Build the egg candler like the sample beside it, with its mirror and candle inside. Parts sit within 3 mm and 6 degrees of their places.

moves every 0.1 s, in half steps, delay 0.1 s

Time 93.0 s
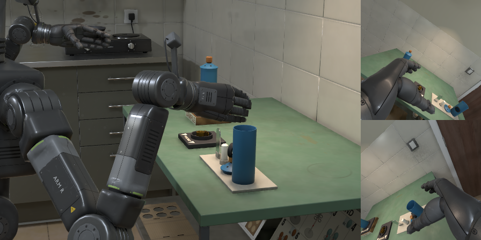C515 R522576569513535593599504484096t515488623i521606624m504606625r487607622l472604602e465628500 L437563698579529446441512420096t515512623i521394624m504394625r487393622l472396602e338615717

hold
R500498502 B500504500
B500515500
R498498504 B500529500
L493500513 B500543500
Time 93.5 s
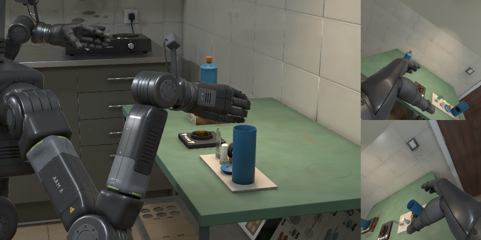C515 R521577571513535593599505484096t515488623i521606624m504606625r487607622l472604602e464628502 L436563700579530446441512420096t515512623i521394624m504394625r487393622l472396602e337616719

B500553500
B500559500
B500560500
B500559500
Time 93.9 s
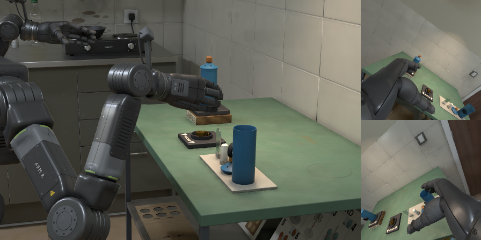C515 R507576591513535593599504485096t515488623i521606624m504606625r487607622l472604602e452627519 L421563720579529446441512420096t515512623i521394624m504394625r487393622l472396602e325616736

B500552500
B500542500
B500529500
B500514500
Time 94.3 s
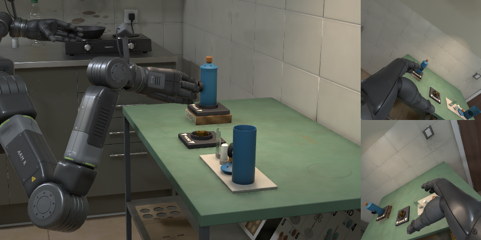C515 R495576609513535593599504484096t515488623i521606624m504606625r487607622l472604602e439628538 L409563738579529446441512420096t515512623i521394624m504394625r487393622l472396602e312615754

hold
hold
hold
hold
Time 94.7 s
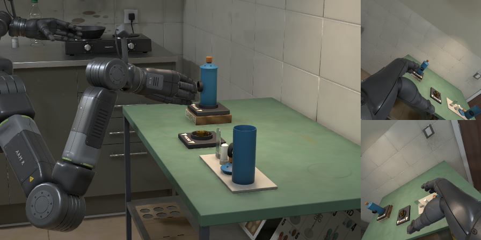C515 R495577608513535593599505484096t515488623i521606624m504606625r487607622l472604602e437628540 L409563737579530446441512420096t515512623i521394624m504394625r487393622l472396602e310615757

hold
hold
hold
hold
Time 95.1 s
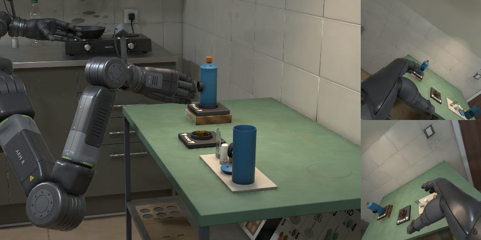C515 R494576609513535593599504484096t515488623i521606624m504606625r487607622l472604602e437628540 L408563738579529446441512420096t515512623i521394624m504394625r487393622l472396602e310615757

hold
hold
Ri501500500r500487501l500497502
Ri502500500m501500500r500460494l502476507
Ri502500500m502500500r502439468l506444494
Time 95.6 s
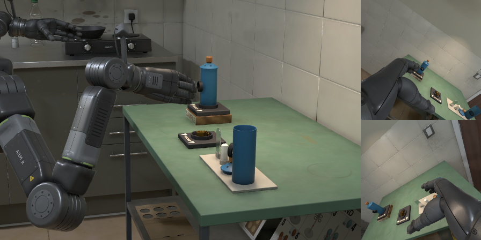C515 R494576609513535593599504484096t515488623i521606624m504606625r487603622l472604603e437628540 L409563738579529446441512420096t515512623i521394624m504394625r487393622l472396602e310615757

Rm502500500r503450451l507440465
Rr502476457l504463454
Rl501492468
Rr500500494l500501486
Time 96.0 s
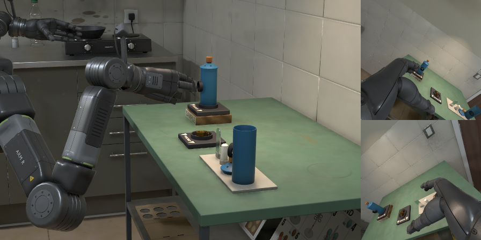C515 R494576609513535593599504484096t515488623i523606624m506606625r490540576l479538574e437628540 L409563738579529446441512420096t515512623i521394624m504394625r487393622l472396602e310615757

Rt500501500i500497501m500499500r500501495l501501494
R511502509496498498500t500506501i500490501m500493500
R524504520492498495500t500511501i500486501m500488500
R543510535483496491500t500514501i501488500m500488500
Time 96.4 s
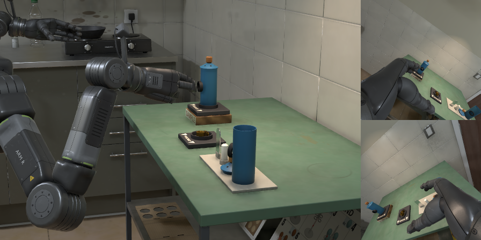C515 R495576610513536593599504485096t515490623i523601625m506604625r490540567l479539560e437627540 L408563738579529446441512420096t515512623i521394624m504394625r487393622l472396602e310615757

R560516545475492488500t500513500i501489500m500488500
R567520553469490487500t500512500i500489500m500488500
R567524555467490485500t500513500i500489500m500488500
R560526551466492483500t500513500i500489500m500488500
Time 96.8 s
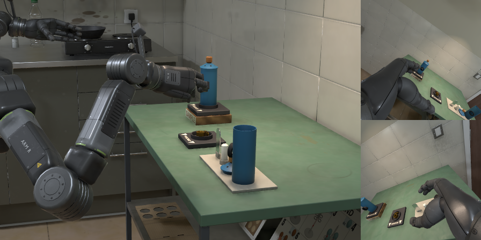C515 R505580618511549586599495490065t515506624i524585626m506588625r490540567l479539559e443617537 L409563738579529446441512420096t515512623i521394624m504394625r487393622l472396602e310615757

R554528546466490483500t500511500i500489500m500488500
R543526537471492484500t500509500i500494500m500493500
R530520526477494488500t500502500i500496500m500495500
R521516516483496491500t500503500m500497500e507440493
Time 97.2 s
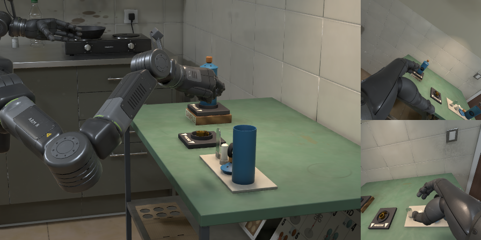C515 R517586626512566574599483500037t515521624i524572626m506573625r490540567l479539559e448598533 L409563738579529446441512420096t515512623i521394624m504394625r487393622l472396602e310615757

R519514510485498491500t500502499i500497499m500497499r500500499e520510520
R522518518481494490500t500502500i500500499m500499500e536552545
R525528530473490486500i500501500e543550555
R527532532467490485500e538526549
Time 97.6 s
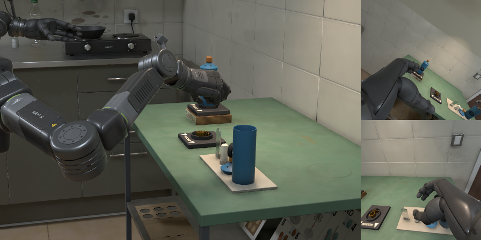C515 R521590629514574566597477505031t515523624i524569625m506570625r490540566l479539559e452597536 L408563738579529446441512420096t515512623i521394624m504394625r487393622l472396602e310615757

R524534528466490483500
R520536524466490483500
R516538521466490483500
R511536517466490483500
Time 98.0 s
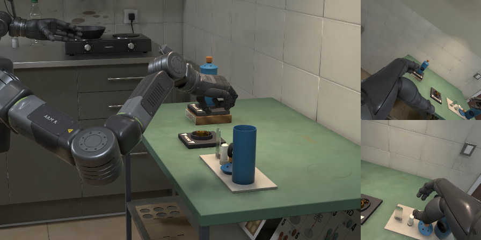C515 R527598634519586548593469519032t515524624i524571625m506571625r490540566l479539559e459601546 L409563738579529446441512420096t515512623i521394624m504394625r487393622l472396602e310615757

R507538513466490483500
R505538512467490485500
R503538510469492487500
R500532506475492488500
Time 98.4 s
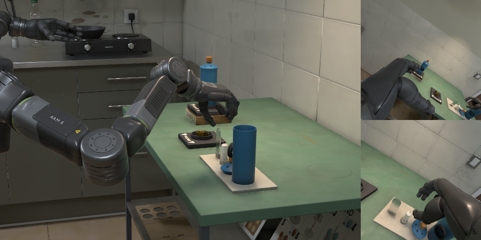C515 R529606636526592528588465533032t515524624i524571625m506571625r490540566l479539559e462604550 L409563738579529446441512420096t515512623i521394624m504394625r487393622l472396602e310615757

R498522502483494489500
R498512500489496493500
R498504500
hold
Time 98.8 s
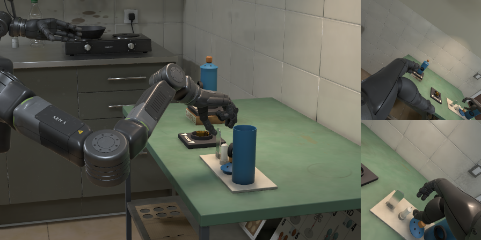C515 R529612637532593516583464542032t515524624i524571625m506571625r490540566l479539559e462604552 L409563738579529446441512420096t515512623i521394624m504394625r487393622l472396602e310615757

hold
hold
hold
R498496500
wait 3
R502508502498500502500
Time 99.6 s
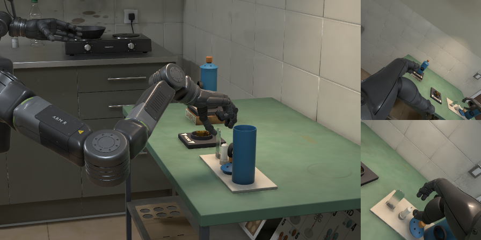C515 R529612637532593516583464542032t515524624i524571625m506571625r490540566l479539559e463604552 L409563738579529446441512420096t515512623i521394624m504394625r487393622l472396602e310615757

R504518504498500504500
R508526503497500506500
R510530503497502506500
R508534503
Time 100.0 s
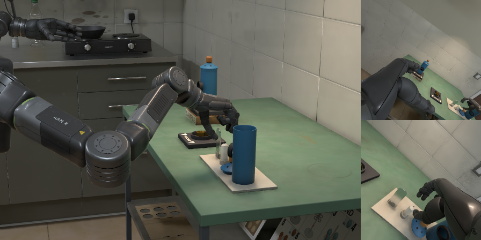C515 R530616637529595515584468543032t515524624i524571625m506571625r490540566l479539559e463605553 L409563738579529446441512420096t515512623i521394624m504394625r487393622l472396602e310615757

R504536504498500502500
R500536502
R500534500
R500532498
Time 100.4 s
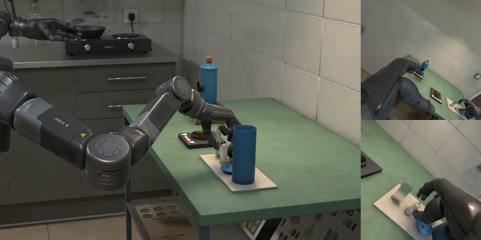C515 R531623638527595514585470543032t515524624i524571625m506571625r490540566l479539559e463608554 L409563738579529446441512420096t515512623i521394624m504394625r487393622l472396602e310615757

R500524498
hold
R498502500
hold
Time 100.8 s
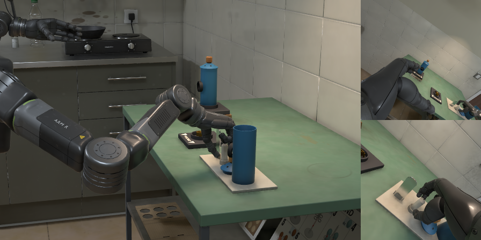C515 R531628638527595514585469543032t515524624i524571625m506571625r490540566l479539559e462609553 L409563738579529446441512420096t515512623i521394624m504394625r487393622l472396602e310615757

hold
Rt500505500i500495500m500495500
hold
Rt500505500i500495500m500495500
Rt500504500i500495500m500495500
Rt500504500i500495500m500495500
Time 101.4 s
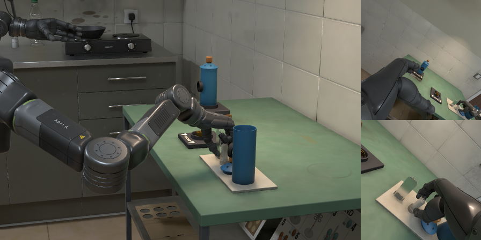C515 R531628638527595513585470543023t515528624i524566625m506566625r490540566l479539559e462609553 L409563738579529446441512420096t515512623i521394624m504394625r487393622l472396602e310615757

Rt500504500i500495500m500495500
Rt500504500i500494500m500495500
Rt499500500i500494500m500495500
Rt500503499i499498499m500498499
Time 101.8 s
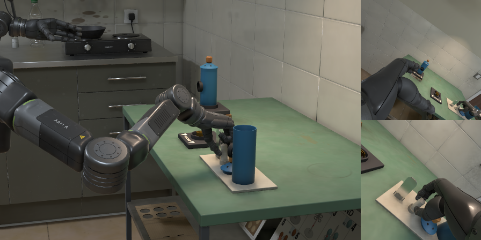C515 R531628638527595514585469543014t515532625i524560626m506560626r490540566l479539559e462609553 L409563738579529446441512420096t515512623i521394624m504394625r487393622l472396602e310615757

Rt501509497i499498498m500497498r500501499l500500499
Rt502516495i499497498m500496497r500500497l500500497
Rt501516495i499494498m500494497l501500497
R500492500t501514496r500500497
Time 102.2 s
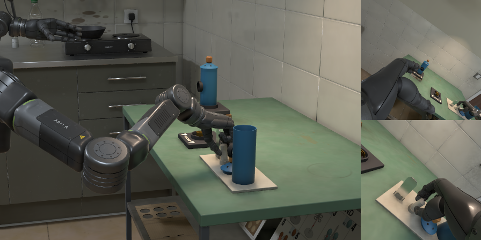C515 R531628638527595513585470543011t515533624i524559625m506559625r490540565l479539558e462609553 L409563738579529446441512420096t515512623i521394624m504394625r487393622l472396602e310615757

R500478500r500500497l501501498
R500464500l500500498
R500454500r500500497l500500498
R498444500500500502500l500500498
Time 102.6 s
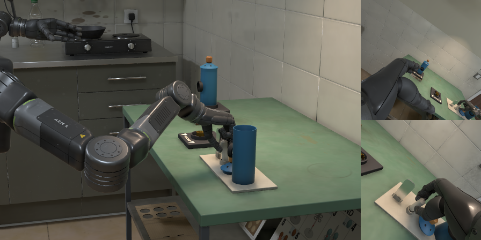C515 R531624638527595514585469543011t516534624i524559625m506559625r490540561l479540555e462608553 L409563738579529446441512420096t515512623i521394624m504394625r487393622l472396602e310615757

R498428500r500501497l500501498
R496420518
R488426547498500502500e536496567
R480448578496500504500r500501498l500501499
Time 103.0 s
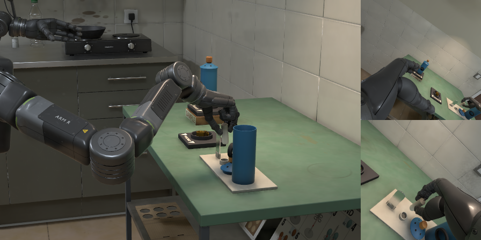C515 R531611639527595514585470543011t516534624i524559625m506559625r490540558l479540553e466604557 L409563738579529446441512420096t515512623i521394624m504394625r487393622l472396602e310615757

R474476598496500504500
R473496607498500504500
R471506609498500504500r500501499l500501499
R471510607
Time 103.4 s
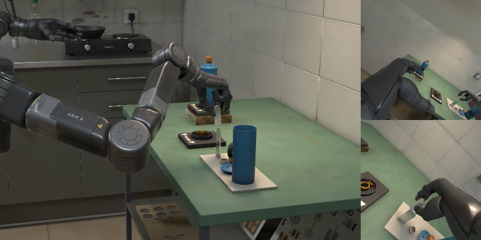C515 R527605657523597512586474543011t516534624i524559625m506559625r490541557l478541552e473605576 L409563739579529446441512420096t515512623i521394624m504394625r487393622l472396602e310615757

R472514603498500502500e506508596
R474520594498500502500e499510588
R477524582498500502500e498506572
R482530568500500502500e500492548
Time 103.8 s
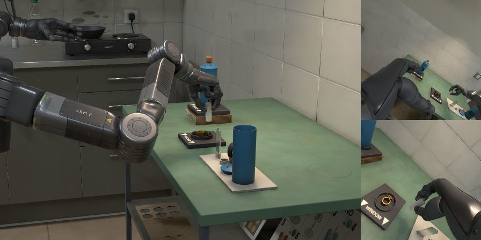C515 R521608678521597510587477544011t516534624i524559625m506559625r490542556l478542551e475606595 L409563739579529446441512420096t515512623i521394624m504394625r487393622l472396602e310615757

R485534557500500502500e499494538
R486530547
R489528535500500502500
R494516521
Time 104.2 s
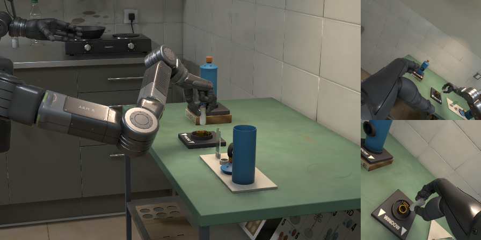C515 R518615691520598509587478544011t516534624i524559625m506559625r490542556l478542551e475606604 L409563739579529446441512420096t515512623i521394624m504394625r487393622l472396602e310615757

hold
R498500498
hold
hold
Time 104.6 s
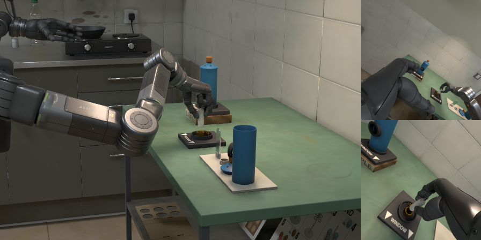C515 R517617694519598510587479544011t516534624i524559625m506559625r490542556l478542551e474607606 L409563739579529446441512420096t515512623i521394624m504394625r487393622l472396602e310615757

R500498498
hold
hold
R502498496
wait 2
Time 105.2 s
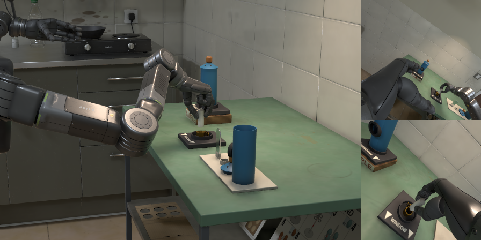C515 R518618694519598510587479544011t516534624i524559625m506559625r490542556l478542551e474607606 L409563739579529446441512420096t515512623i521394624m504394625r487393622l472396602e310615757

hold
R498510498498500500500
R496520496
R496528496
R498526496e499504490
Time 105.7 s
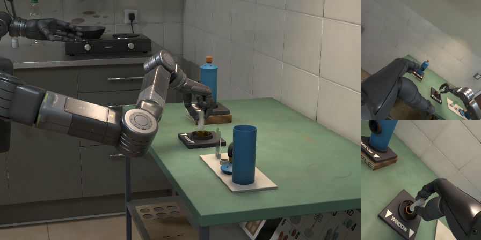C515 R517620694519598509587479544011t516534624i524559625m506559625r490542556l478542551e474607606 L409563739579529446441512420096t515512623i521394624m504394625r487393622l472396602e310615757

R498524498e501498490
R500522498e503496492
R500514498e502498496
hold
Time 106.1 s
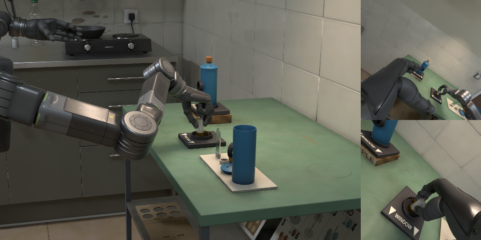C515 R517625694519598509587479544011t516534624i524559625m506559625r490542556l478542551e474608604 L409563739579529446441512420096t515512623i521394624m504394625r487393622l472396602e310615757

hold
hold
Rt500510497i499495498m500495498r500501500
Rt500503499i500498499m500498499
Rt500499500i500501500m500501500r500499500
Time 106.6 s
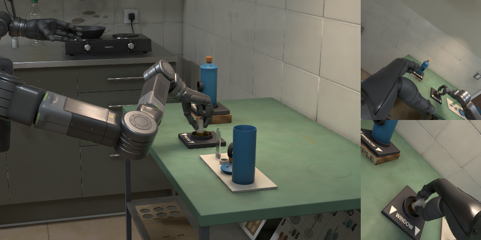C515 R517626694519598509587479544011t515534624i524559625m506559625r490543556l478542551e474608604 L409563739579529446441512420096t515512623i521394624m504394625r487393622l472396602e310615757

Rt500499500i500501500m500501500r500499500
Rt500498500i500502500m500502500
Rt500498500i500503500m500502500
Rt500494500i500506500m500506500r500500501l500499501
Rt500494500i500507500m500507500r500498503
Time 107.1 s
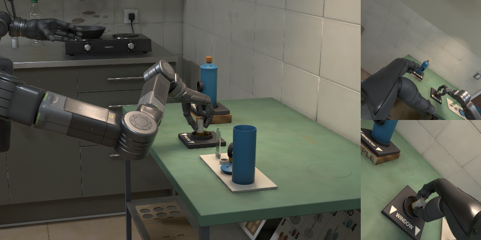C515 R517626694519598509587479544017t515530624i524562625m506562625r490542556l478542551e474608604 L409563739579529446441512420096t515512623i521394624m504394625r487393622l472396602e310615757

Rr500499506l501498505
Rr500499504l501499503
Rr500500503l501499506
Rr500500502
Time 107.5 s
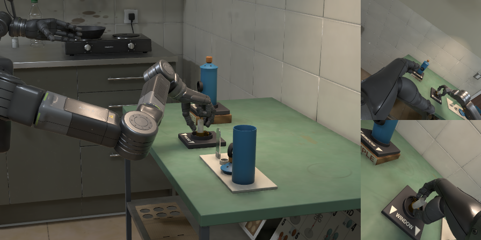C515 R517626694519598509587479544029t515525624i524569625m506569625r490540561l479540555e474608604 L409563739579529446441512420096t515512623i521394624m504394625r487393622l472396602e310615757

Rl500499504
Rr500500502l500500502
Rr500500502l500500501
hold
R500488498r500500502
R500472498
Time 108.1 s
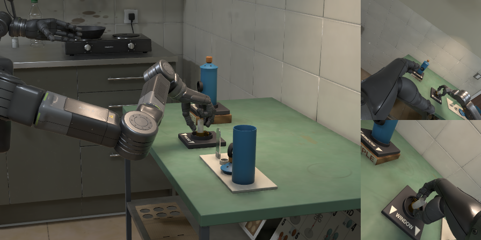C515 R517626694519598509587479544029t515525624i524569625m506569625r491540565l479539559e474608604 L409563739579529446441512420096t515512623i521394624m504394625r487393622l472396602e310615757

R500450496t500504500i500496500m500496500
R500434494i499499500m500498500
R502424478500504500500t500501500i500499500
R508422451502508498500t500501500i500499500m500499500
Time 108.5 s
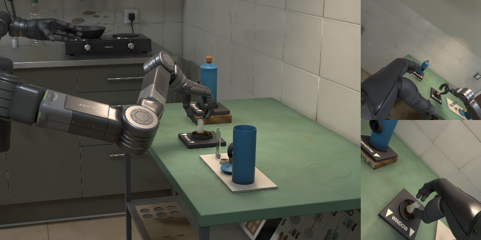C515 R517618693519598509587479544024t515528624i524566625m506566625r491540566l479539559e475604605 L409563739579529446441512420096t515512623i521394624m504394625r487393622l472396602e310615757

R514436425503512494500t500506499i500496500m500496499r499500499l500500499
R520458404505512490500t499500500i499500500m500499500r499500500l501500500e504498427
R521482394505514490500t500505499i499498499m500497499r500500499l500500499e499510414
R521498390503514494500t500498500i500501500m500501500r500500501l500500501e492510408
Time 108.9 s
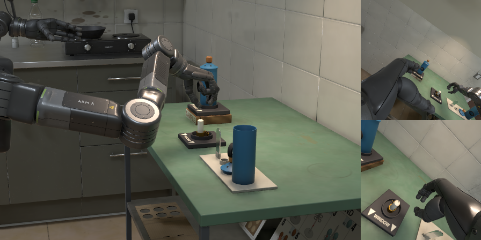C515 R520605681524597509589475537018t515531624i524565625m506564625r490540566l479539559e477599596 L409563739579529446441512420096t515512623i521394624m504394625r487393622l472396602e310615757

R521504394500514500500t500503500i500498500m500499500r500501500l500499500e491504412
R522506400499514506500t501506499i500496500m500497500r500500498l500500498e488498425
R519508418497512510500t501509498i500495499m500496499r500500497l501500497
R515506441497508512500t500496501i500501501m500501501r500500501l500500501
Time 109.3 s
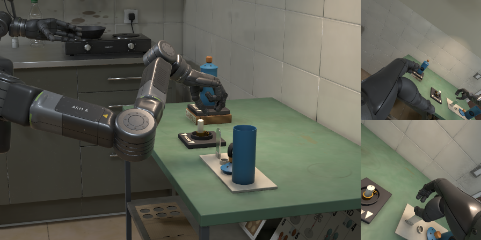C515 R524606659526596508592473528015t515533624i523563625m506563625r490541565l478539559e475600578 L409563738579529446441512420096t515512623i521394624m504394625r487393622l472396602e310615757

R507504465497504510500m500503501r500500502l500500502
R503502484l500500502
hold
hold
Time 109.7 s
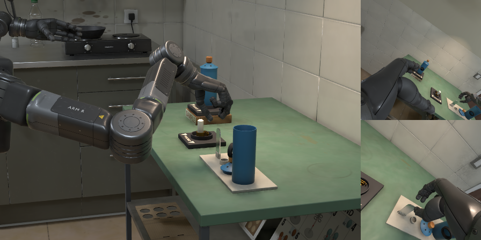C515 R526607651520598506595479525019t515530624i523564626m506564625r490540566l478539559e474599573 L409563738579529446441512420096t515512623i521394624m504394625r487393622l472396602e310615757

hold
hold
R502506502498500504500
R506514501499500506500
R508524503497500510500
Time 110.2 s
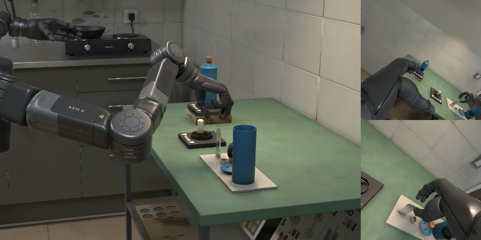C515 R527608651518598505595481525020t515529625i523564626m506564625r490540566l478539559e474599573 L409563738579529446441512420096t515512623i521394624m504394625r487393622l472396602e310615757

R510530501497502510500
R506534501499502508500
R502534500500500504500
R500530500
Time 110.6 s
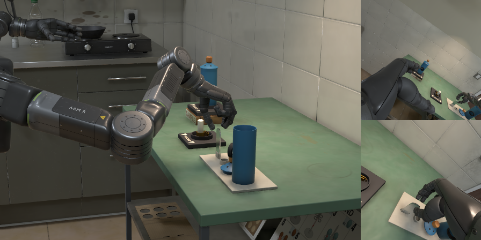C515 R528615652512599503596487525020t515529625i523564626m506564625r490540566l478539559e474600575 L409563739579529446441512420096t515512623i521394624m504394625r487393622l472396602e310615757

R500524498
hold
R498504498
hold
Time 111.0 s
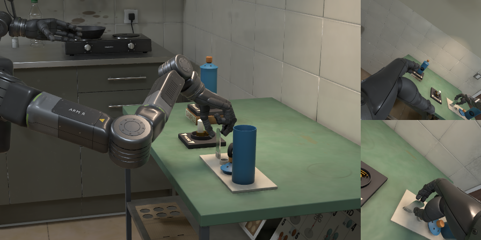C515 R528619652512599503596488525020t515529625i523564626m506564625r490540566l478539559e473602574 L409563739579529446441512420096t515512623i521394624m504394625r487393622l472396602e310615757

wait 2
Rt500506500i500493500m500495500
hold
Rt500506500i500493499m500495500
Rt500505500i500493499m500495500
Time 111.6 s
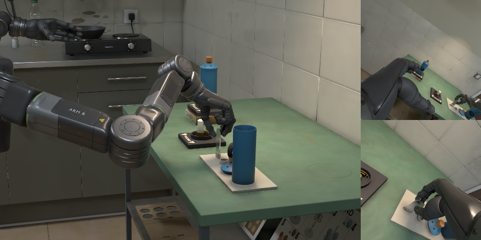C515 R528619652512599503596488525010t515534625i523558626m506560625r490540566l478539559e473602574 L409563739579529446441512420096t515512623i521394624m504394625r487393622l472396602e310615757

Rt500505500i500494500m500495500
Rt500505500i500495500m500494500
Rt500501500i500499500m500494500
Rt500504498i499497498m500499499
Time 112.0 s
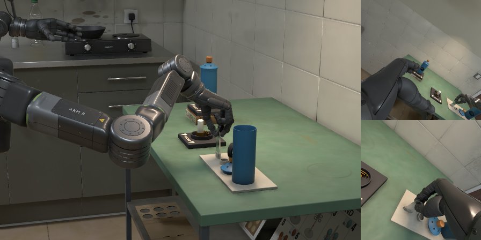C515 R528619652512599503596488525001t515538625i524553626m506554626r490540566l478539559e473602574 L409563739579529446441512420096t515512623i521394624m504394625r487393622l472396602e310615757

Rt500509497i499495498m500499498r500500498l500500498
Rt501514495i499493498m499497497r500500497l501500497
R498490500t501512496
R498478500i498492497m499495498r500500497l501501497
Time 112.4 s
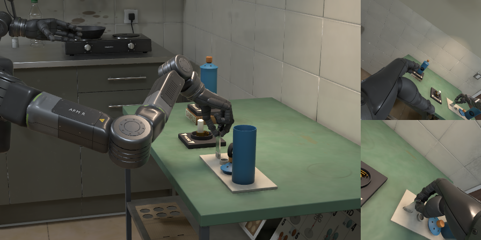C515 R528619652512599503596488525000t515540624i524553626m506554625r490540564l479539557e473602574 L409563739579529446441512420096t515512623i521394624m504394625r487393622l472396602e310615757

R498464498m500495498r500500497
R498456498l501501498
R497448506t501512496m500496498r500500497l500500498
R496442522
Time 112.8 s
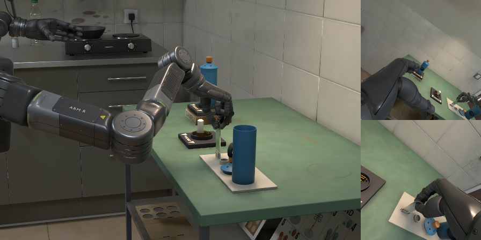C515 R528612652512599503596488525000t515539624i524552626m506553625r490540561l479540554e474600575 L409563739579529446441512420096t515512623i521394624m504394625r487393622l472396602e310615757

R492448549i498494498r500501497l500500498
R488464579498500500500e515486585
R484484600e510492599
R483496608r500501499l500501499e504492602
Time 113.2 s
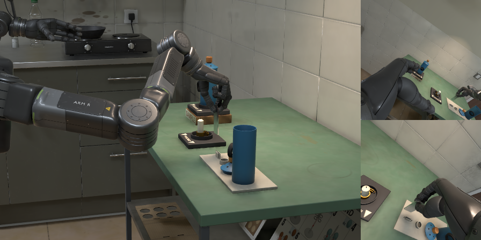C515 R527604663511599503596488525000t515539624i524552626m506554625r490541557l479540552e477596586 L409563738579529446441512420096t515512623i521394624m504394625r487393622l472396602e310615757

R484500602500500500500e499482588
R486504594e498476576
R487506579t502512496r499501499l500501499e495478565
R488512569502500500500
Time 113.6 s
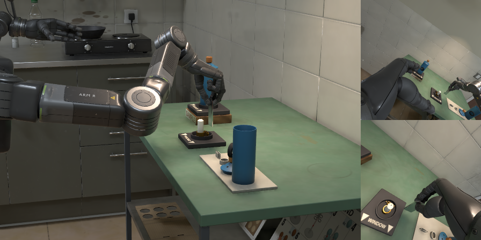C515 R524605684511599502596489525000t515539624i524552626m506554625r490542557l478541551e477592604 L409563739579529446441512420096t515512623i521394624m504394625r487393622l472396602e310615757

R491510557
R493510541
R496506522
hold
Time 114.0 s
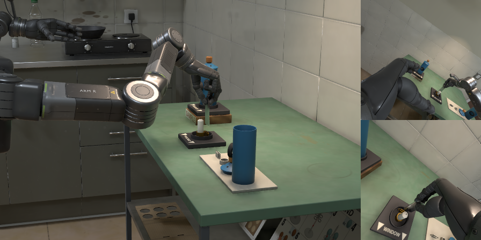C515 R522607695511599503596489525000t515539624i524552626m506554625r490542556l478542551e476591615 L409563739579529446441512420096t515512623i521394624m504394625r487393622l472396602e310615757

hold
R500498496
R500498498
R500500498500502502500
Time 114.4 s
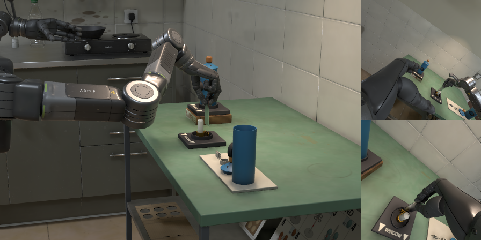C515 R522608695511599503596489525000t515539624i524552626m506554625r490542556l478542551e476591616 L409563739579529446441512420096t515512623i521394624m504394625r487393622l472396602e310615757

R500510498502506502500
R502520498504512504500
R502524496e502500498
R502520496e503494494
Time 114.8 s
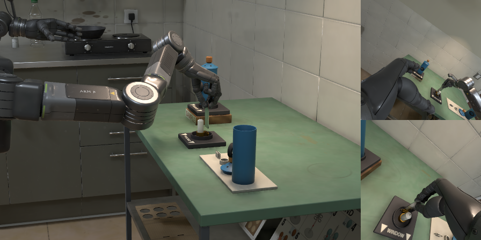C515 R523611696509599504597490520000t515539624i524552626m506554625r490542556l478542551e475592616 L409563739579529446441512420096t515512623i521394624m504394625r487393622l472396602e310615757

R500512496500502500500
R500508498
R500506498i498493497m500496498r500501500
R500506496
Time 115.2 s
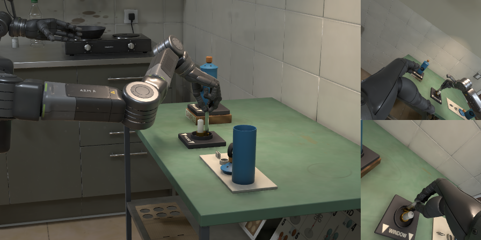C515 R523613696509600504598490519000t515539624i524552626m506554625r490542556l478542551e476591615 L409563739579529446441512420096t515512623i521394624m504394625r487393622l472396602e310615757

hold
hold
hold
R500504498
R500510498
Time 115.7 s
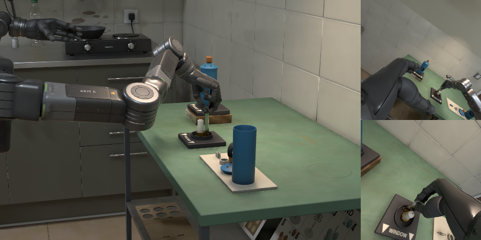C515 R523614695509600504598490519000t515539624i523552626m506554625r490543556l478542551e476592615 L409563739579529446441512420096t515512623i521394624m504394625r487393622l472396602e310615757

R500514498
R500512498
R500508498
hold
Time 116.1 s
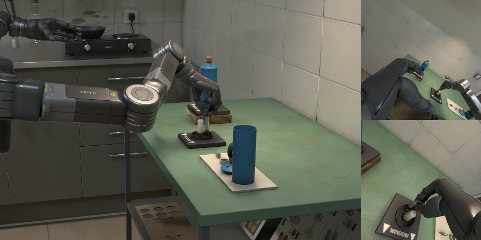C515 R523617696509600504598490519000t515539624i523552626m506554625r490543556l478542551e475593615 L409563739579529446441512420096t515512623i521394624m504394625r487393622l472396602e310615757

hold
Rt502509497i499495498m500497499
Rt501503499i500498499m500499499
Rt500499500i500501500m500501500
Rt500499500i500501500m500501500
Rt500498500i500502500m500502500
Rt500498500i500502500m500503500
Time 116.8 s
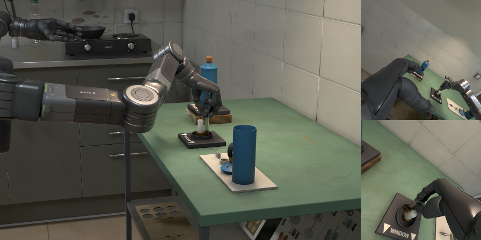C515 R523618696509600504598490519002t515537625i523553626m507555625r490543556l478542551e475594615 L409563739579529446441512420096t515512623i521394624m504394625r487393622l472396602e310615757

Rt500495500i499507500m500506500r500499501l500499501
Rt500496500i500507500r500500503
Ri500505500r500499504l501498505
Rr500499503l501499504
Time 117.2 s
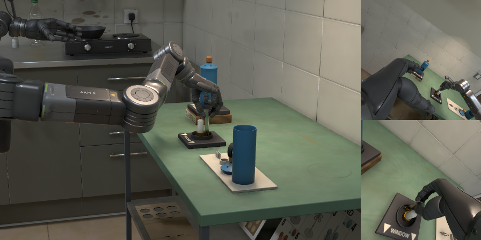C515 R523618696509600504598490519011t515533625i523559626m507560625r490542557l478541551e475594615 L409563739579529446441512420096t515512623i521394624m504394625r487393622l472396602e310615757

Rr500497504l501498504
Rr500498504l501498503
Rl501499503
Rr500500502
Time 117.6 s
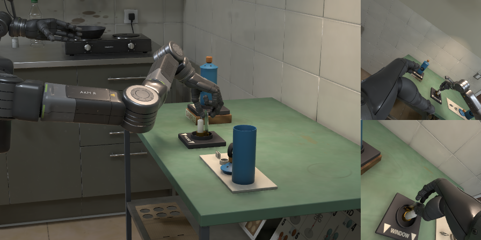C515 R523618696509600504598490519013t515533625i523561626m507561625r490540563l479538557e475594615 L409563739579529446441512420096t515512623i521394624m504394625r487393622l472396602e310615757

Rr500500502
Rr500500502l500501501
R500488496
R500472496
R499448492t500495500i500505500m500505500
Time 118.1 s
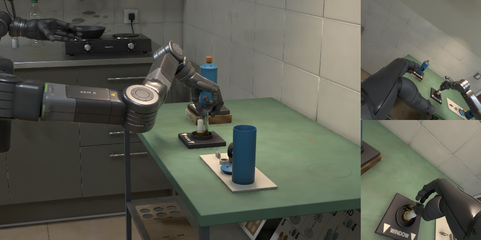C515 R523617695509600504598490519014t515533625i523561626m507561625r490540566l479539559e475593615 L409563739579529446441512420096t515512623i521394624m504394625r487393622l472396602e310615757

R501430486500502500500t500489500i500511500m500511500
R505418467500504498500t500485500i500515500m500515500
R508414447500506494500t500483500i500517500m500517500
R512420427499506492500t500482500i500517500m500517500e512458447
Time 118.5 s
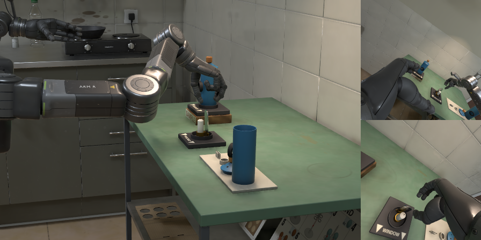C515 R524603692510599503598489517039t515520625i523574626m507574625r490540566l479539559e476587614 L409563739579529446441512420096t515512623i521394624m504394625r487393622l472396602e310615757

R515434410501508490500t500483500i500517500m500517500e512466429
R516454398501508490500
R517474392501508490500
R517486390499508490500
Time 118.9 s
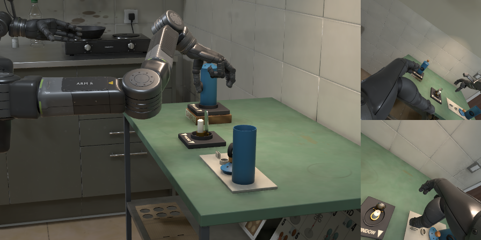C515 R527591674518598503598482512076t515502625i523593626m507593625r490540566l479539559e479581600 L409563739579529446441512420096t515512623i521394624m504394625r487393622l472396602e310615757

R519494386499510488500
R517498388499508488500
R517500388501508490500
R517500388501508490500
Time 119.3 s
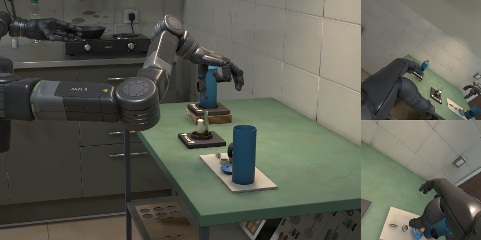C515 R531590651526597502596474506078t515501625i523593626m507594625r490540566l479539559e478582581 L409563739579529446441512420096t515512623i521394624m504394625r487393622l472396602e310615757

R519502388499508492500
R517504390500508494500
R517504390500510496500
R517504392500510496500
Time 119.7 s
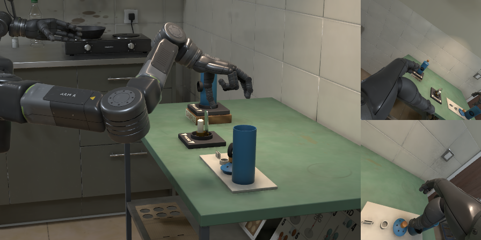C515 R534591629531595500595469501078t515501625i523593626m507594625r490540566l479539559e472583562 L409563738579529446441512420096t515512623i521394624m504394625r487393622l472396602e310615757

R517506396500508498500
R515506414500506500500
R511504437500504500500
R505502463
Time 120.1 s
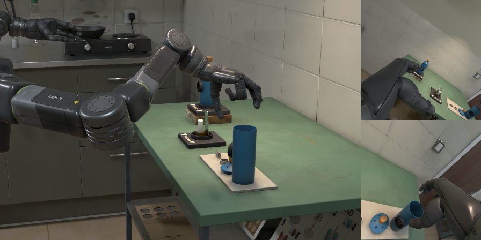C515 R538592610532595499595468496078t515501625i523593626m507594625r490540566l479539559e464583547 L409563738579529446441512420096t515512623i521394624m504394625r487393622l472396602e310615757

R503500484500502500500
hold
hold
hold
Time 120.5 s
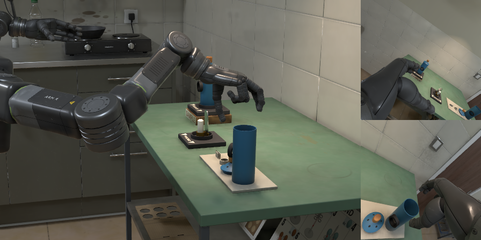C515 R538593606532595498595468495078t515501625i523593626m507594625r490540566l479539559e461583544 L409563738579529446441512420096t515512623i521394624m504394625r487393622l472396602e310615757

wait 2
R498498502
hold
R496498502
hold
R498498500
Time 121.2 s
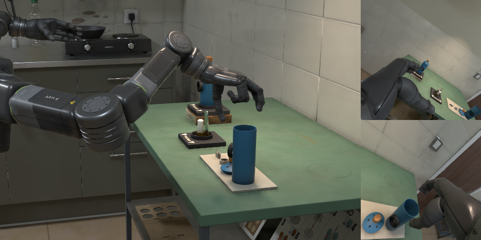C515 R538593607532595498595468495078t515501625i523593626m507594625r490540566l479539559e462583545 L409563738579529446441512420096t515512623i521394624m504394625r487393622l472396602e310615757

hold
R500500500
R506506500500500502500
R510514499499500506500
R514524501499500506500
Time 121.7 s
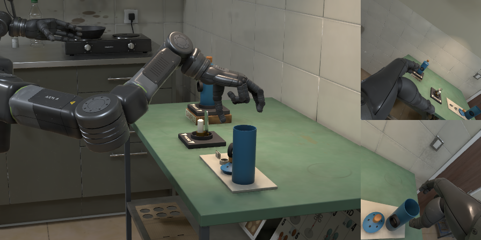C515 R539594606531595498595469494078t515501625i523593626m507594625r490540566l479539559e462583545 L409563738579529446441512420096t515512623i521394624m504394625r487393622l472396602e310615757

R514530501500500506500
R510534499
R502536498500500502500
R498536500
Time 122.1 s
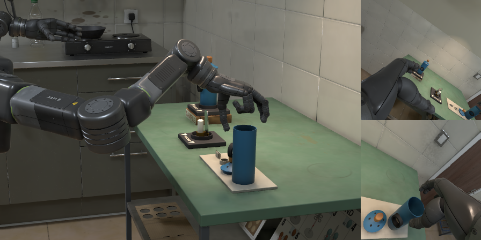C515 R541600606528596498596472495078t515501625i523593626m507594625r490540566l479539559e462584546 L409563738579529446441512420096t515512623i521394624m504394625r487393622l472396602e310615757

R498536500
R498530500
R500524500
R500512500
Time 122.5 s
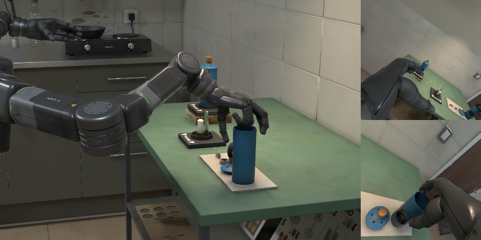C515 R541607606527596498596473495078t515501625i523593626m507594625r490540566l479539559e461585544 L409563738579529446441512420096t515512623i521394624m504394625r487393622l472396602e310615757

hold
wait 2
Rt500504500i500497500m500495500
hold
Ri500497500m500495500
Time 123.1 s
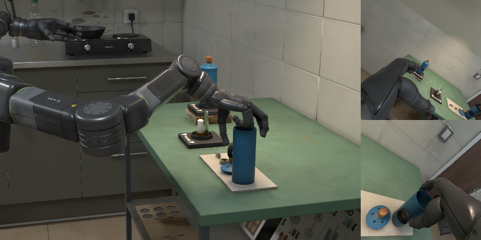C515 R541609606527596498596472495076t515501625i523593626m507593625r490540566l479539559e461586544 L409563738579529446441512420096t515512623i521394624m504394625r487393622l472396602e310615757

Rt500504500i500497500m500495500
Ri500497500m500495500
Rt500503500i500497500m500495500
R498498500t500503500i500497500m500495500
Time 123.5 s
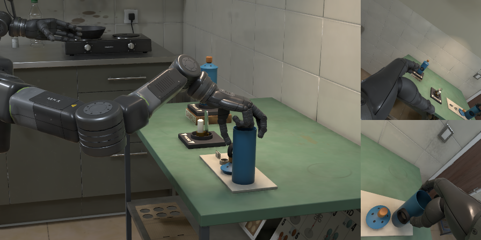C515 R541609606527596498596472495066t515506625i523589626m507586625r490540566l479539559e461586544 L409563738579529446441512420096t515512623i521394624m504394625r487393622l472396602e310615757

Rt500503500i500497500m500495500
Rt500504500i501497500m500495500
Ri501496500m499500500
Rt500499500i500496500m500501500
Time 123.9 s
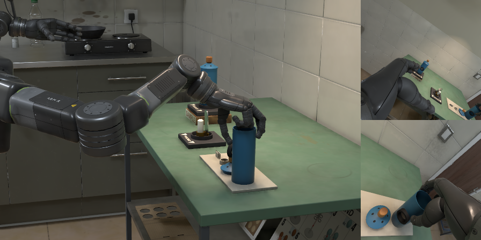C515 R541609606528596498596472495059t515509625i523585626m507581625r490540566l479539559e461586544 L409563738579529446441512420096t515512623i521394624m504394625r487393622l472396602e310615757

Ri500496500
Ri500495500
Ri500495500
Rt500502500i500499500m500499500
Rt501507499i499499499m500496499r500500499l500500499
Rt501512499i499497499m500494499r500500497l500500497
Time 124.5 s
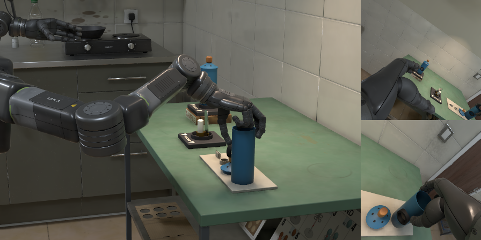C515 R541609606527596498596472495058t515507625i524579626m507582625r490540566l479539559e461586544 L409563738579529446441512420096t515512623i521394624m504394625r487393622l472396602e310615757

Rt501512499i499495499l501500497
R498490500t500512499i500492499m500493499r500500497
R498478502r500500497l501501498
R497460508500498500500t500512499l500500498
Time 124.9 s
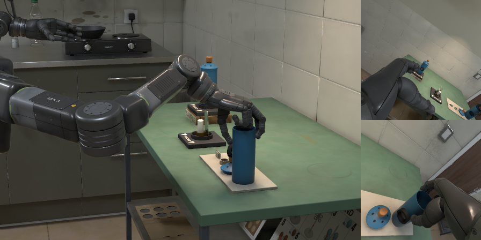C515 R541608606527596498596473495055t515510624i524579625m507580625r490540563l479539556e461586544 L409563738579529446441512420096t515512623i521394624m504394625r487393622l472396602e310615757

R495444516500496500500r500500497l500500498
R491430531500492500500i499494500l500500498
R486420547500488500500t501513499r500501497l500501498
R481416564500482500500
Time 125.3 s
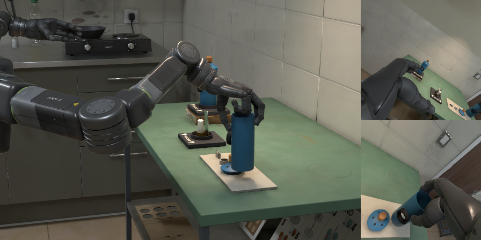C515 R540599610527596499596473497054t515510624i524579625m507579625r490540560l479539554e463584547 L409563738579529446441512420096t515512623i521394624m504394625r487393622l472396602e310615757

R478422576500478500500
R475434588500474500500r500501498l500501499
R472452597500470500500
R470468601500468500500
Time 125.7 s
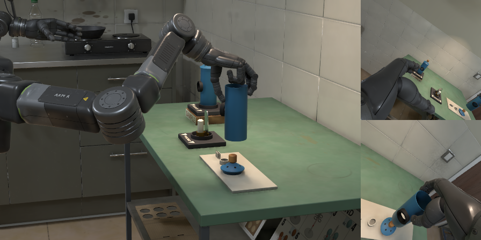C515 R537584624527596503596473511054t515510624i524579625m507579625r490541557l478541552e470582557 L409563738579529446441512420096t515512623i521394624m504394625r487393622l472396602e310615757

R469480605500466500500r499502499l500501499
R469486605500466500500
R469490607500466500500
R471490605500466500500
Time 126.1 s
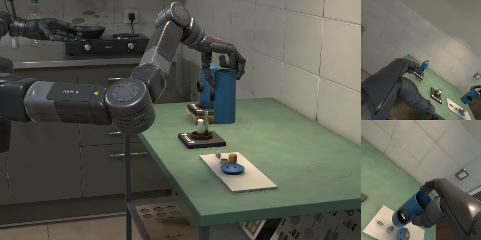C515 R531579646525596508591474533054t515510624i524579625m507579625r490543556l478542551e475580569 L409563738579529446441512420096t515512623i521394624m504394625r487393622l472396602e310615757

R471492605500466500500
R470494603500468500500
R472498595500472500500
R475500586502476500500
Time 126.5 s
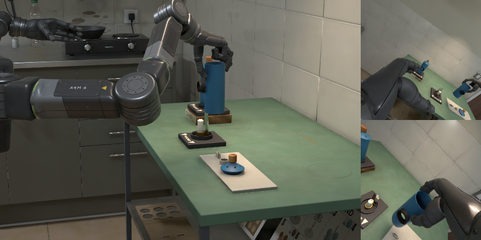C515 R525578668522597513580474554054t515510624i524579625m507579625r490543556l478542551e478579583 L409563739579529446441512420096t515512623i521394624m504394625r487393622l472396602e310615757

R478502576502480500500
R478506570500482500500
R479508564500484500500
R483506556502486500500
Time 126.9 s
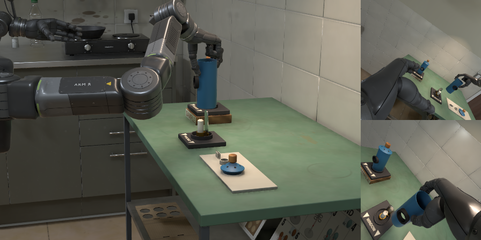C515 R521580685520597516571474565054t515510624i524579625m507579625r490543556l478542551e479579594 L409563739579529446441512420096t515512623i521394624m504394625r487393622l472396602e310615757

R487504541502490500500
R492502525500494500500
hold
hold
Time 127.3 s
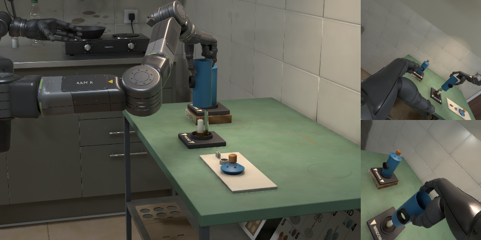C515 R518581694518597518566475570054t515510624i524579626m507579625r490543556l478542551e479579600 L409563739579529446441512420096t515512623i521394624m504394625r487393622l472396602e310615757

R500496496502500500500
hold
hold
R498498498
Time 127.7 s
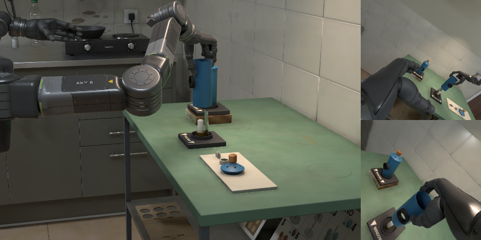C515 R518581694518597519566474570054t515510624i524579626m507579625r490543556l478542551e479579601 L409563739579529446441512420096t515512623i521394624m504394625r487393622l472396602e310615757

hold
R500504498500498500500
R500514498500496502500
R502530498500496502500
R502542498t500513499
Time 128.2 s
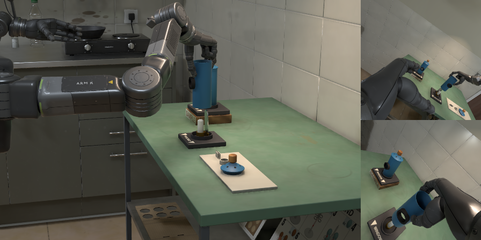C515 R518583695517597519565474571054t515510624i524579626m507579625r490543556l478542551e479580600 L409563739579529446441512420096t515512623i521394624m504394625r487393622l472396602e310615757

R500552496500498500500
R498560496
R498560498
R500554498
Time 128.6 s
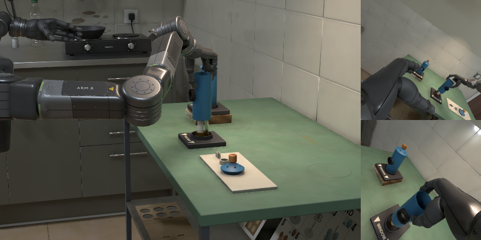C515 R519593694517597519564475572054t515510624i524579626m507579625r490543556l478542551e479585597 L409563739579529446441512420096t515512623i521394624m504394625r487393622l472396602e310615757

R500542498
R498532498
R498526498
R498524498
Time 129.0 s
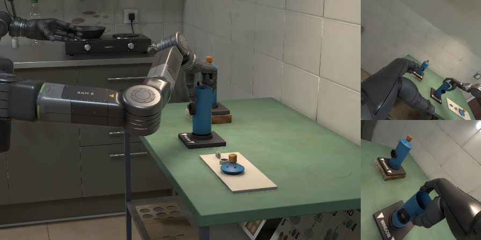C515 R519603695517597519564475572054t515510624i524579626m507579625r490543556l478542551e478590595 L409563739579529446441512420096t515512623i521394624m504394625r487393622l472396602e310615757

R500518496
hold
R500500498
hold
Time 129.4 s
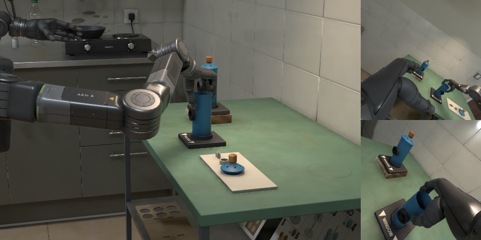C515 R519607694517597519564475572054t515510624i524579625m507579625r490543556l478542551e478592595 L409563739579529446441512420096t515512623i521394624m504394625r487393622l472396602e310615757

hold
Rt500506500i500497500m500497500
Rt500499500i500499500m500499500
Ri500501500m500501500
Rt500498500i500502500m500502500
Rt500498500i500503500m500503500
Rt500497500i500503500m500503500
Rt500493500i500510500m500509500r500499504l501498503
Rt501496500l500499503
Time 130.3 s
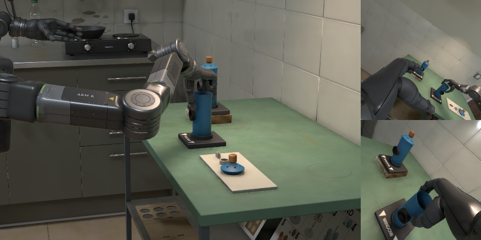C515 R519607695517597519564475572061t514506624i524582626m507583625r490543556l478542551e478592595 L409563739579529446441512420096t515512623i521394624m504394625r487393622l472396602e310615757

Rr500498507l501498505
Rt500501500r500500504
Rt500501500r500501503
Rr500500502l500500502
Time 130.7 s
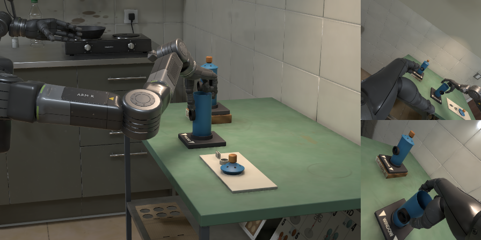C515 R519607695517597519564475572073t515503624i524591626m507590625r490541562l478540556e478592595 L409563739579529446441512420096t515512623i521394624m504394625r487393622l472396602e310615757

Rr500500502
Rl500500502
Rr500499501
Rr500499501
Rl501500501
R498498496r500499501
hold
R500498496
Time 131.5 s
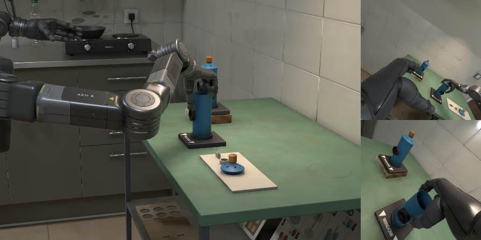C515 R519607694517597519564475572072t515503624i524591626m507590625r490540566l479539559e478592595 L409563739579529446441512420096t515512623i521394624m504394625r487393622l472396602e310615757

hold
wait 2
R500480498
R500462498t500504500i500498500m500497500
R500440496t500510500i500493500m500492500
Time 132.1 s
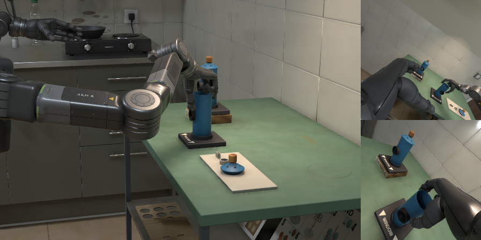C515 R519606694517597519564475572072t515503624i524591626m507590625r490540566l479539559e478591595 L409563739579529446441512420096t515512623i521394624m504394625r487393622l472396602e310615757

R499434488500502500500t500513500i500489500m500488500
R506440457502508498500t500512500i500489500m500488500
R514458425504514496500t500509500i500489500m500495500
R520480398504518496500t500502500i500495500m500495500
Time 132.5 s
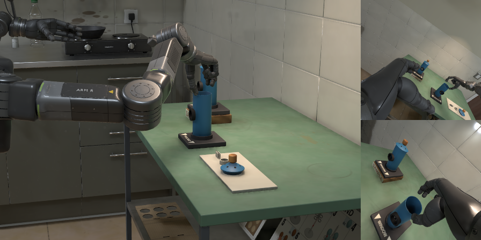C515 R519595691517597519566474571049t515516624i524580626m507579625r490540566l479539559e479586594 L409563739579529446441512420096t515512623i521394624m504394625r487393622l472396602e310615757

R521496390504518496500t500502500i499496500e489514411
R521506388504518498500
R521508390502516498500t500507499i499495499m499496499r500501498l500500498
R521512392502516496500t499500500i500499500m500499500r500501500l500499500
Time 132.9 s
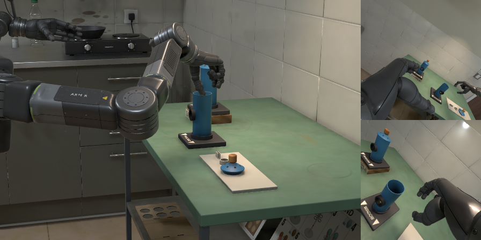C515 R523593670523595519573470561040t515519624i523574626m507574625r490540566l479539559e477587577 L409563738579529446441512420096t515512623i521394624m504394625r487393622l472396602e310615757

R519518392502516496500t500499500i500501500l500500501
R519526394504516496500r500500501
R519534396504514498500
R518546400502514498500
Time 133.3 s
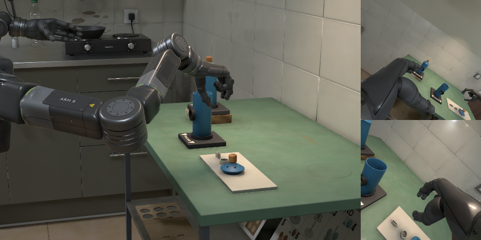C515 R528596649528594518579467552038t515520624i523573626m507573625r490541566l479539560e470588558 L409563739579529446441512420096t515512623i521394624m504394625r487393622l472396602e310615757

R518552406502514498500
R515556416502514496500
R514556427502512496500
R509548443500508498500
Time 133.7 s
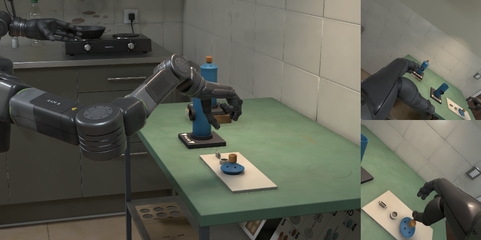C515 R532607630531593517583464544038t515520624i523573625m507573625r490541566l479539560e460587543 L409563738579529446441512420096t515512623i521394624m504394625r487393622l472396602e310615757

R507532463500506500500
R503516484
hold
R498500500
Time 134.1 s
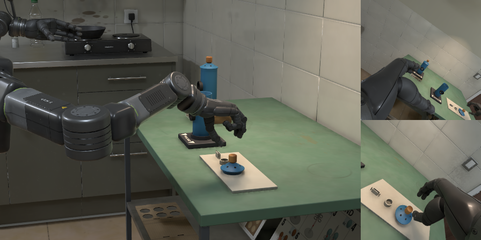C515 R533614621533593516584463540038t515520624i523573625m507573625r490541566l479539560e455586537 L409563738579529446441512420096t515512623i521394624m504394625r487393622l472396602e310615757

hold
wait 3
R500498504
hold
hold
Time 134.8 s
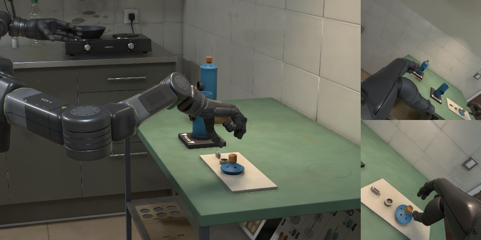C515 R533615621533593516584464540038t515520624i523573625m507573625r490541566l479539560e455586537 L409563738579529446441512420096t515512623i521394624m504394625r487393622l472396602e310615757

hold
R502506502
R504514504498500502500
R506524505498500504500
R510526505498500504500
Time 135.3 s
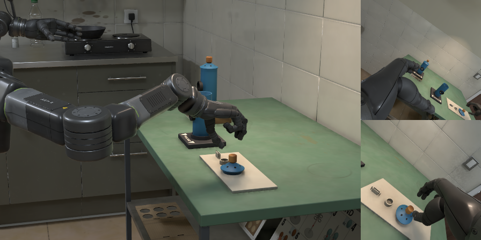C515 R534616622532593515584464540038t515520624i523573625m507573625r490541566l479539560e455587538 L409563738579529446441512420096t515512623i521394624m504394625r487393622l472396602e310615757

R508528503498500504500
R506528503
R502530502498500502500
R500530500
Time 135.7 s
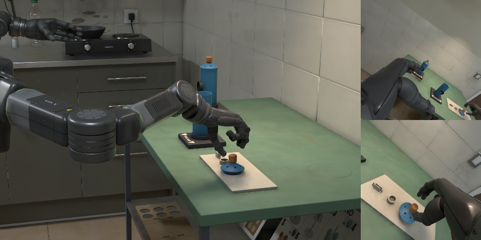C515 R536622622530594514585467540038t515520624i523573625m507573625r490541566l479539560e457588540 L409563738579529446441512420096t515512623i521394624m504394625r487393622l472396602e310615757

R500526500
R500518500
R498510500
R498502500
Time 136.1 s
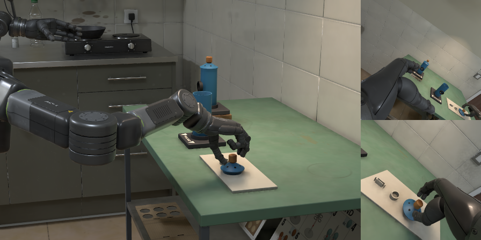C515 R536627622529595514586468540038t515520624i523573625m507573625r490541566l479539560e457590540 L409563738579529446441512420096t515512623i521394624m504394625r487393622l472396602e310615757

hold
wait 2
Rt500502500i500497500m500497500
Rt500505500i500495500m500495500
Ri500495500m500495500
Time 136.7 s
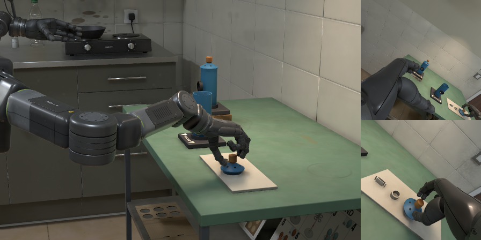C515 R536628622529595514586468540036t515521624i523572626m507571625r490541566l479539560e457590540 L409563738579529446441512420096t515512623i521394624m504394625r487393622l472396602e310615757

Rt500504500i500495500m500495500
Rt500503500i500495500m500495500
Rt500503500i500495500m500495500
Rt500503500i500494500m500495500
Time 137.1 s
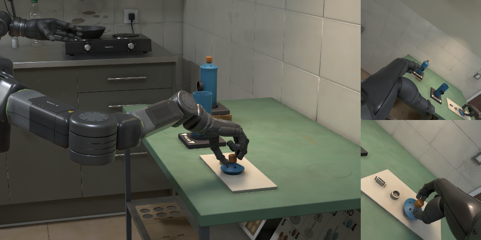C515 R536628622529595514586468540024t515526624i523565626m507565625r490541566l479539560e457590540 L409563738579529446441512420096t515512623i521394624m504394625r487393622l472396602e310615757

Rt500504500i500494500m500495500
Rt500504500i500494500m500494500
Rt500501500i500498499m500499499
Rt500505498i500497498m499498498r500500499l500500499
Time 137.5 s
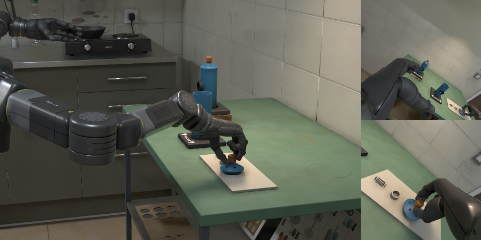C515 R536628622529595514586468540018t515528625i524560626m507560626r490541566l479539560e457590540 L409563738579529446441512420096t515512623i521394624m504394625r487393622l472396602e310615757

Rt501510497i499496498m499496497r500500497l501500497
R498496500t501512497m499495498
R498484500i499495499r500500497l501500497
R498468502i499494498r500500497l501500497
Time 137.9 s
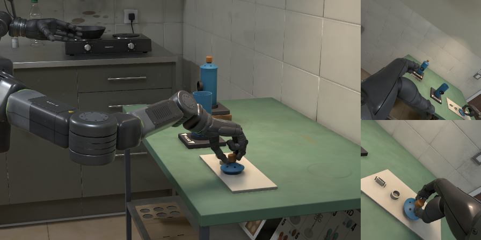C515 R536628622529595514586468540016t515530624i524560625m506560625r490541563l479539557e457590540 L409563738579529446441512420096t515512623i521394624m504394625r487393622l472396602e310615757

R499448508m500495498
R495432514r500500497l500500498
R494410521
R492398527r500501497l500500498
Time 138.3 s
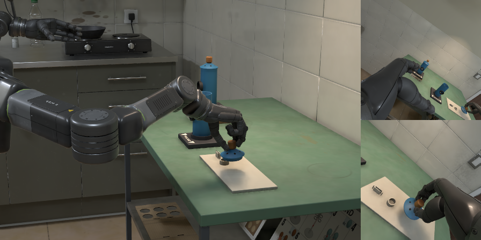C515 R535617624529595514586468540015t515529624i524559625m506560625r490540560l479539554e458589541 L409563738579529446441512420096t515512623i521394624m504394625r487393622l472396602e310615757

R489390539
R486396551498500502500
R482410570r500501498l500501499e548488572
R479424584498500502500
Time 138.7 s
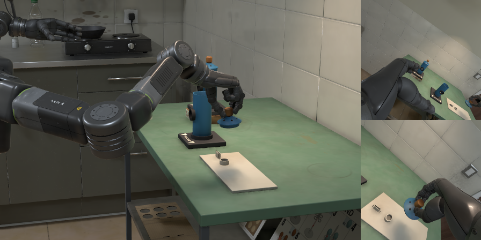C515 R533596633528595513586469540015t515529624i524559625m506560625r490541558l479539553e464588549 L409563738579529446441512420096t515512623i521394624m504394625r487393622l472396602e310615757

R474446598498500502500
R471462607498500504500r499501499l500501499
R469478611
R471486611498500502500
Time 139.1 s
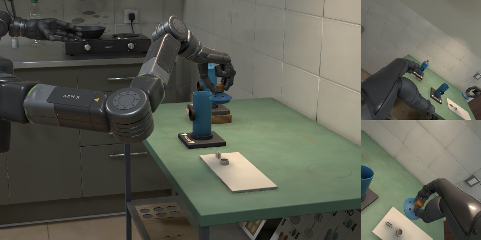C515 R528586653526596512587471541015t515529624i524559625m506560625r490542556l478541551e474585567 L409563738579529446441512420096t515512623i521394624m504394625r487393622l472396602e310615757

R471492611498500502500
R471494609
R472498599500500502500
R477504584500500502500
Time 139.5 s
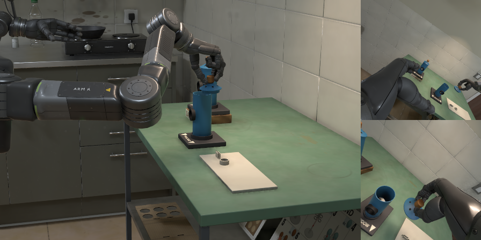C515 R523585675524596511587473541015t515529624i524559625m506560625r490543556l478541551e478583588 L409563739579529446441512420096t515512623i521394624m504394625r487393622l472396602e310615757

R480506574500500502500
R481508566
R484508553
R489506535500500500500
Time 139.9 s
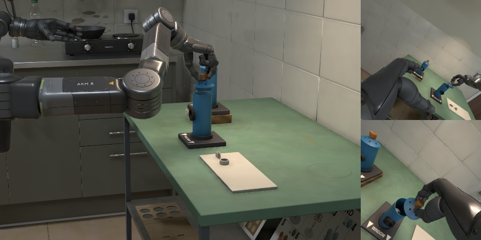C515 R519587690523597511587475541015t515529624i524559625m506560625r490543556l478541551e478581602 L409563739579529446441512420096t515512623i521394624m504394625r487393622l472396602e310615757

R493502517
hold
hold
hold
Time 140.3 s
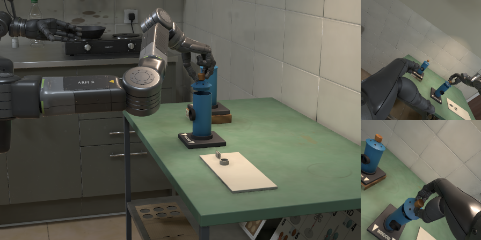C515 R518588694523597510588475541015t515529624i524559625m506560625r490543556l478541551e478581607 L409563739579529446441512420096t515512623i521394624m504394625r487393622l472396602e310615757

Rt500511497m501496499
hold
R500498494
hold
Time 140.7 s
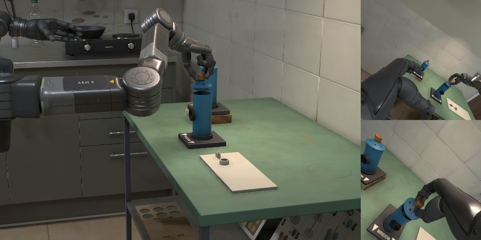C515 R518588694523597510588475541015t515529624i524559625m507560625r490543556l478541551e478581607 L409563739579529446441512420096t515512623i521394624m504394625r487393622l472396602e310615757

hold
hold
R502504500500504500500
R502510502500506500500
R502516502498506500500
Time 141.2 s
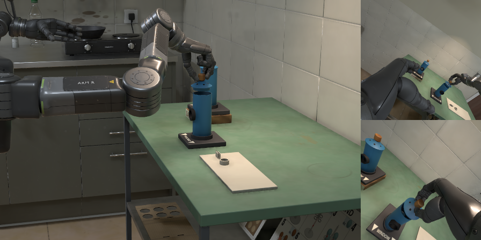C515 R518588694523597510588475541015t515529624i524559625m507560625r490543556l478541551e478581607 L409563739579529446441512420096t515512623i521394624m504394625r487393622l472396602e310615757

R502518500498506500500
R502520498
R500518498
hold
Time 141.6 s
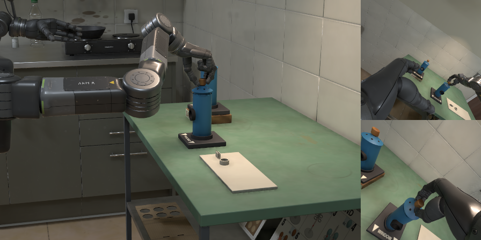C515 R519592694523597508589475537015t515529624i524559625m507560625r490543556l478541551e478582608 L409563739579529446441512420096t515512623i521394624m504394625r487393622l472396602e310615757

R500502496
hold
hold
Rt502511497
Rt501506498i499497499m500498499
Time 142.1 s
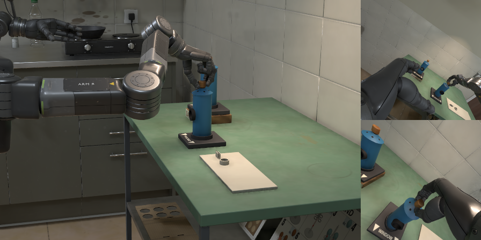C515 R519594694523597508589475537015t514530624i524559625m507560625r490543556l478541551e478583607 L409563739579529446441512420096t515512623i521394624m504394625r487393622l472396602e310615757

Rt499500500i500499500m500499500
Rt500499500i500501500m500501500
Rt500499500i500502500m500502500
Rt500498500i500503500m500503500
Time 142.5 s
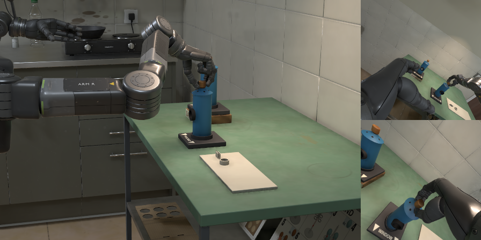C515 R519594694523597508589475537018t514528624i524560625m507561626r490543556l478541551e478583607 L409563739579529446441512420096t515512623i521394624m504394625r487393622l472396602e310615757

Rt500497500i500503500m500503500
Rt500493500i500509500m500509500r500500503l500500502
Rt501495500r500499504l500499503
Rt501498500r500498507l501498506
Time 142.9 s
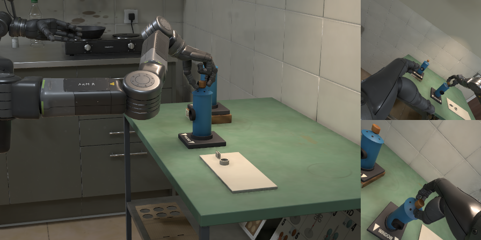C515 R519594694523597508589475537026t514524624i524565625m507566625r490542557l478541551e478583607 L409563739579529446441512420096t515512623i521394624m504394625r487393622l472396602e310615757

Rm499502500
Ri500501500r500500503l500500503
Rr500500502l500500502
Rr500500502
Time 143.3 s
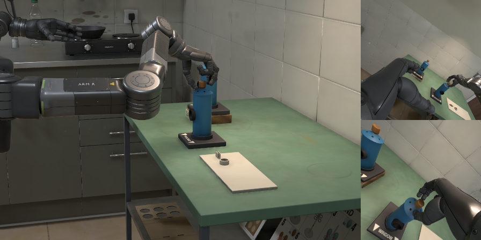C515 R519594694523597508589475537034t515522624i524571625m506572625r490541564l478540558e478583607 L409563739579529446441512420096t515512623i521394624m504394625r487393622l472396602e310615757

hold
Rr500500502l501500501
R498496498t500497500i500503500m500503500
R498482498t500492500i500508500m500508500
R498466496
R493448493
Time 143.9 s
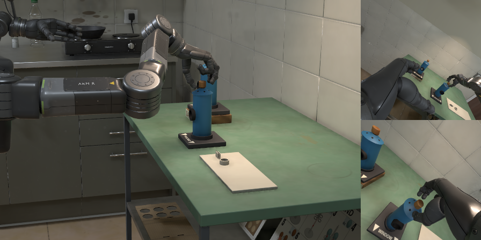C515 R519592694523597508589475537044t515518624i524576625m506577626r490541566l479539559e478582608 L409563739579529446441512420096t515512623i521394624m504394625r487393622l472396602e310615757

R485442485502500498500
R465444469504500496500e503486484
R444456450504500496500
R431466440503500494500
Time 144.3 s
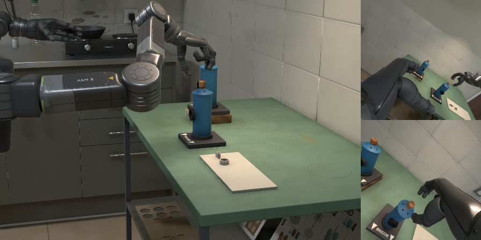C515 R514581691525596510589473537050t515515624i524579625m506579625r490541566l479539559e478578607 L409563739579529446441512420096t515512623i521394624m504394625r487393622l472396602e310615757

R424470436503498494500e504486446
R426474436503498494500e501476440
R433476441503500494500e498466446
R448482456e497466458
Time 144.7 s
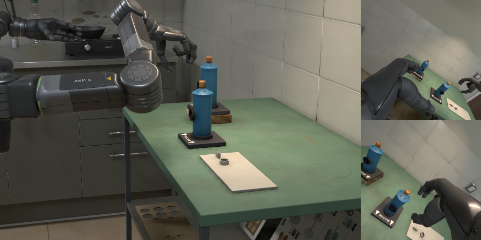C515 R500576679530595513587467537050t515514624i524579625m506579625r490541566l479539559e479576596 L409563739579529446441512420096t515512623i521394624m504394625r487393622l472396602e310615757

R463488471502500498500e496476476
R483494483500500500500
hold
hold
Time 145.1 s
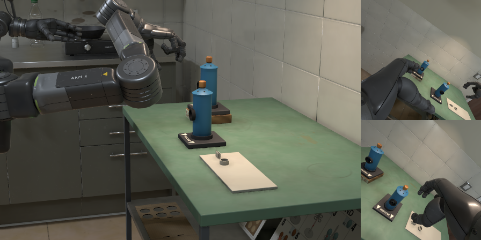C515 R493574674532594513587466536050t515514624i524579625m506579625r490541566l479539559e478571590 L409563739579529446441512420096t515512623i521394624m504394625r487393622l472396602e310615757

hold
hold
R498498498
hold
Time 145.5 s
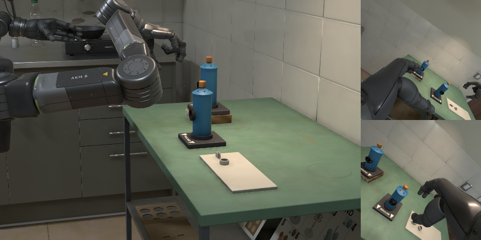C515 R493574674531594513587466536050t515514624i524579625m506579625r490541566l479539559e478571590 L409563739579529446441512420096t515512623i521394624m504394625r487393622l472396602e310615757

hold
hold
hold
hold
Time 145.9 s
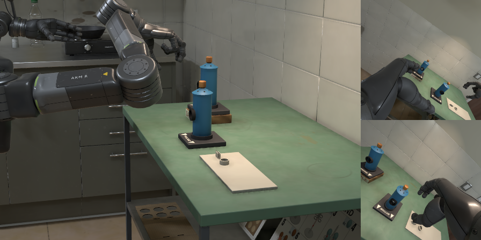C515 R493574674531594513587466536050t515514624i524579625m506579625r490541566l479539559e478571590 L409563739579529446441512420096t515512623i521394624m504394625r487393622l472396602e310615757

done
